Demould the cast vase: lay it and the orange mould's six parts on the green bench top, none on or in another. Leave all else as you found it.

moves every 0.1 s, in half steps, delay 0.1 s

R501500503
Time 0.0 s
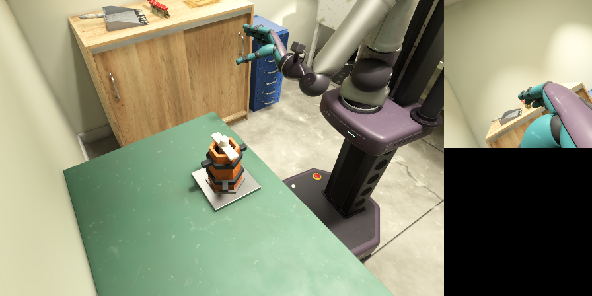C545 R511591451406515530521456587096t515488623i521606624m504606625r487607622l472604602e602530436

hold
Re494500510
hold
Re489498519
hold
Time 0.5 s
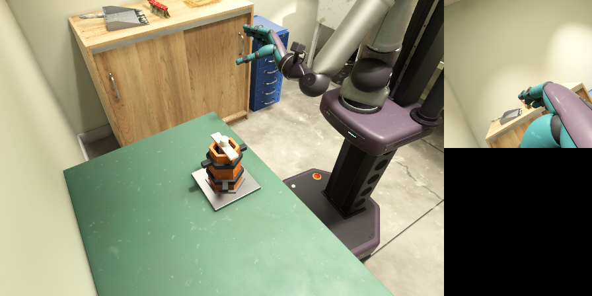C545 R511592451406515530521456587096t515488623i521606624m504606625r487607622l472604602e602530437

Re487498520
hold
Re487500520
hold
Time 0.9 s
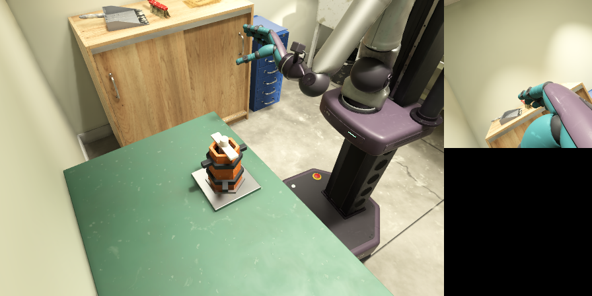C545 R511591451406515530521456587096t515488623i521606624m504606625r487607622l472604602e600529439

Re489500519
Rt500508501i500493501m500492500r500492500l500494503
R501500498497494501500t500512501i500488501m500488500r500488500l500491505
R500500493492486502500t500512501i500486501m500488500r500488500
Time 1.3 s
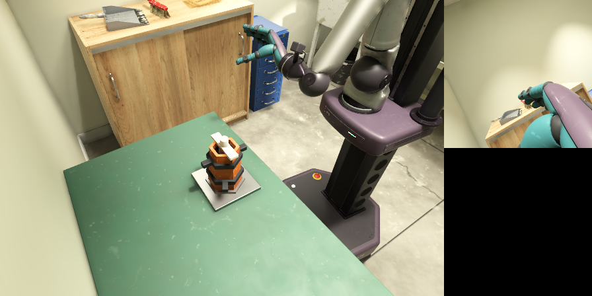C545 R511591451406515530521456587096t515489623i521604625m504605625r487605622l472603603e598530442

R499502486487476502500t500512500i500489500m500488500r500488500l501494503
R499504483482468503500t500512500i500489500m500488500r500488500l501492503
R498506480478462501500t500513500i500489500m500488500r500488500l501490502
R497506477477458503500t500512500i500489500m500488500r500488500l500489501
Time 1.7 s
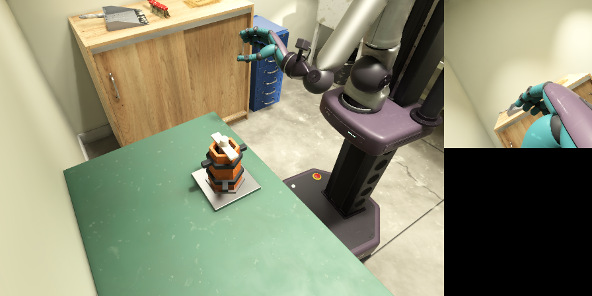C545 R510592448403516516509463593064t515508624i521586626m504586625r488586622l473591608e605529446

R497506475477456500500t500506500i500498500m500499500r500495500l500493500
R497506475477456500500t500499500i500499500m500499500r500499500
R495506474478456498500t500501500i500497500m500499500r500498500l500496500
R495508474479456496500t501512498i500490499m500494499
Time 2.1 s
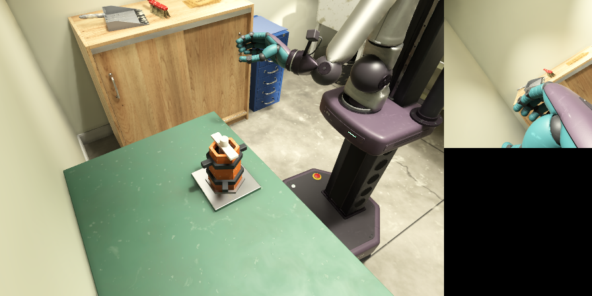C545 R510593443402516492489474596051t515515624i521580626m504581625r488579622l473582609e612529450

R493508473478456494500t500501500i500499500m500499500
R493508473479456492500t500510498i500495499m500496499
R493506470480456490500t499496500i500503500m500499500
R492506467482456487500t500497500e547508508
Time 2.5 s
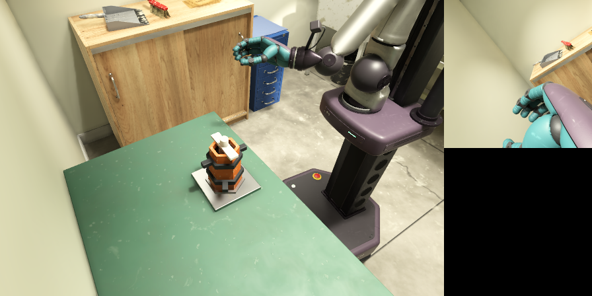C545 R508594436408515463461488591039t515522623i521574625m504577625r488577622l473579609e623530454

R490506466483456482500t500495501
R490508466485458479500
R490508463489458477500
R488506462491460473500e513504510
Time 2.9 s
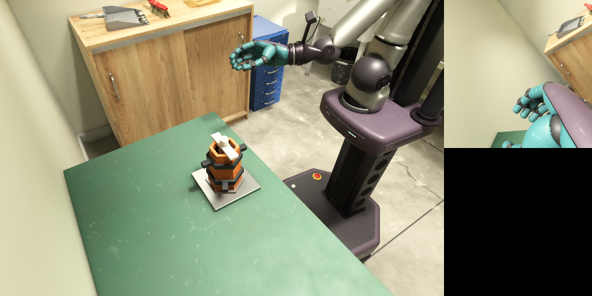C545 R508595430420518442442500581044t515518624i521576625m504576625r488577622l473579609e628531455

R487506459494462471500e505502510
R487508459498466468500e497502517
R489506465502472471500e491502527
R490506470503478472500e486502538
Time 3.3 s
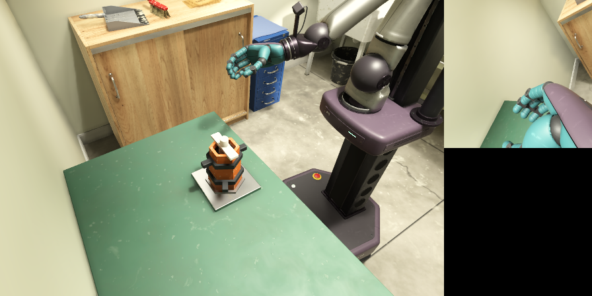C545 R506597422439526425426514566044t515518624i521576625m504576625r488577622l473579609e629531457

R492504474506482475500e480502551
R492504471508484475500
R489502468509486473500
R488504462512488472500e452506560
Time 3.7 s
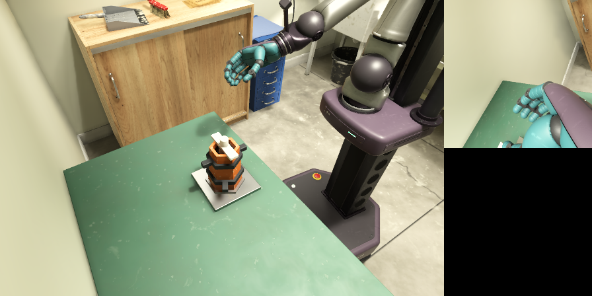C545 R505598417453536420422524557044t515518624i521576625m504576625r488577622l473579609e626532465

R488506455515490467500e449500525
R488506446522494464500e447492487
R490506440528498461500e451484449
R491504438532504463500
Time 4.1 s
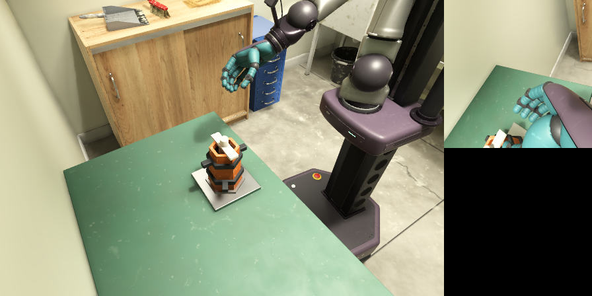C545 R504600410465550421424533555044t515518624i521576625m504576625r488577622l473579609e618532471

R493504439534510467500
R493504439534514471500
R493504442535520477500
R492504444538524481500
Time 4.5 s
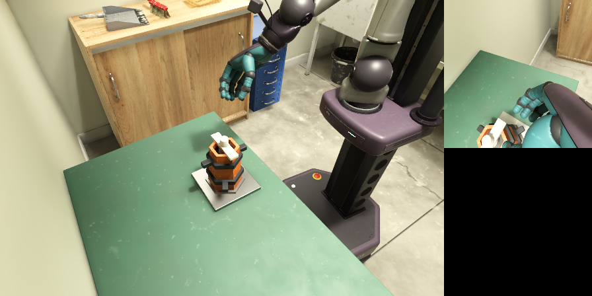C545 R502601400474570434433536565044t515518624i521576625m504576625r488577622l473579609e611529456

R493504446538528488500
R495506447537530492500
R495506450535532496500
R497506451534534498500e486534365
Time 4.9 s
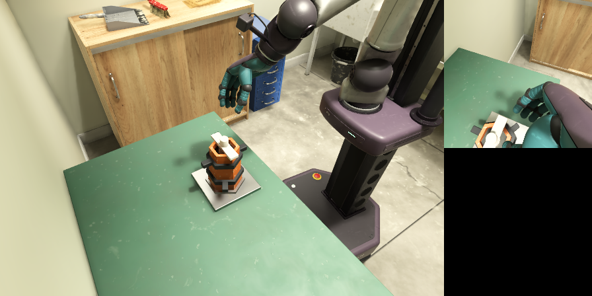C545 R501603392472585455447526581044t515518624i521576625m504576625r488577622l473579609e607530435

R496506453533534499500
R497506456532534501500
R497506463527528502500
R498504476520520503500
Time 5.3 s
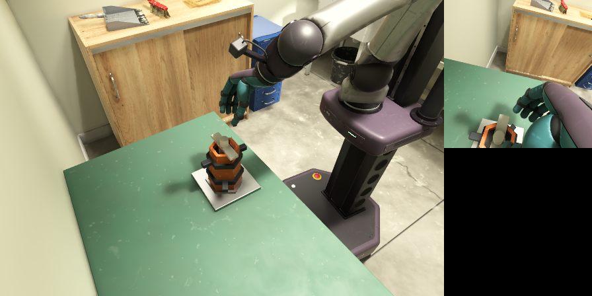C545 R500604384466592478464509593044t515518624i521576625m504576625r488577622l473579609e605536413

R500502488511512502500
hold
hold
hold
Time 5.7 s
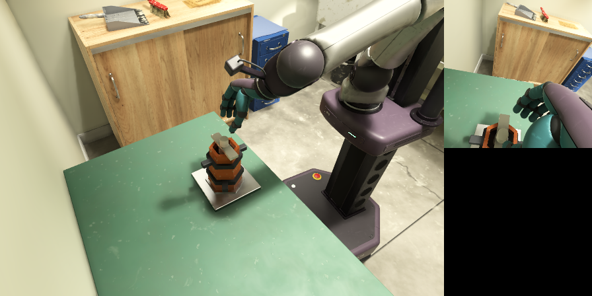C545 R500605381464593490473500596044t515518624i521576625m504576625r488577622l473579609e603541404

hold
hold
R501498503
R501496505
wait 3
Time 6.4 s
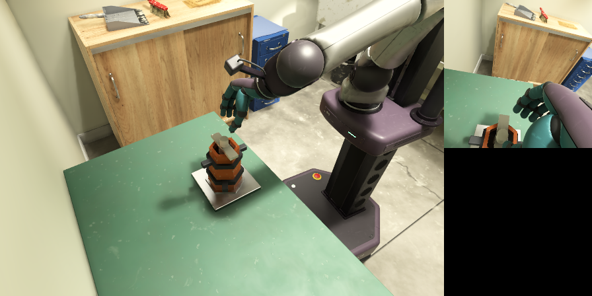C545 R500604382464593490473500596044t515518624i521576625m504576625r488577622l473579609e603540404

R501498503
hold
R501500503t500505500i500496500m500496500r500495500l500495500
R502512501
R503528499i500496500m500496500
R497554498t500502500i500499500m500500501r500498500l500498500
R490572496t500507499i500497500m500499500
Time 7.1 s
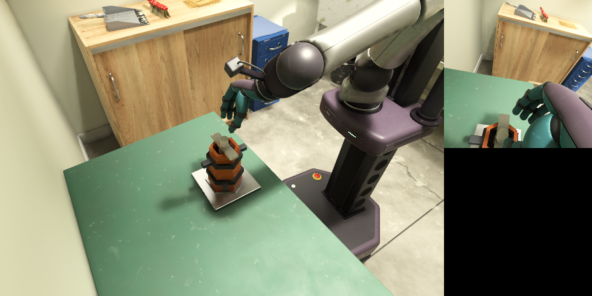C545 R500606381464593490473500596036t515522624i521572625m504572625r488572622l473574609e603541404

R486572496501500498500t500501500i500499500
R486556496t500506499i500497499m500497499r500495500l500495500
R491534499501500498500t500501500i500496500m500495500
R495518501t500507500i500492500m500491500r500492500l500492500
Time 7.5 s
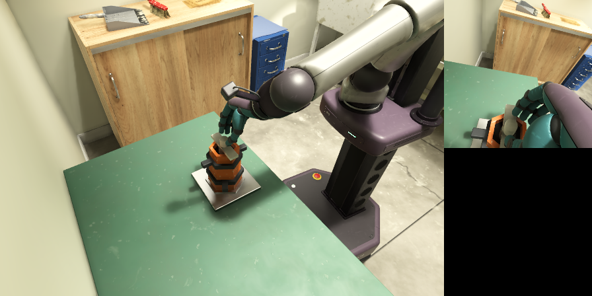C545 R498617380464593490473500596030t515525624i521570625m504571625r488570622l473572609e601544399

Rt500507501i500491501m500490501l500495500
R501502503499500502500t500501500i500501500m500501500r500498500l500498500
Rt500504498i500500499m500502499r500499500l500499500
Rt501508497i500498498m500501499
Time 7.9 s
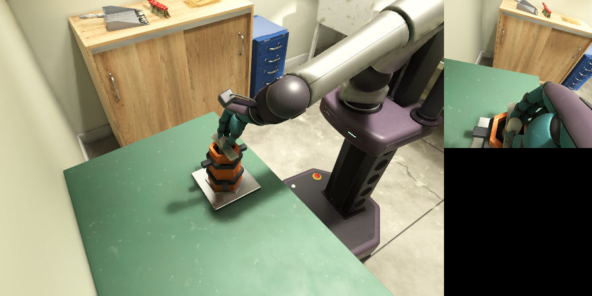C545 R497620380464593491474500596019t515531624i521565626m504564625r488563622l473565609e600545397

R501498503t501506498m500499499
hold
Rt500505499i500495499m500498500r500498500l500498500
hold
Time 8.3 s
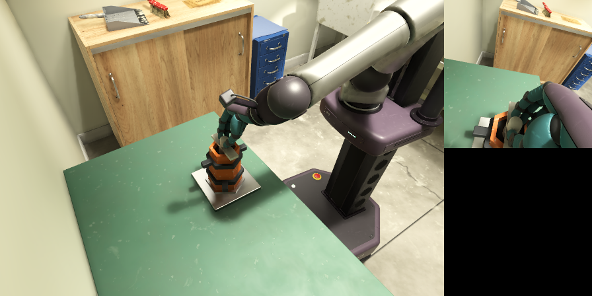C545 R497620380464593490474500596016t515534623i521565625m504565624r488563622l472565609e600545397

Rt501506499
Rt501507498i499494499m500498499r500499500l500499500
R501492503t501508498r500499500l500499500
R501480503
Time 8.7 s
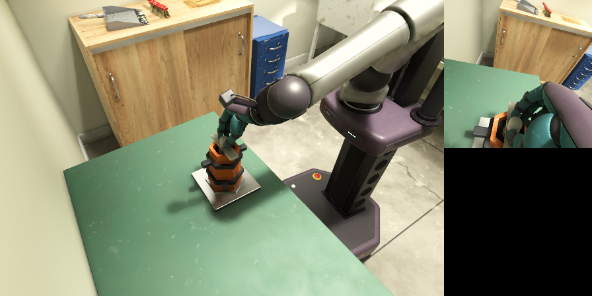C545 R497620380464593490474500596016t515534623i521565625m504564625r488561622l472563609e600545397

R501458503t501509498m500498500r500499500l500499500
R501430503i500493498
R502408504t501510497i500492498m500497499r500499500l500499500
R502398504
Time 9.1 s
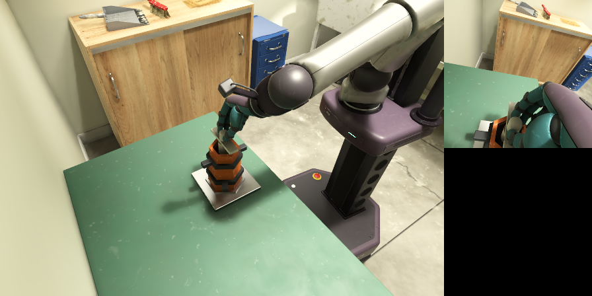C545 R497612380464593490474500596015t515534624i521565625m504564625r488560622l472562609e601544399

R501394503t501511497i499491498m500496499r500499500l500499500
R501394503
R501402503
R501422503
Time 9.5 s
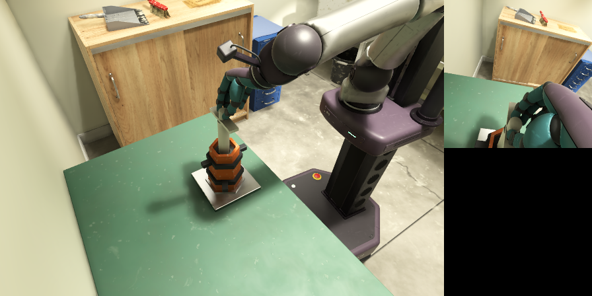C545 R497595380464593490473500596015t515534624i521565626m504563625r488559622l472561609e601541404

R501446503
hold
hold
hold
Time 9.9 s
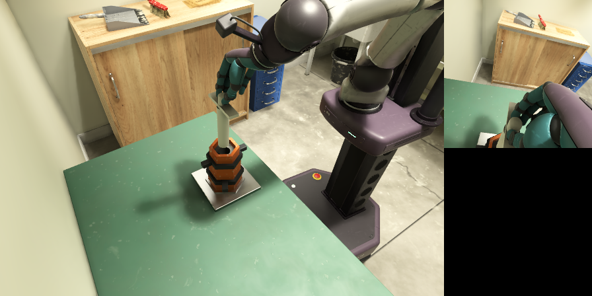C545 R497587380464593491474500596015t515534624i521565626m504563625r488559622l472561609e601540405

R501496503
hold
R502496501
R500494488500498500500
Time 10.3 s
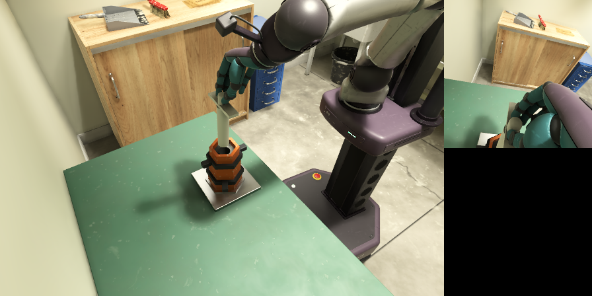C545 R497587380464593490474500596015t515534624i521565626m504563625r488559622l472561609e601540405

R499490471500494500500
R495496439500490500500
R493510409500484500500
R491540389500482500500
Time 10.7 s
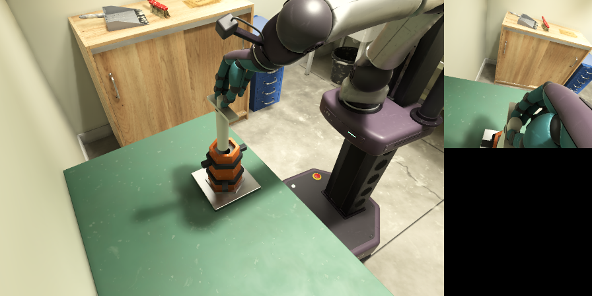C545 R496586374464593489470499595015t515534624i521565626m504563625r488559622l472561609e600542403

R489564388500480500500
R491588396497480501500
R492600406497482501500
R493608411497482501500
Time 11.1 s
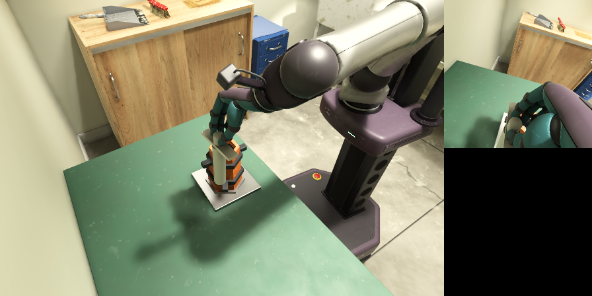C545 R495599353466593485459500591015t515534624i521565626m504563625r488559622l472561609e595551392

R493610416500482500500
R494612429500484500500
R496610446500488500500
R498590468
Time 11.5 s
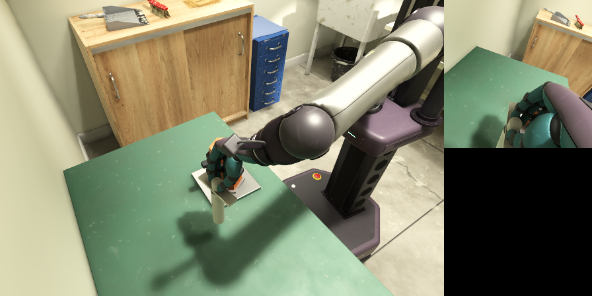C545 R493616341468593483451499587015t515534624i521565626m504563625r488559622l472561609e593558385

R501562487
R502534497
R502516501t500509497i500493498r500499500
Rt500503499i500497499m500499500r500499500
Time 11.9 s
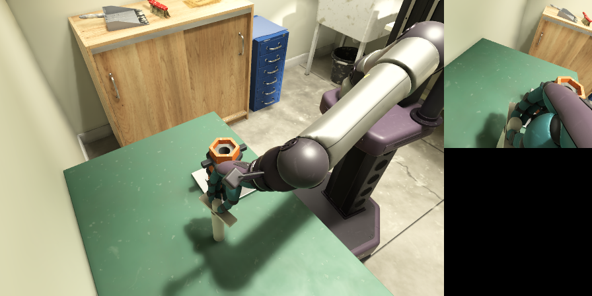C545 R493626337468593482450499586015t515534624i521565626m504563625r488559622l472561609e592563381

R501502503499500497500t500499500i500501500m500501500r500501500l500501500
Rt500497500i500503500m500503500r500504500l500503500
Rt500495500i500505500m500505500r500506500l500506500
Rt500490500i500507500m500508500r500509500l500509500
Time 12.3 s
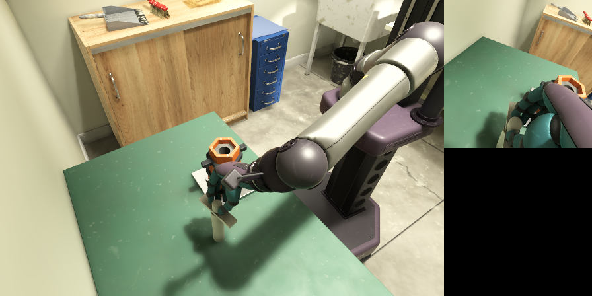C545 R493627337469593482450500586019t515532624i521567626m504565625r488560622l472562609e592563381

Rt500492500i500504500m500505500r500509500l500509500
Ri500501500r500507500
hold
R501492503
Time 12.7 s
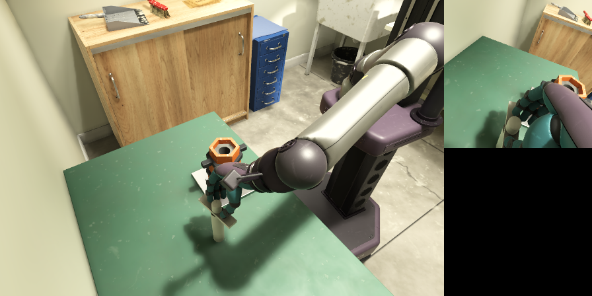C545 R493627337469593482450500586033t515524624i521571626m504571625r488570622l472572609e592563381

R501480503
R502466508t500489500i500510499m500511500r500511500l500511500
R507452516499504502500t500477501i500522500m501517501r500521500l500519499
R512454533501510503500t500470500i500528500m501525501r500523501l500526495
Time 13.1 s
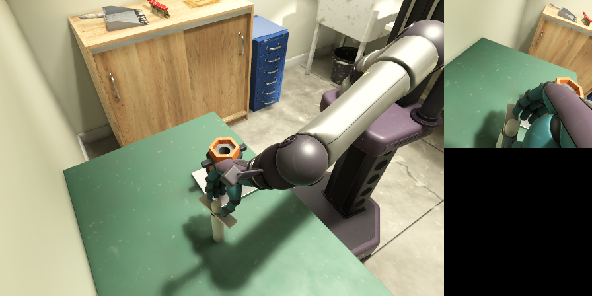C545 R493623338469593482450500587051t515514624i521580625m504580625r488581622l472582609e592561382

R524468561500522504500m500521500r500519499
R530486589499530506500t500487499i500509500m500516499r500513499
R538494607498538508500i500505499r500509499l500504498
R541500617498540508500
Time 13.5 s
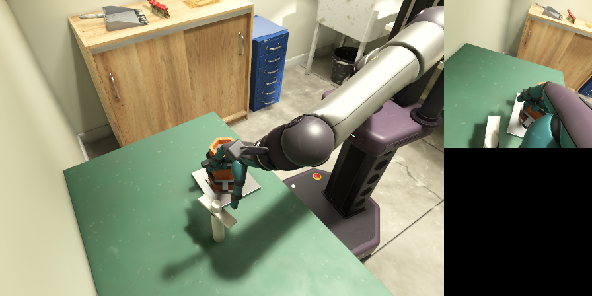C545 R497619348464592485460499592095t515491624i521601626m504601626r488600622l472600604e596557385

R542504619499542506500
R540506618499542506500
R540506616499540506500
R534506601499536506500
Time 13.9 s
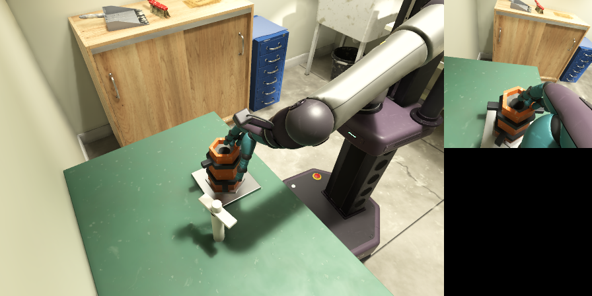C545 R503620367458591493483500599096t515491624i521603625m504603625r488604622l472602604e603551390

R527504578500528504500
R518504551501518503500
R510500530501510503500
hold
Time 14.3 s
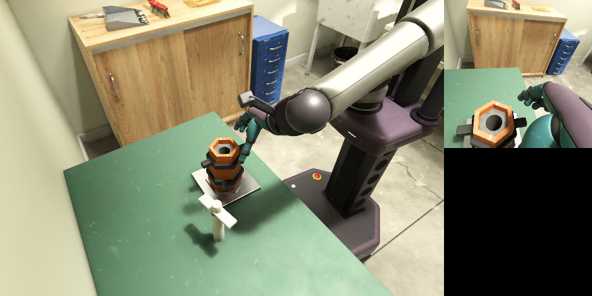C545 R507621380455589499498500600096t515491624i521603625m504603625r488604622l472602604e606548393

R501498505500502500500
hold
hold
R496510502
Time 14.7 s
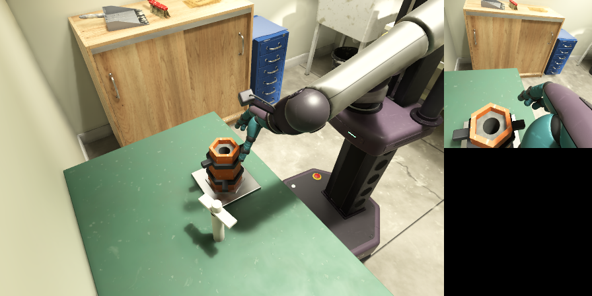C545 R507621380455589500499500600096t515491624i521603625m504603625r488604622l472602604e607548393

R489524503
R477546503
R470560503
R473556502
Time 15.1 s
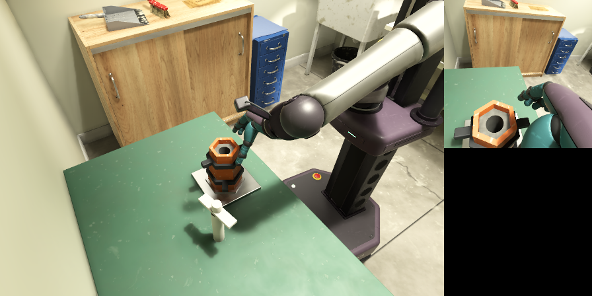C545 R505625380455589500499500600096t515491624i521603625m504603625r488604622l472602604e605550391

R479544504499500497500t500505501i500495501m500496500r500495500
R489526503t500507502m500498500l500497502
R493514503t500505500i500494500m500496500l500500501
R498504503499500502500t500510500i500489500m500488500r500488500l500494503
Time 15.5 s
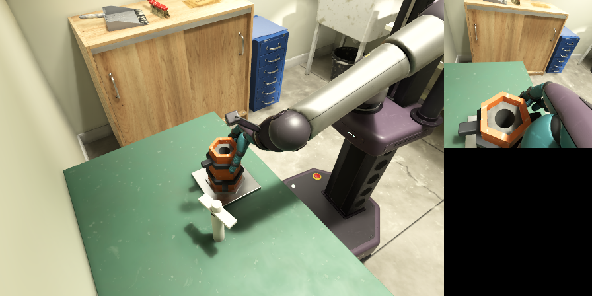C545 R501633380456590500499500600090t515495625i521599626m504600625r488599622l472601604e601554387

R501500503t500508499i500489500m500488500r500488500l501491504
Ri500501500m500489500l500490504
Rt500510502i500496501m500501500r499500500l500497501
Rt500524501i500489501m500498500r500503500
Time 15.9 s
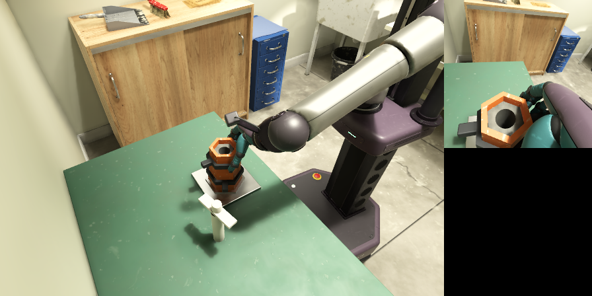C545 R501633381455589500499500600081t515499624i521595625m504593625r488588622l472591609e601554387

Rt501533500i500482501m500494500
Ri499481501m500491500
Rt502530498i499480500m500489499r500499500l500499500
Ri499479500
Rm501489500
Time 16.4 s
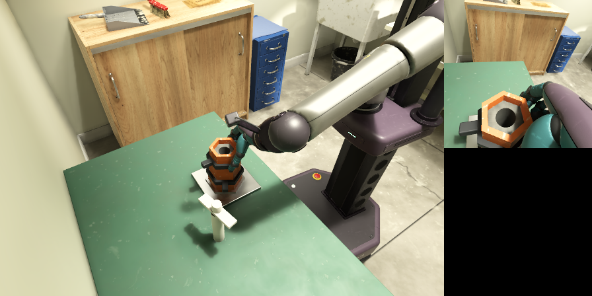C545 R501633380455589500499500600078t515502625i521595625m504595625r487590622l472591608e601554387

R501492503m501490500
R501480503
R501458503
R501434503
R501426503
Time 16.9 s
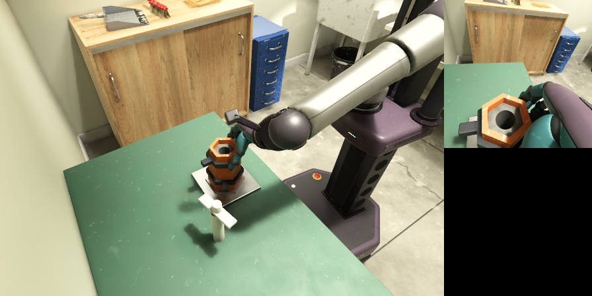C545 R501629380455589500499500600078t514502625i521594625m504595625r487590622l472591608e602553389

R501434503
R501454503
R501474503
R501488503
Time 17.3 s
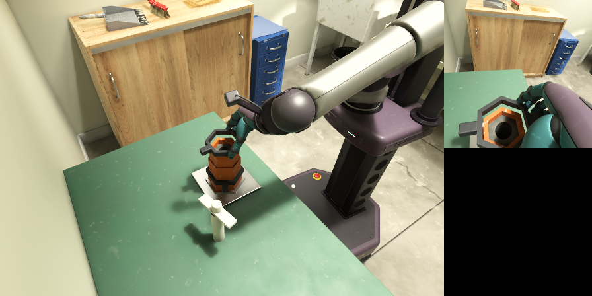C545 R501619380455589500499500600078t514502625i521594625m504595625r487590622l472591608e602550391

hold
hold
Rt503530498
R500498504
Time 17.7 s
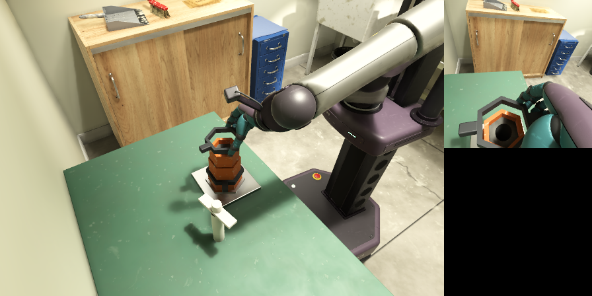C545 R501619380455589500499500600078t515502625i521594625m504595625r487590622l472591608e602550391

R494496517500496500500
R484492535501492498500
R468486567502484497500
R452482595501478494500
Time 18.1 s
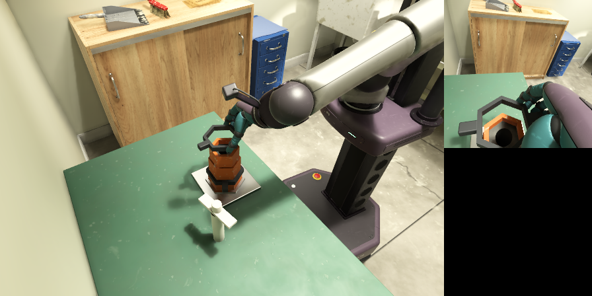C545 R499618383456590499497500600078t515502625i521594625m504595625r487590622l472591608e602549392

R442490617501472491500
R437506626502468489500
R442538617503464488500
R449570602505462489500
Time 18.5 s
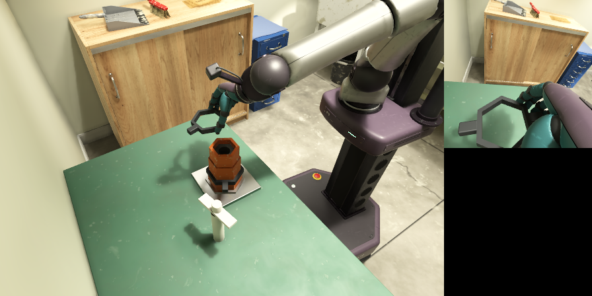C545 R488619404462592492478499598078t516502625i521594625m504595625r487590622l472591608e597542403

R460600581504464490500
R471618559504466490500
R480630544504468490500
R485632533505472489500
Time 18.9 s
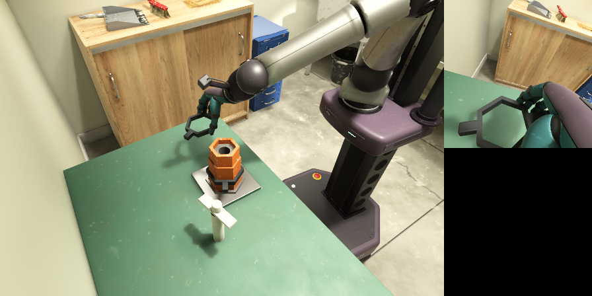C545 R483634414469594488461499592078t516502625i521594625m504595625r487590622l472591608e591543404

R490620524505478484500
R492602516507486481500e433538487
R495576509509492482500e444534492
R498554503509496485500
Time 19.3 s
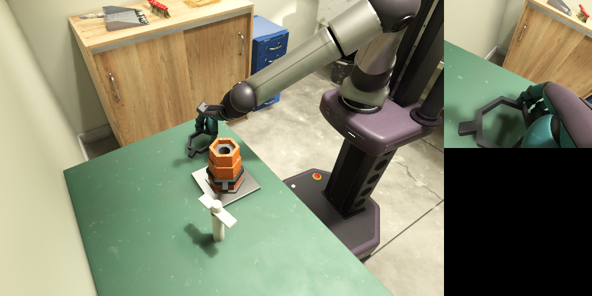C545 R481655417481598489450500586078t516502625i521594625m504595625r487590622l472591608e577551400

R500532500
R500516500503500495500t501523500i499485501m501493500l500499501
Rt500508501i499495501m501499500l500500501
R501502503502500497500t500499500i500501500m501503500r500501500l500501500
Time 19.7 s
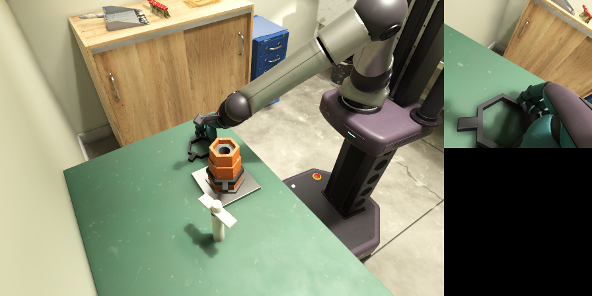C545 R481659417485598491449500586077t516502625i522595625m503593625r488591622l472591609e575553399

Rt500497500i500503500m500505500r500503500l500503499
R501500503t500495500i500504500m500506500r500505500l500506498
Rt499493500i499504501m500508500r500510500l500510496
Rt499494499m500508499r500509500
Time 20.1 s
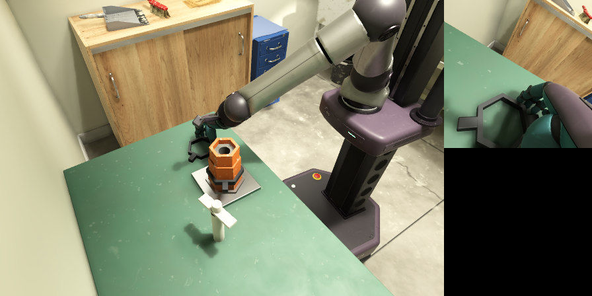C545 R481659417486599492449499586087t516497625i522599625m504598625r487595622l472594607e574553399

Rt499496499i500502500m500506499r500507500l500507497
Ri500501500m500502500
R501492503m500498501r500501500
R501478503
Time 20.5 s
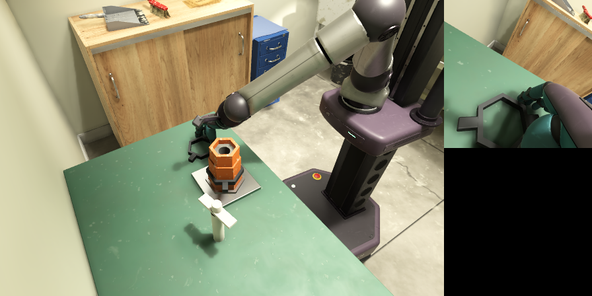C545 R481659417486599492449499586096t515492624i521602625m504605625r487603622l473601604e574553399

R509458501496496502500t500498500i500501500m500499500r500501500
R524440498492490505500
R542428493489480510500
R556428485486472515500
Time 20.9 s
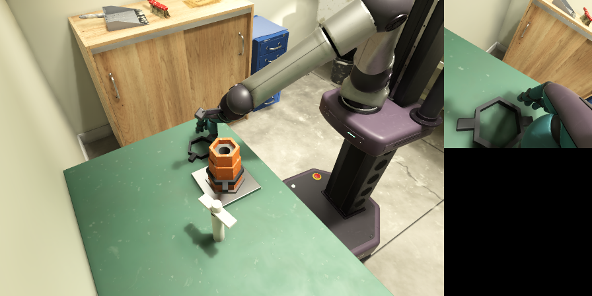C545 R483652417485598490446501584096t515490624i521602625m504603625r487604622l473601604e577550402

R563434473482466517500
R563442461481464519500
R561448450480464518500
R558454439480464518500
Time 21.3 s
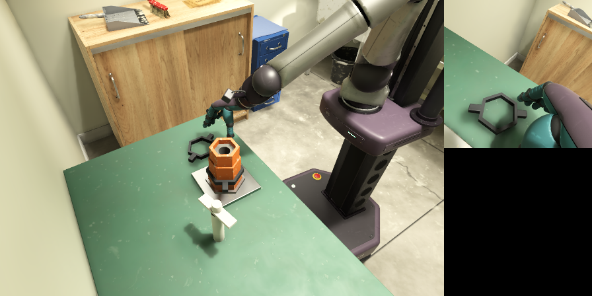C545 R492641412478595477431502573096t515490624i521602626m504603625r487604622l473601604e592539411

R552460431480464518500
R548464426480464518500
R537470431483470516500
R528478447487476511500
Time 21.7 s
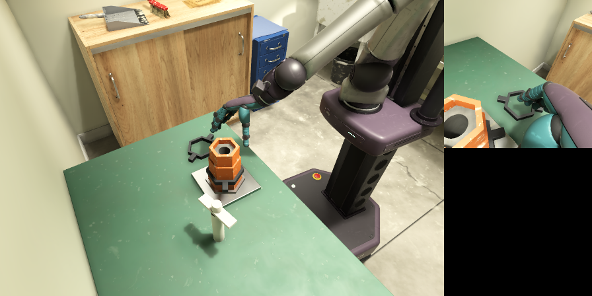C545 R501634399475589462418501557096t515490624i521602626m504603625r487604622l473601604e604534419

R519486465491484506500
R510492483495492504500
hold
hold
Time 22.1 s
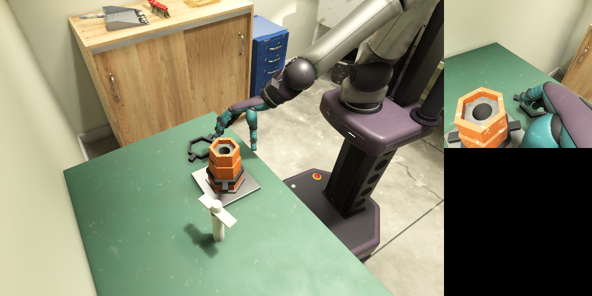C545 R504632393475586456413500549096t515490624i521602626m504603625r487604622l473601604e608533421

hold
hold
R496514495t500498499i500504499m500503500r500503500l499504498
R489532487
R482560472
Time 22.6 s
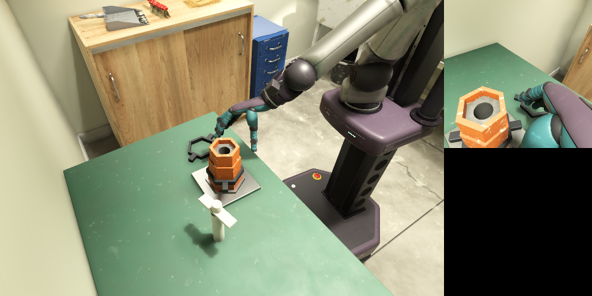C545 R503633392475586456413500549096t515490623i521604625m504605625r487606622l472602603e608533420

R476578462
R478576463t500499500
R483558471t500503501i500497501m500496500r500496500l500497502
R491534485500500500500
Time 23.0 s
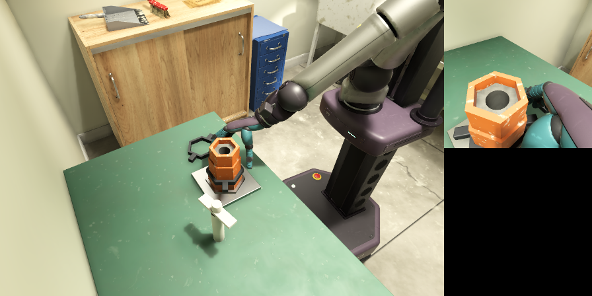C545 R500645386475586456413500549096t515488623i521606624m504606625r487607622l472605602e603541405

R496516495t500510501i500491501m500495500r500495500l500496502
Rt500513501i500487500m500488500r500489500l501491504
R502502501497500501500t500507500i500489500m500488500r500489500
Rt500507502i500499501m500501500r500496500l500497501
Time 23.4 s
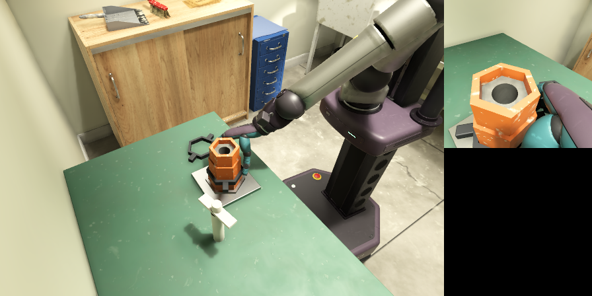C545 R499648385475586456413500549088t515495624i521597625m504598625r487595622l472595607e601544399

Rt500520503i500493503m500499501r500501500l500501500
Rt501533501i499486503m500496501
Rt501534500i499481503m500491501
Rm500490500
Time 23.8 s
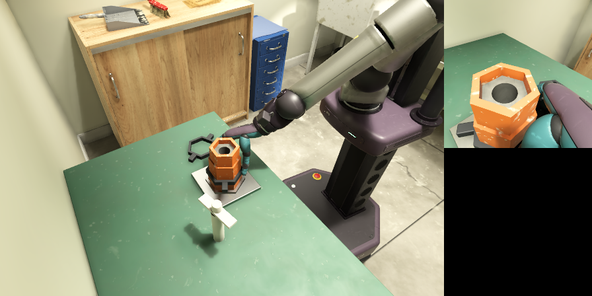C545 R499648385475586455413500549087t515499625i521600625m504601626r487595622l472597606e601544399

Rt501530499i499479502m500489500
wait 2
R501488503
R501474503
R501448503
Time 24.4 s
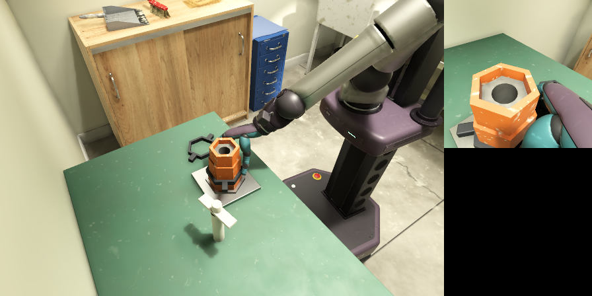C545 R499647385475586455413500549086t515499625i521600625m504600625r487595622l472596606e601544399

R501426503
R501410503
R501404503e515450603
R501402503e514458604
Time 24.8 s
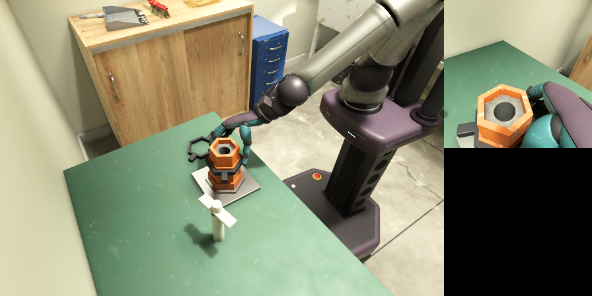C545 R499636385475586455413500549086t515499625i521600625m504600625r487595622l472596606e603538410

R500406504e512466596
R501422503
R501444503
R501468503
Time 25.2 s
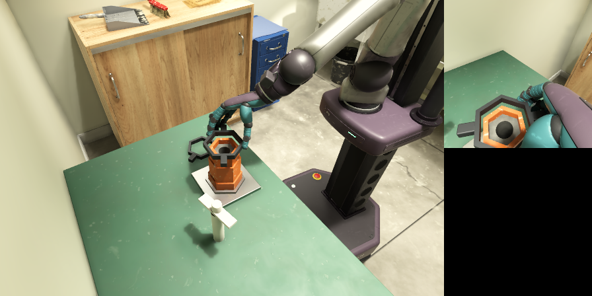C545 R499621385475586455413500549086t515499625i521600625m503600625r487595622l472596606e605532426

R501484503
hold
hold
hold
R488496504
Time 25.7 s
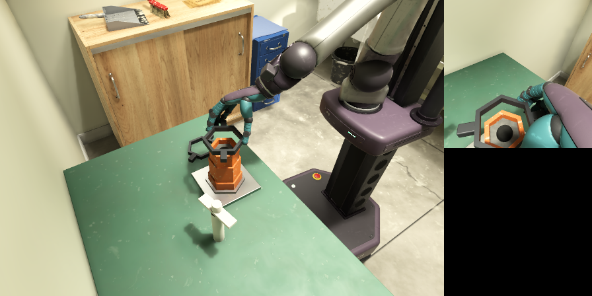C545 R499619385475586455413500549086t515499625i521600625m503600625r487595622l472596606e606531429

R470492507503500499500
R436486513504500498500
R410486517507500497500
R386494522507500497500
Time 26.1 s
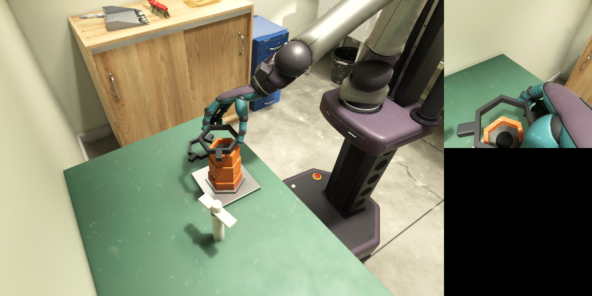C545 R495618386475586456413500549086t515499625i521600625m503600625r487595622l472596606e603531427

R378508524508500495500
R378532524508500495500
R385554523508500495500
R399576520509500496500t500530499m501490500
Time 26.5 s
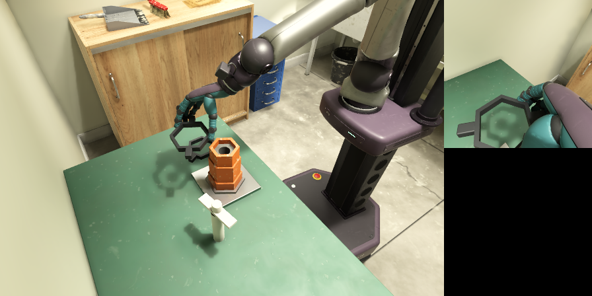C545 R475619389478589460413500549086t515499625i521600625m503600625r487595622l472596606e588535421

R411592518509500496500
R423604514509500496500
R431610514508500495500
R439610512510500495500
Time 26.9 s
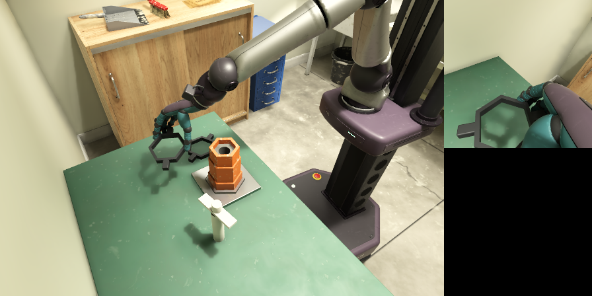C545 R459633391481592465413500549086t514499625i521600625m504600625r487595622l472596606e571545415

R445606509513500494500
R462592505521500489500
R476576502526502485500
R489552498524502487500t502530500
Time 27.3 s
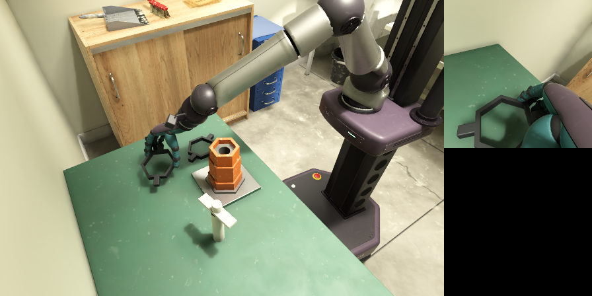C545 R450651393485595472413501549086t514499625i521600625m504600625r487595622l472596606e558557410

R497534498520500491500
R500520500513500494500
Rt502523501i500485502m500493500
R501506503t500508501i500495501m500498500
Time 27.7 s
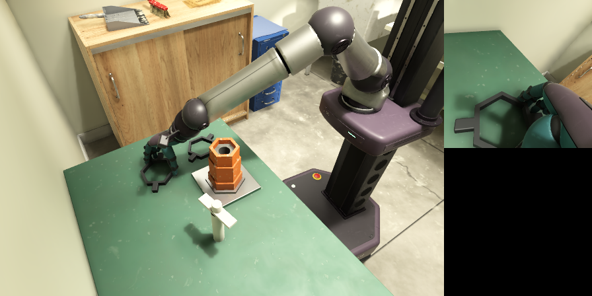C545 R448658393491598483413500549086t514499625i521600625m504600625r487595622l472596606e554564405

R500500500503500499500t500499500i500501500m500502500r500501500l500501500
Rt499497500m500504500r500504500l500503499
Rt500497500i499504499m500505500r500505500l500504498
R501500503i499503500
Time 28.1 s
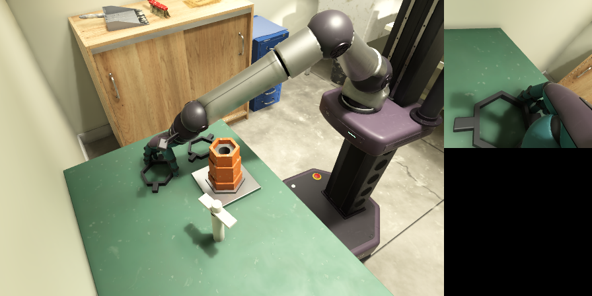C545 R448659393492599486413500549092t514495625i522602625m504602625r487598622l472597606e554565404

Rt500499500
Ri500500501
Rm500501500
hold
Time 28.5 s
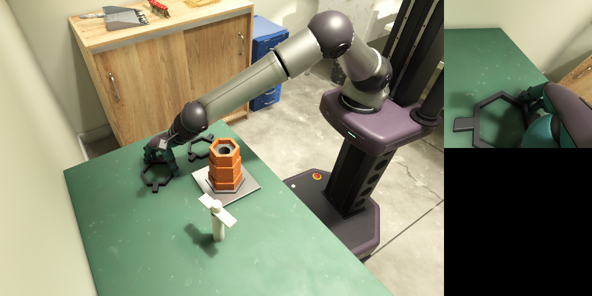C545 R448659393492599486413500549096t514494624i521605625m504605625r487600622l472600604e554565404

hold
R503500502m501501500
hold
Rm500501500
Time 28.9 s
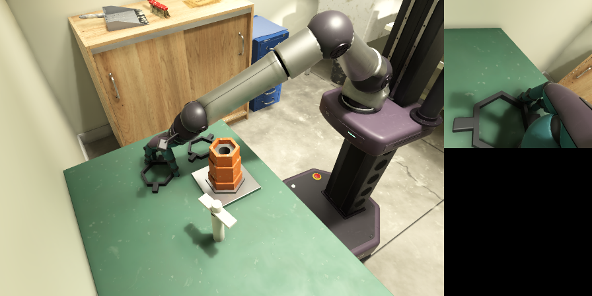C545 R448659393492599486413500549095t514494624i521602625m505605625r487600622l472600604e554565404

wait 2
R501482503t501495499i500504499m500502501r500506500l500504498
R501466503
R499450502t501495499m500501500
R502446501
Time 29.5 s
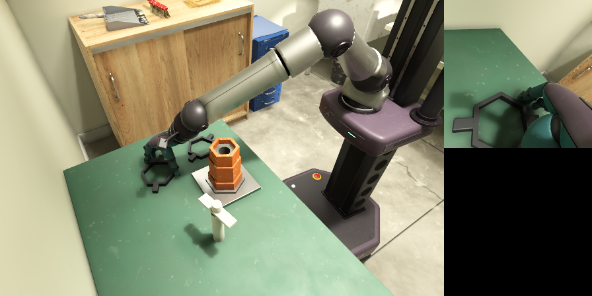C545 R449657393492599486413500549096t514490624i521605625m505607626r487605622l472603603e555564404

R502462501m499499499
R501478503
R501492503
hold
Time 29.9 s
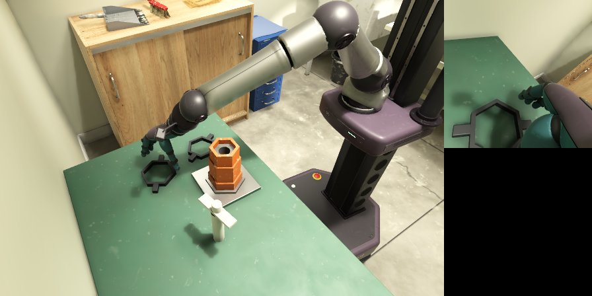C545 R449651393492599486413500549096t515488623i521606624m504606625r487606622l472604602e556561406

Rr500501500
hold
Rm500499500
Ri498500500m500485500r500491501l500499501
Ri496500500m501453485r500464497l501480507
Ri495500500m502444465r502437472l505449498
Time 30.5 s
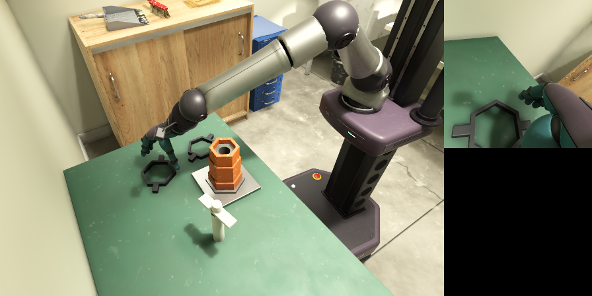C545 R449650393492599486413500549096t515488623i520606624m504598625r487602623l472603603e556561406

Rm502457453r503446451l507437472
Rm502481464r502471449l505457452
Ri499501500r501494470l502484462
Rm500498494l500500484
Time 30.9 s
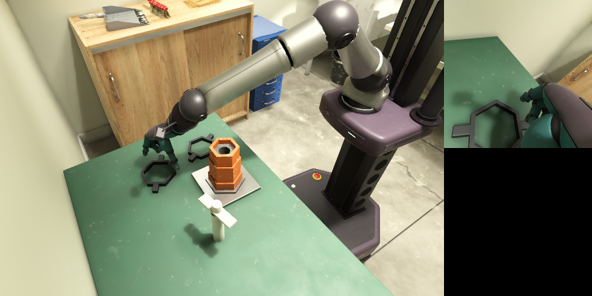C545 R449650393492599486413500549072t515488623i516604624m506545580r490541578l479538580e556561406

Rm500500498l501500496
R506492501t500511501i499488501r500500499l501501496
R514482499499500502500i499483502r500500499
R533460496496502502500t500514501i500484501
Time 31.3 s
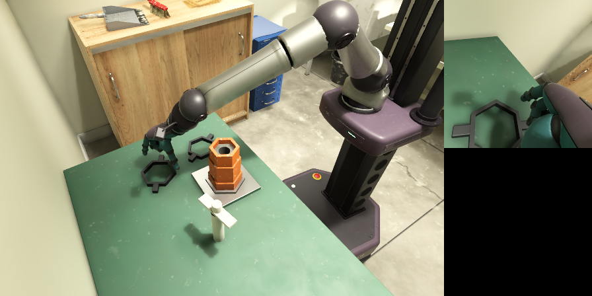C545 R449650393492599486413500549069t515490624i515603624m506544574r490540567l479538562e556561406

R554436493492504505500t500512500i500487500e554446512
R570414489491506506500t500513500i500489500e573432519
R581402486490506505500t500513500i500488500e587428523
R587398485490506505500t500512500i500488500e595430525
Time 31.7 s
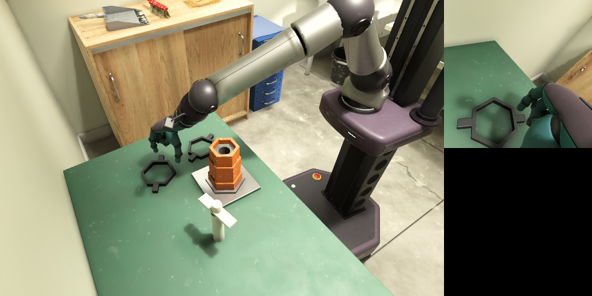C545 R456642392489598483414500551041t515507624i515583625m506544574r490540566l479539560e564553408

R591400485490506505500t500510500i500488500
R597406484490506505500t500509500i500495500
R604418484489506507500t500509500i500495500
R615434481489506507500t501502499i501495499
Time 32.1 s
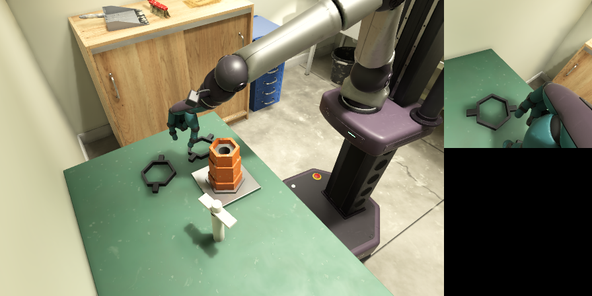C545 R472623388484596477416499554021t515521625i515570626m506544574r490540566l479539560e585539414

R625454480489506507500t501510497i502484496m500500498r500500498l500500498
R627474479489506507500t500502499i500497499m500499500r500500499l500500499
R627494479489506507500t501512498i501492498m500500498r500500498l500500498
R612508482490506505500t500499502i499507502m500500501r500500501l500500501
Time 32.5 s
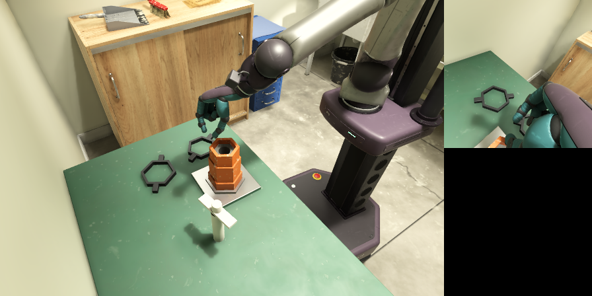C545 R490616385479594472418499557008t516529623i516559623m506544573r490540565l479539559e598534420

R587512485t500502500i500498500m500501500r500501500
R555510491495502501500t499495502i499507502m500500501r500500501
R528506496i499504501r500500501
hold
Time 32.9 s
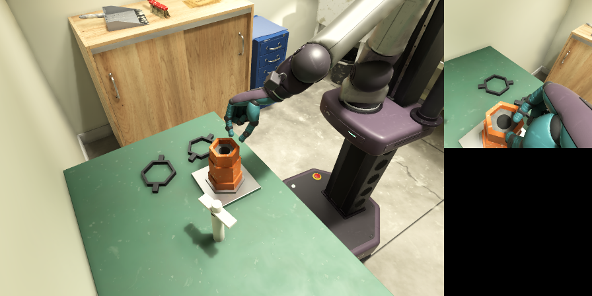C545 R505617382476592468419500559008t516530624i516562624m506544574r490540565l478539559e607531428

hold
hold
R498508499t500501500i500499500
R494518494500502500500
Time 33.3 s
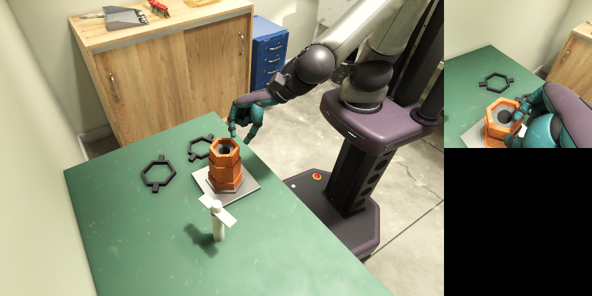C545 R506618381476591467419500559013t515527625i515566625m506544574r490540566l478539560e607531429

R491532488503502499500
R489542484
R489540487
R493534493501500498500t500501500
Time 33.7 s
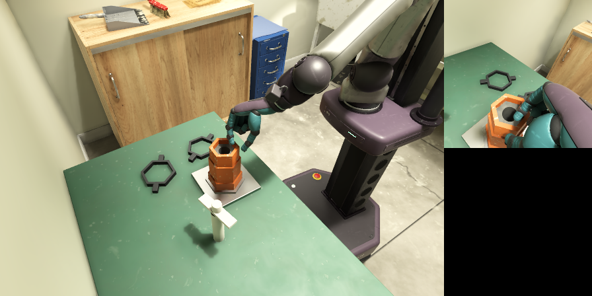C545 R505623379476592468420500560011t515528625i515565625m506544574r490540566l478539560e606532423

R497520498t500506499i500496499r500500499
R500512500t500506500i500496500r500501500
Rt500505500i500496500r500501500
R501502503499500502500t499504500i500497501r500500501
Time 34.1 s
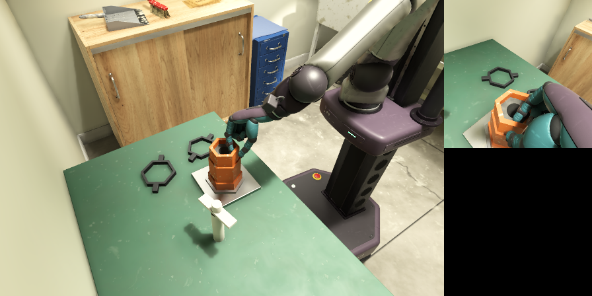C545 R504627378477592469420500560004t515534625i515562625m506544574r490541566l478539560e605534418

Rt500505500i501496500
Rt500505500i501495500
Rt500505500i501494500
Rt500501500i500495500
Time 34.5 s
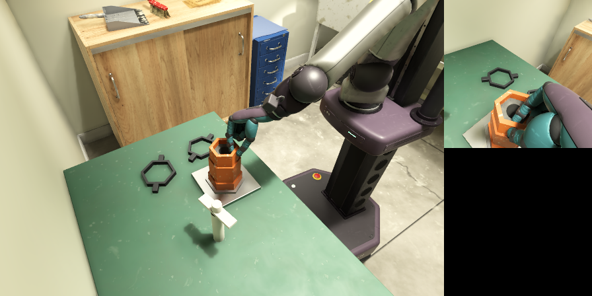C545 R504627378476592468420500560000t515537625i516559626m506544574r490540567l478539560e605534418

Rt500502499i500497499
Rt501514495i502486495m500500499r500500498l500500499
Rt503525489i504476489m500500497r500500497l501500497
Rt504532485i506470484
R502494501t504530485m500500497r500500497l501501497
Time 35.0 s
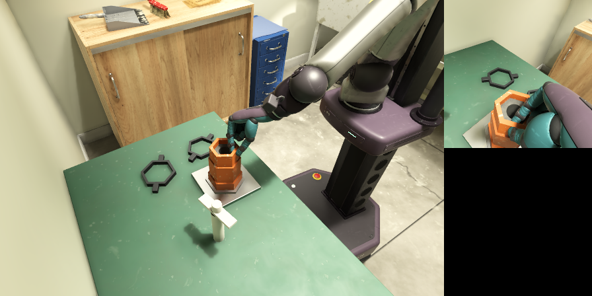C545 R504627378476592469420499560000t515539624i516556626m506544573r490540565l478539559e605534418

R502480501t504530485m500500497r500500497l501501497
R510470511t504527488i505474487m500500497
R523464528t504523490i504477489m500500497r500500497l500500498
R533470541t504521491i504479490m500500497r500500497l500500498
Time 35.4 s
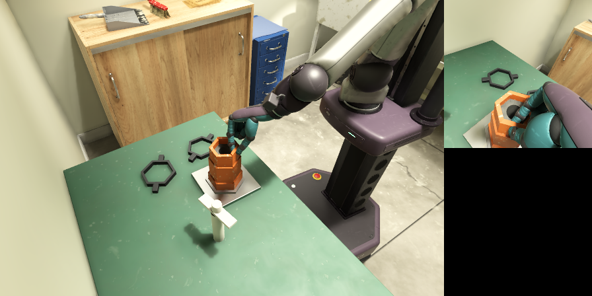C545 R505624379476592469420500560000t514540624i516556625m506544569r490540561l479540555e606533422

R536478545t503517493i503483493m500500497l500500498
R527488536t503520492i503480491m500500497r500501497l500501498
Rt503523490i504477489m500500497
R508496510t504526488i505474487m500501498l500501499
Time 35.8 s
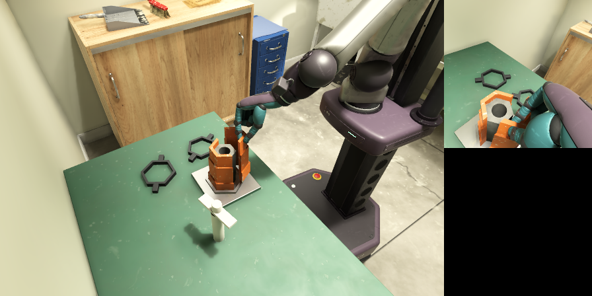C545 R509621384476592468420500560000t515540624i516556626m506544565r490540558l479540553e608530430

Rt504528487i504471485m500501498r500501499l500501499
Rt505530485i505470484
Rr499501499
R502498501r499501499
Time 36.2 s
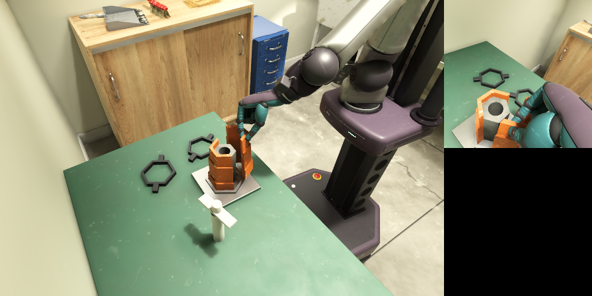C545 R510621385476592468420500560000t514540624i516556626m506545563r490541557l478542551e609530432

R511498490
R522498476
R544500447
R563500424
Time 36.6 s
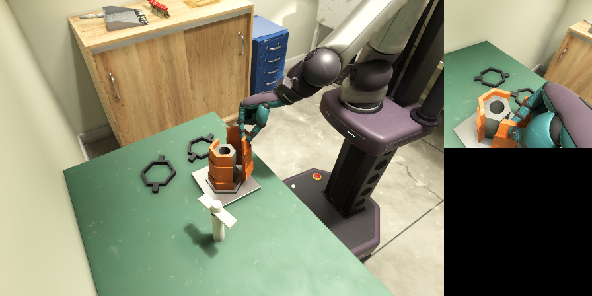C545 R511621384476592468420500560000t515540624i517556626m506545563r490542556l478542551e609530431

R578500407
R583500398
R587502396
R584506397
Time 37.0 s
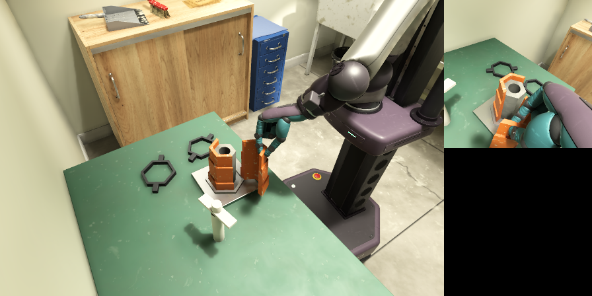C545 R523621370476592469420500560000t515540624i517556626m506545563r490542556l478542551e611531428

R571522414
R555538437t506529486r500501500
R534544464
R517538484
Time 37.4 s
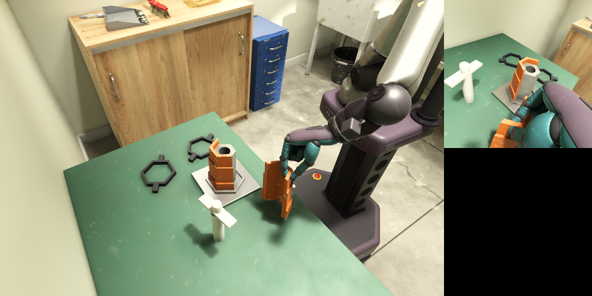C545 R535624354476592469420499560000t515540624i517556626m506545563r490542556l478542551e614534419

R505526496
R502514501t504522490i504477489
Rt501508497i501492497
R501504503501500498500t500499500i500501500
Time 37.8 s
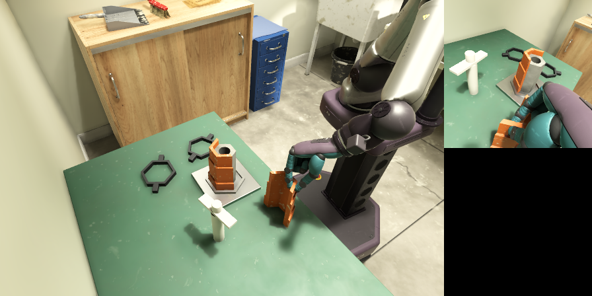C545 R537630352476592468420500560000t515540624i517556626m506545563r490543556l478542551e615535415

Rt501497500i501503500
Rt500495500i500505500
Rt500488500i499510500m500499505r500498503l500498504
Ri498510499m500499504r500497504l500499503
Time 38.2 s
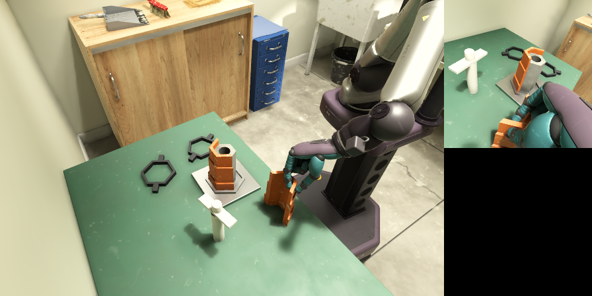C545 R537630352477592469420500560002t515536624i517560626m506545563r490543556l478542551e615536414

Rt500493500i498505500m500499508r500498506l501498506
Ri499500500m500500505l501500503
Rr500500503l500500503
Rm500500502r500500502l500500502
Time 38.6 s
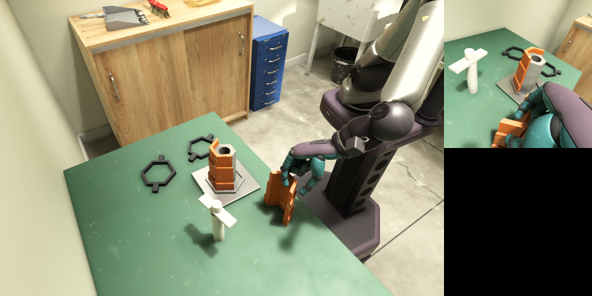C545 R537630352477592469420500560014t515527624i515567626m507543570r490540562l479540557e615536414

R501496503m500500502r500500502
Rm500500502r500500502
Rm500500502r500500502l501500501
Rm500500502
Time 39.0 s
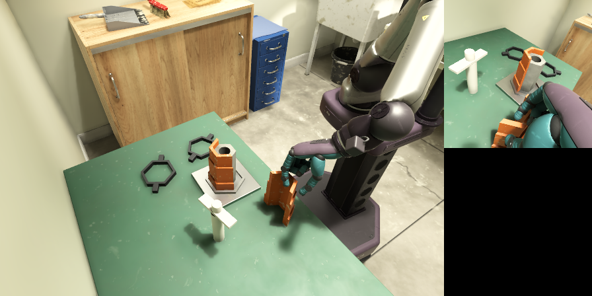C545 R537630352477592469420500560013t515527624i515567626m507543573r490540565l479540559e615536414

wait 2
R498482503
R497468505l500499501
R481458519
R462460535
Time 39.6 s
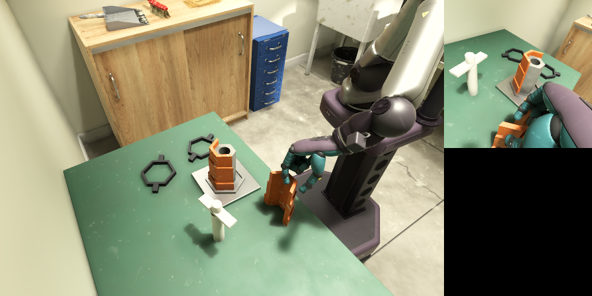C545 R536627352477592469420500560013t515527624i515567626m507543574r490540566l479539559e615535416

R432466557
R412474575
R397480587
R393482591
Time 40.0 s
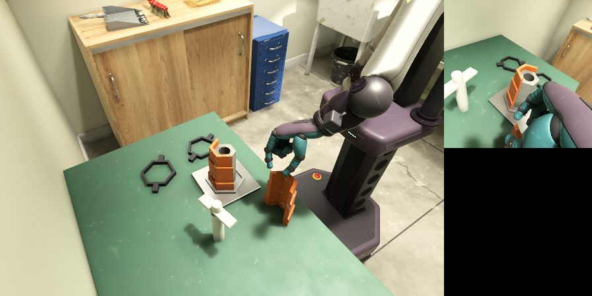C545 R525622361477592469420500560013t515527624i515567626m507543574r490540566l479539560e612533421

R392482593499500502500
R393484594
R395484591
R400484587
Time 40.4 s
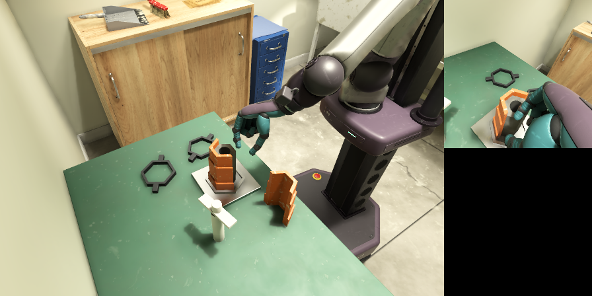C545 R507619376477592469420500560013t515527624i515567626m507543574r490540566l479539560e607532424

R418486572
R440488552
R467492531499500502500
hold
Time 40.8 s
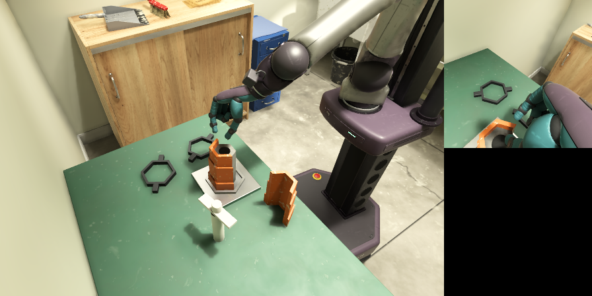C545 R494617386477592469420500560013t515527624i515567626m507543574r490540566l479539560e602532424

hold
hold
hold
R497508501t500502500i500497499
R493518496t501506499i501492498m500500499r500500499l500501498
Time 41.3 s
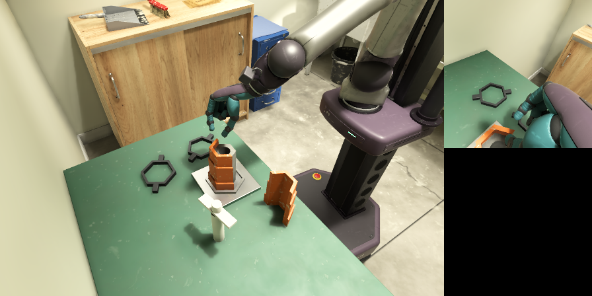C545 R493617387476592468420500560013t515527624i515566626m507543574r490540566l479539560e601532424

R490534489t500501500i500497500m499500500r500500501l500501500
R488544485t501505499i501495499m500500499r500500499l500500499
R488544488t500500501i500502500m500500501r500500501l501500501
R493534493t500498501i500502501
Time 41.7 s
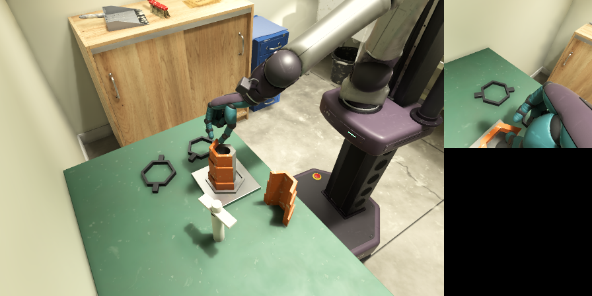C545 R491623385476592468420500560006t515531624i516561624m506543573r490540566l478539559e599534419

R497520498t500501500i500499500m499500500r500500499l501500500
R500512500t500504500i500499501m499500500r500501500
Rt500505500i500496500r501500500
R502502501497500501500r500500501
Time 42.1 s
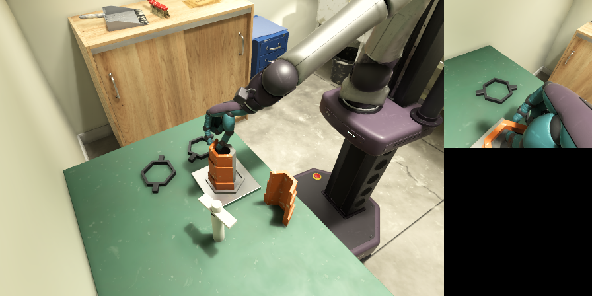C545 R490627384476592468420500560004t515533624i516561625m506543574r490541566l479539559e597536415

Rt499504500i500496500
Rt499504500i500496500
Rt500504500i501495500
R501498503t501506498i501494498r500500499
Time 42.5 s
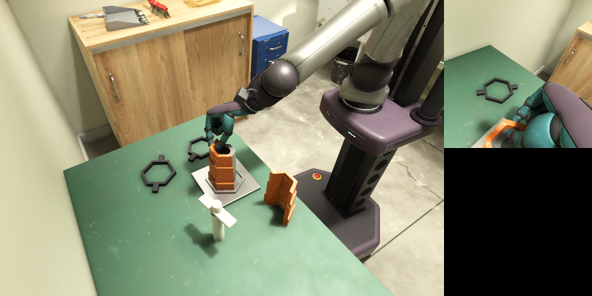C545 R490627384476591467420500560000t515536625i516558626m506543574r490540566l479539559e597536415

Rt502516493i503484493m501500497r500500497l500500498
Rt503526488i504475487l500500497
Rt504530486i505473486m501500497r500500497
Rt504531486i505473486m500500497r500500497l501500497
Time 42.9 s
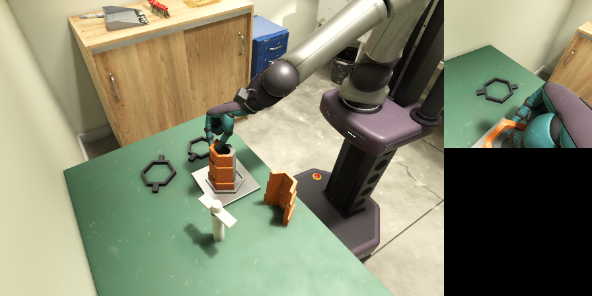C545 R490627384476591467420500560000t515536624i517556625m507543571r490540564l479539557e597536415

R501496503t504531485i504473486m500500497r500500497
R501486503m500500497r500500497l501501498
R499472502m500500497r500500497l500500498
R487464490t505532485i505474487m500500497l500500498
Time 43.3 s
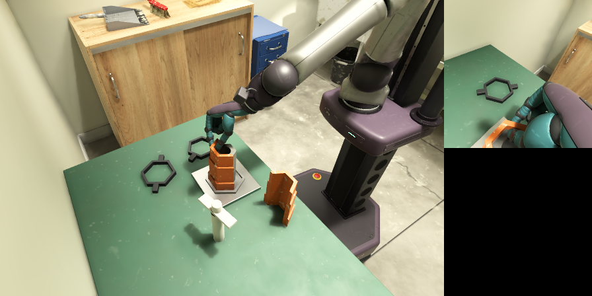C545 R490626384476592467420501560000t514535624i517555625m507544568r490540560l479540554e597536416

R473462474t504531485i505474486m500500497r500501497l500500498
R467472466m500500497
R469484462t508529487l500501499
R480490476m500501498r499501499
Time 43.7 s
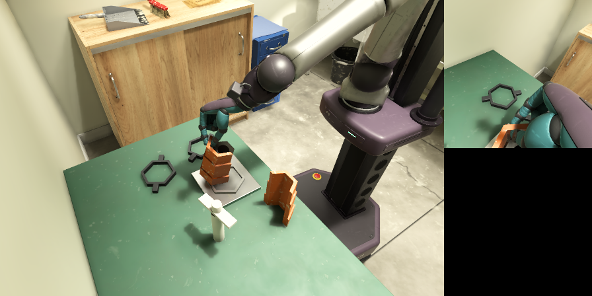C545 R486621380476591467420500560000t510538623i517553624m507544564r490541557l479540552e596536415

R488494488
hold
Rt510528487r500501499l500501499
hold
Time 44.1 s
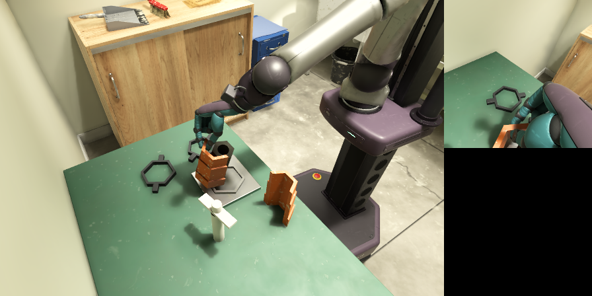C545 R484621377476591467420500560000t511538623i517553624m507545563r490541557l479541552e594538413

hold
R493486496
R483476485
R461476460
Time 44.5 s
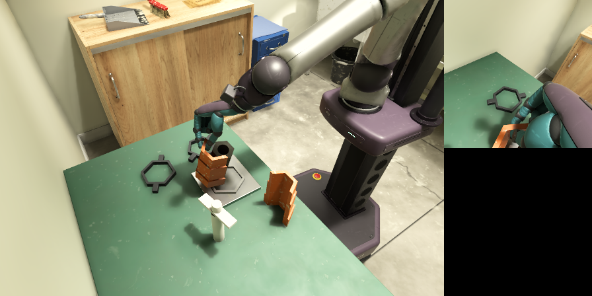C545 R483620376476591467420500560000t511538623i517553624m507545563r490542556l478542551e593538413

R442486438
R429506424t511529487r500501500
R428524426
R442540446
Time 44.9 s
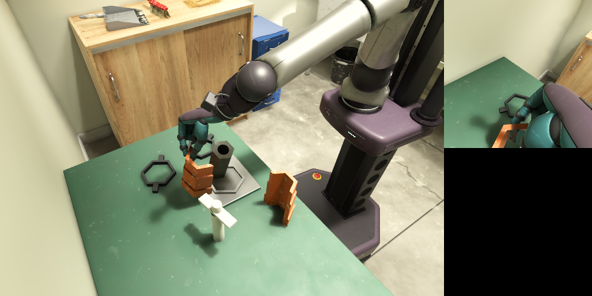C545 R474619366476592468420500560000t511538624i517553624m507545563r490542556l478542551e587542407

R457548471
R469540497
R474528515
R474518527
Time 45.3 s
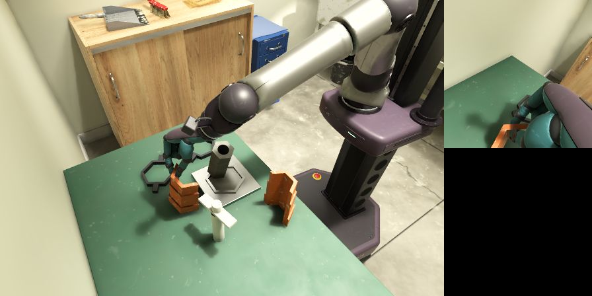C545 R466627361476592468420500560000t512538624i517553624m507545563r490543556l478542551e578551400

R476514528
R477512526
R481512524
R488508516
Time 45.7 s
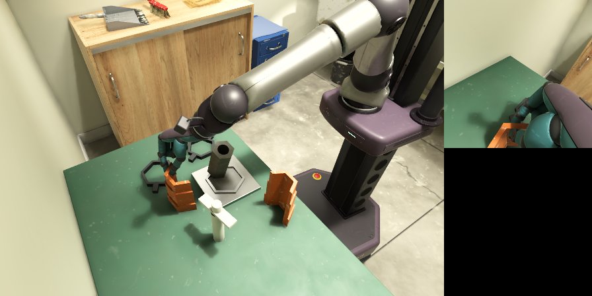C545 R462629365476591467420500560000t513538624i517554624m507545563r490543556l478542551e574552401

R495508509t508522491i504481491
R498506503501500498500t503507498i501493497
Rt500498500i501500500
Rt499496500i500502500
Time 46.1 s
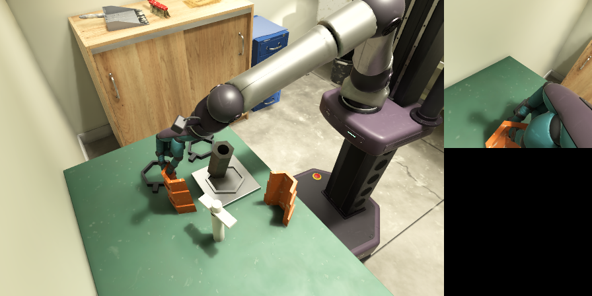C545 R461630366476592467420500560000t514538624i516556625m507545563r490543556l478542551e574552401

R502500501t499494500i500503500
Rt501490500i499510500m500501503r500499502l500499504
Ri499510500m500499504r500498506l500499503
Rt502495501i499507501m500499508r500499504l501498506
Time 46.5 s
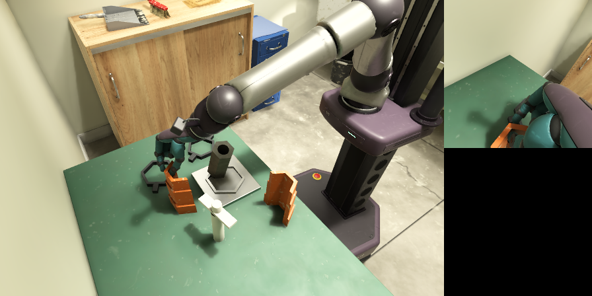C545 R461630366477592468420501560011t513528624i516564625m507545565r490542558l478541553e573552400

Rr500499503l500500503
R501490503m499501504r500498503l500500503
R501476503m499500502r500498504l500500502
R512464507502498501500t501490500i500510500m500500502
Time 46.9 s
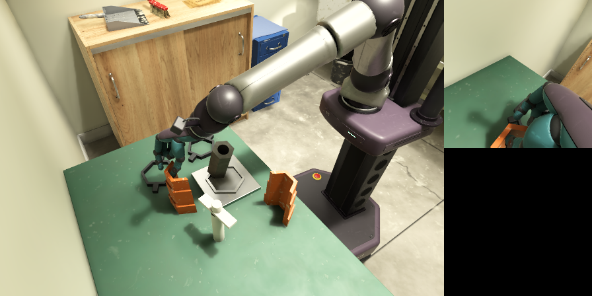C545 R461630366477592468420501560014t514527625i515567626m506544571r490540562l478540557e573552401

R530458516505494503500t501479500i500522500m500499503r500500502
R559464529510488506500m500500502r500501501l500500501
R587470542515480509500t500487499r500501501
R609480552517474510500
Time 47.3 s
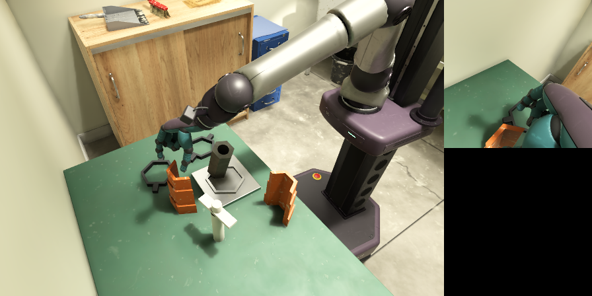C545 R466623368476592470417497556042t515508625i515587626m506543574r490540565l478540558e578548403

R620484557519472511500
R623488559519472511500t500499500l501499501
R623488556522472511500
R606490549518474509500e582462573
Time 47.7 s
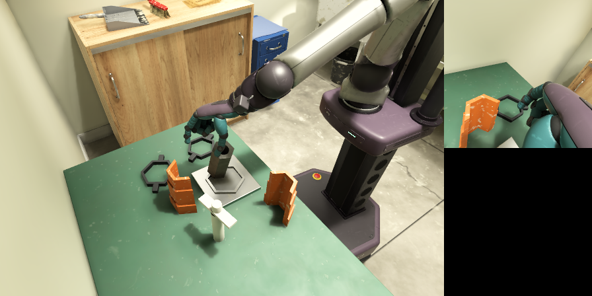C545 R486621378473593476410485541046t515505624i515588626m506544574r490540566l479539559e595538411

R582494538515480507500e558472566
R552498527e535482547
R527498514503494502500
hold
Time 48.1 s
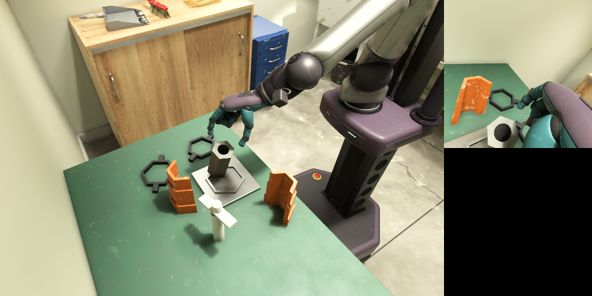C545 R498620384472594480407479530046t515505624i515588626m506544574r490540566l479539560e607533422

hold
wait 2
R498510503t500503500i500499500
R496522500502498501500t500511500i500492500m500500498r500500499l500500498
R490540496t500504500i500498500m500500501r499500500l500500499
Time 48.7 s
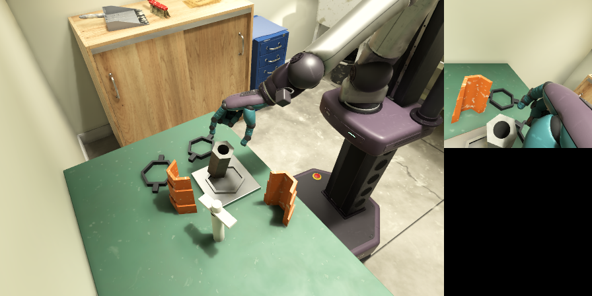C545 R499620384472594480407478529046t515505624i515588626m506544574r490540566l479539560e608532423

R487552494502498504500t500511500i500490500m500500498r500500498l500500498
R487550494t500496500i500502499m500500501r500500501l500500501
R490538496502498501500t500498500i500501499
R495522497t500497500i499502500
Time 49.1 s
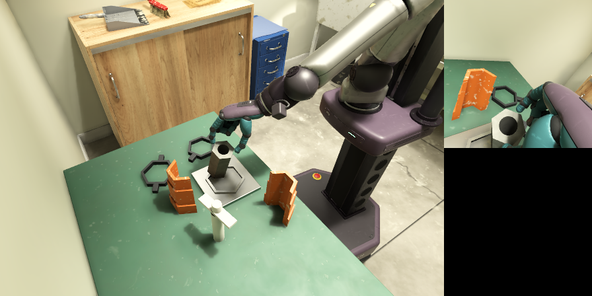C545 R497627383471594481407477528033t515515624i515581626m506544573r490540565l479539558e607536413

R497512501t500506500i500493500
Rt500512500i500487500
R499500502497500501500t500512500i500488500
R501498503t500503500i500496500
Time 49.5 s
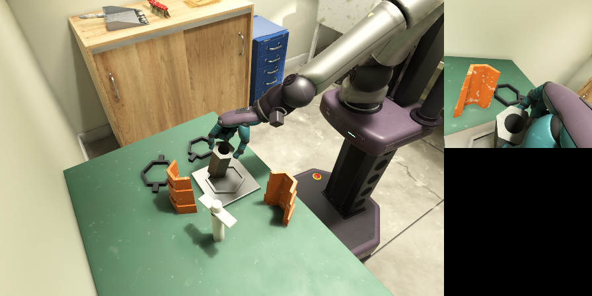C545 R496631382471594482407477528031t515516625i515579626m506544574r490540566l479539559e606538409

Rt501515497i502484497m500500498r500500498l500500498
Rt503526493i504472493m500500497r500500497l501500497
Rt503531491i504469491m500500497
Rt503533491i504468491m500500497r500500497l501501497
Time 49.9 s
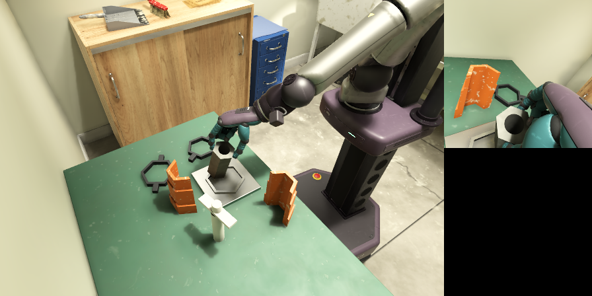C545 R496631382471594481407477528030t515516624i515577625m506544572r490540564l479539558e606538409

Rm500500497r500500497
Rm500500497l501500498
R501498503m500500497r500500497l500500498
R501496503498500499500
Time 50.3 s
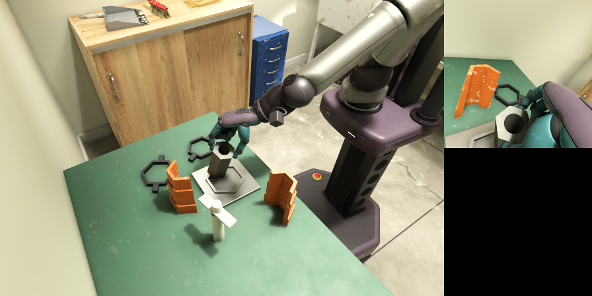C545 R496631382471594481407477528029t514517624i517577626m506544568r490540561l479540555e606538409

R500488504495500497500t504532491m500500497r500501497l500500498
R500484504491500492500
R499478506483500485500m500500497l500501498
R498478508476500481500m500501498r499501498
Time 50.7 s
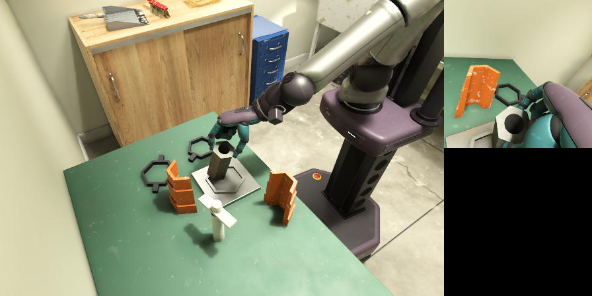C545 R496630382473594479406479528029t515517624i517577626m506544565r490541558l479540553e605537412

R496478510474500477500
R498478508476500481500
R500480504482500484500t505532491m500501499r500502499l500501499
R501486503487500490500
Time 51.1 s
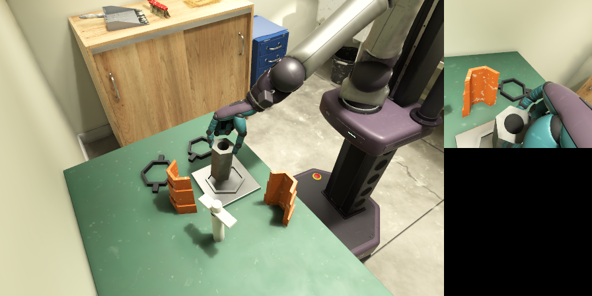C545 R496627383484593467405494530029t515517624i517577626m506545563r490541556l478541551e598533425

R501492503
hold
hold
hold
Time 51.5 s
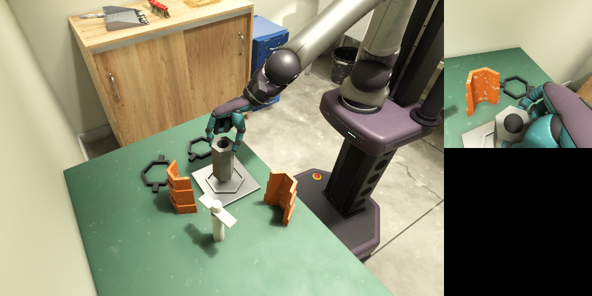C545 R496626383488592462405500530030t516517624i517577626m506546563r490543556l478542550e596532429

R507496488
R515496472
R529498441
R542498416
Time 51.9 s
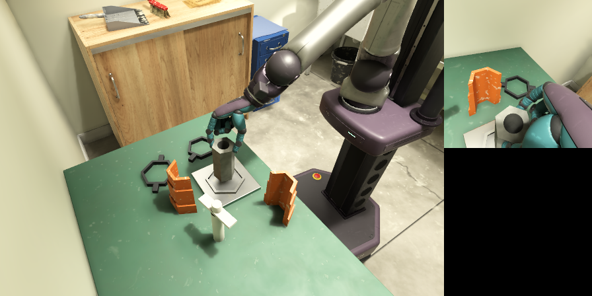C545 R497626381488592462405500530030t516517624i517577626m506546563r490543556l478542550e597532428

R551498393
R557498385
R557498380
R559498381
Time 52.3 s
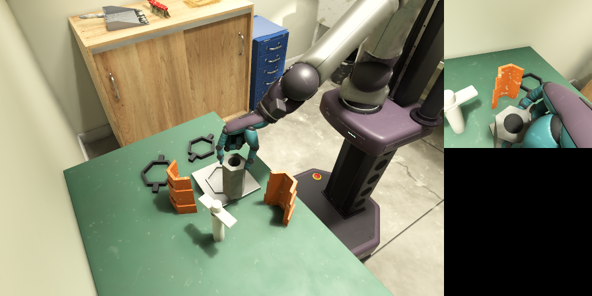C545 R505626362488592462405500531030t516517624i517577626m506546563r490543556l478542550e600534419

R559498381
R557502385
R546520406
R535538432
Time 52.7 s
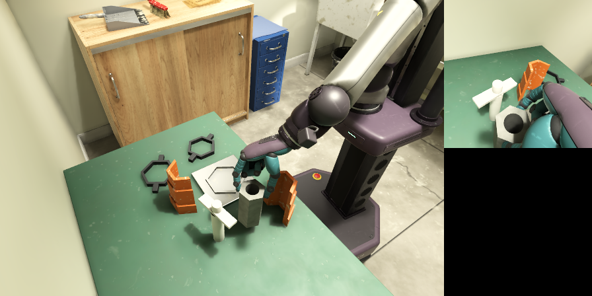C545 R513626344488592462405500531030t516517624i517577626m506546563r490543556l478542550e603537412

R520544463
R509536485
R504522498
R501512503t503525494i501475494
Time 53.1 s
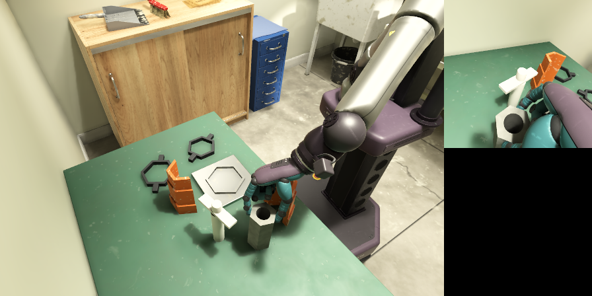C545 R518633335488592462405500531030t516517624i517577626m506546563r490543556l478542550e604541404

R501506503t501509499i500491499
R501502503503500499500t500499500i500501500
Rt500497500i501503500
Rt500495500i501505500
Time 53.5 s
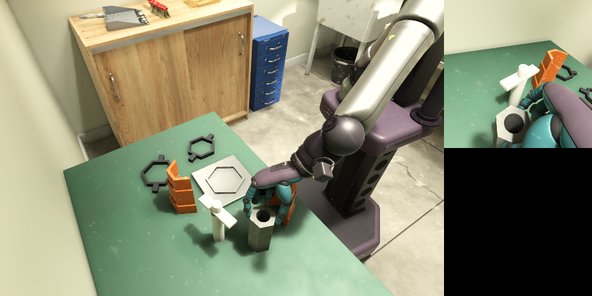C545 R518635335488592462405500531031t516516624i516579626m506546563r490543556l478542550e604542403

Rt499489500i500510500m500499505r500498504l500499503
Rt499492500i499508500m500499506r500499504
Rt499496500i498503500m500500506r500498507l501498506
Rm500500506l501499503
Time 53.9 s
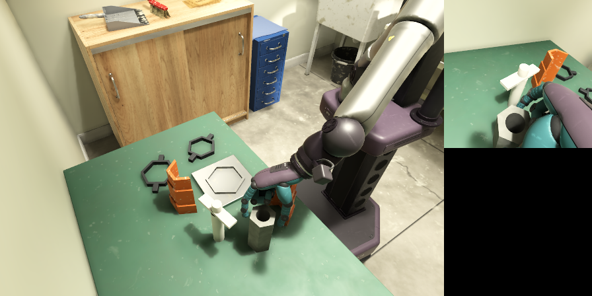C545 R518635335488592463405500531045t515507625i516588626m506545566r490541559l478541553e603542402

R501490503m500499505r500500504
R501478503i500499500m500499504r500500502l500500502
R505452508t500490500i500509500r500500502
R513426517m500500501
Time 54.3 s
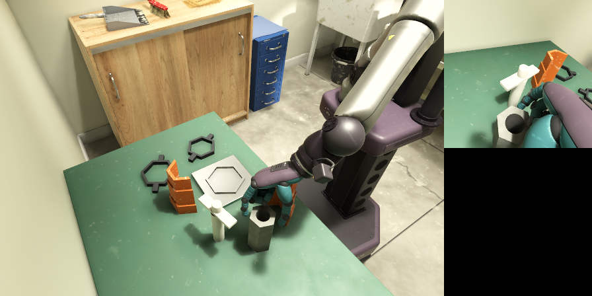C545 R518633335488592463405500531044t515507624i515587626m506544573r490541564l478540557e604541404

R525406532t500492500m500500501r500500502l500500502
R541400548
R550404561
R555408567
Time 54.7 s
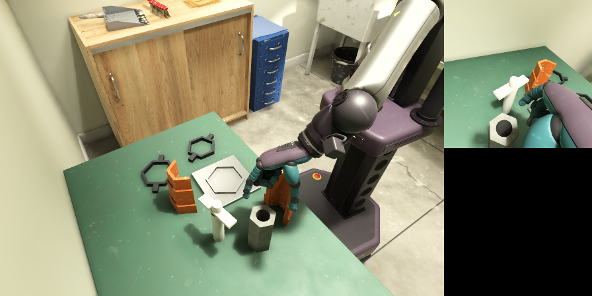C545 R522619340488592463405500530058t515497625i515596626m506544574r490541566l478539559e607534418

R547422561
R536440548
R523462531
R513480517
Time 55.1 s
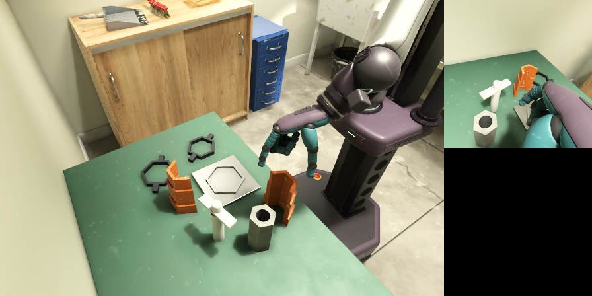C545 R529607349488592463405500531058t515497625i515596626m506544574r490541566l478540559e609530431

hold
hold
hold
hold
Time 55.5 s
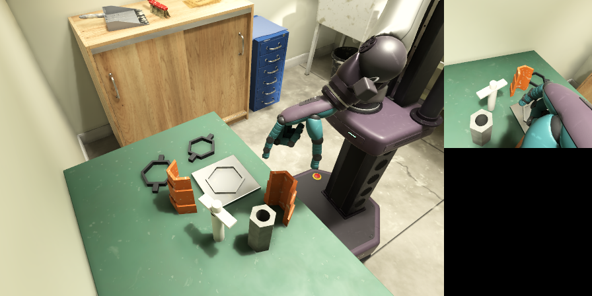C545 R530605351488592463405500531058t515497625i515596626m506544574r490541566l478540559e610530434

hold
hold
hold
hold
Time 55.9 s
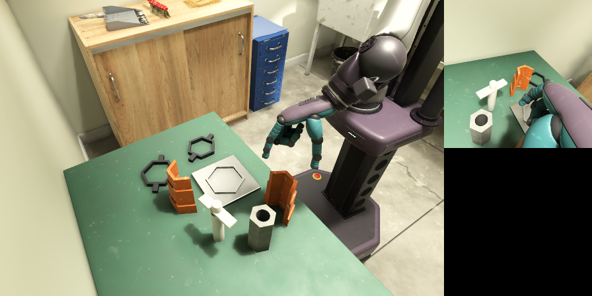C545 R530605351488592463405500531058t515497625i515596626m506544574r490541566l478540559e610530434

hold
hold
hold
hold
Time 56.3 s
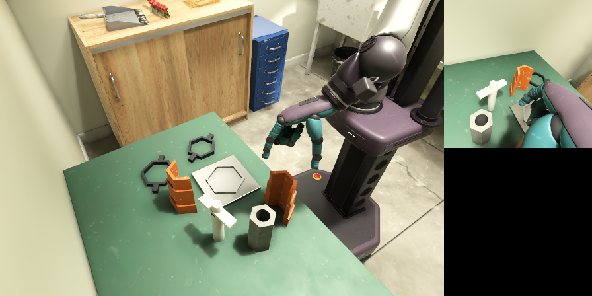C545 R530605351488592463405500531058t515497625i515596626m506544574r490541566l478540559e610530434

done
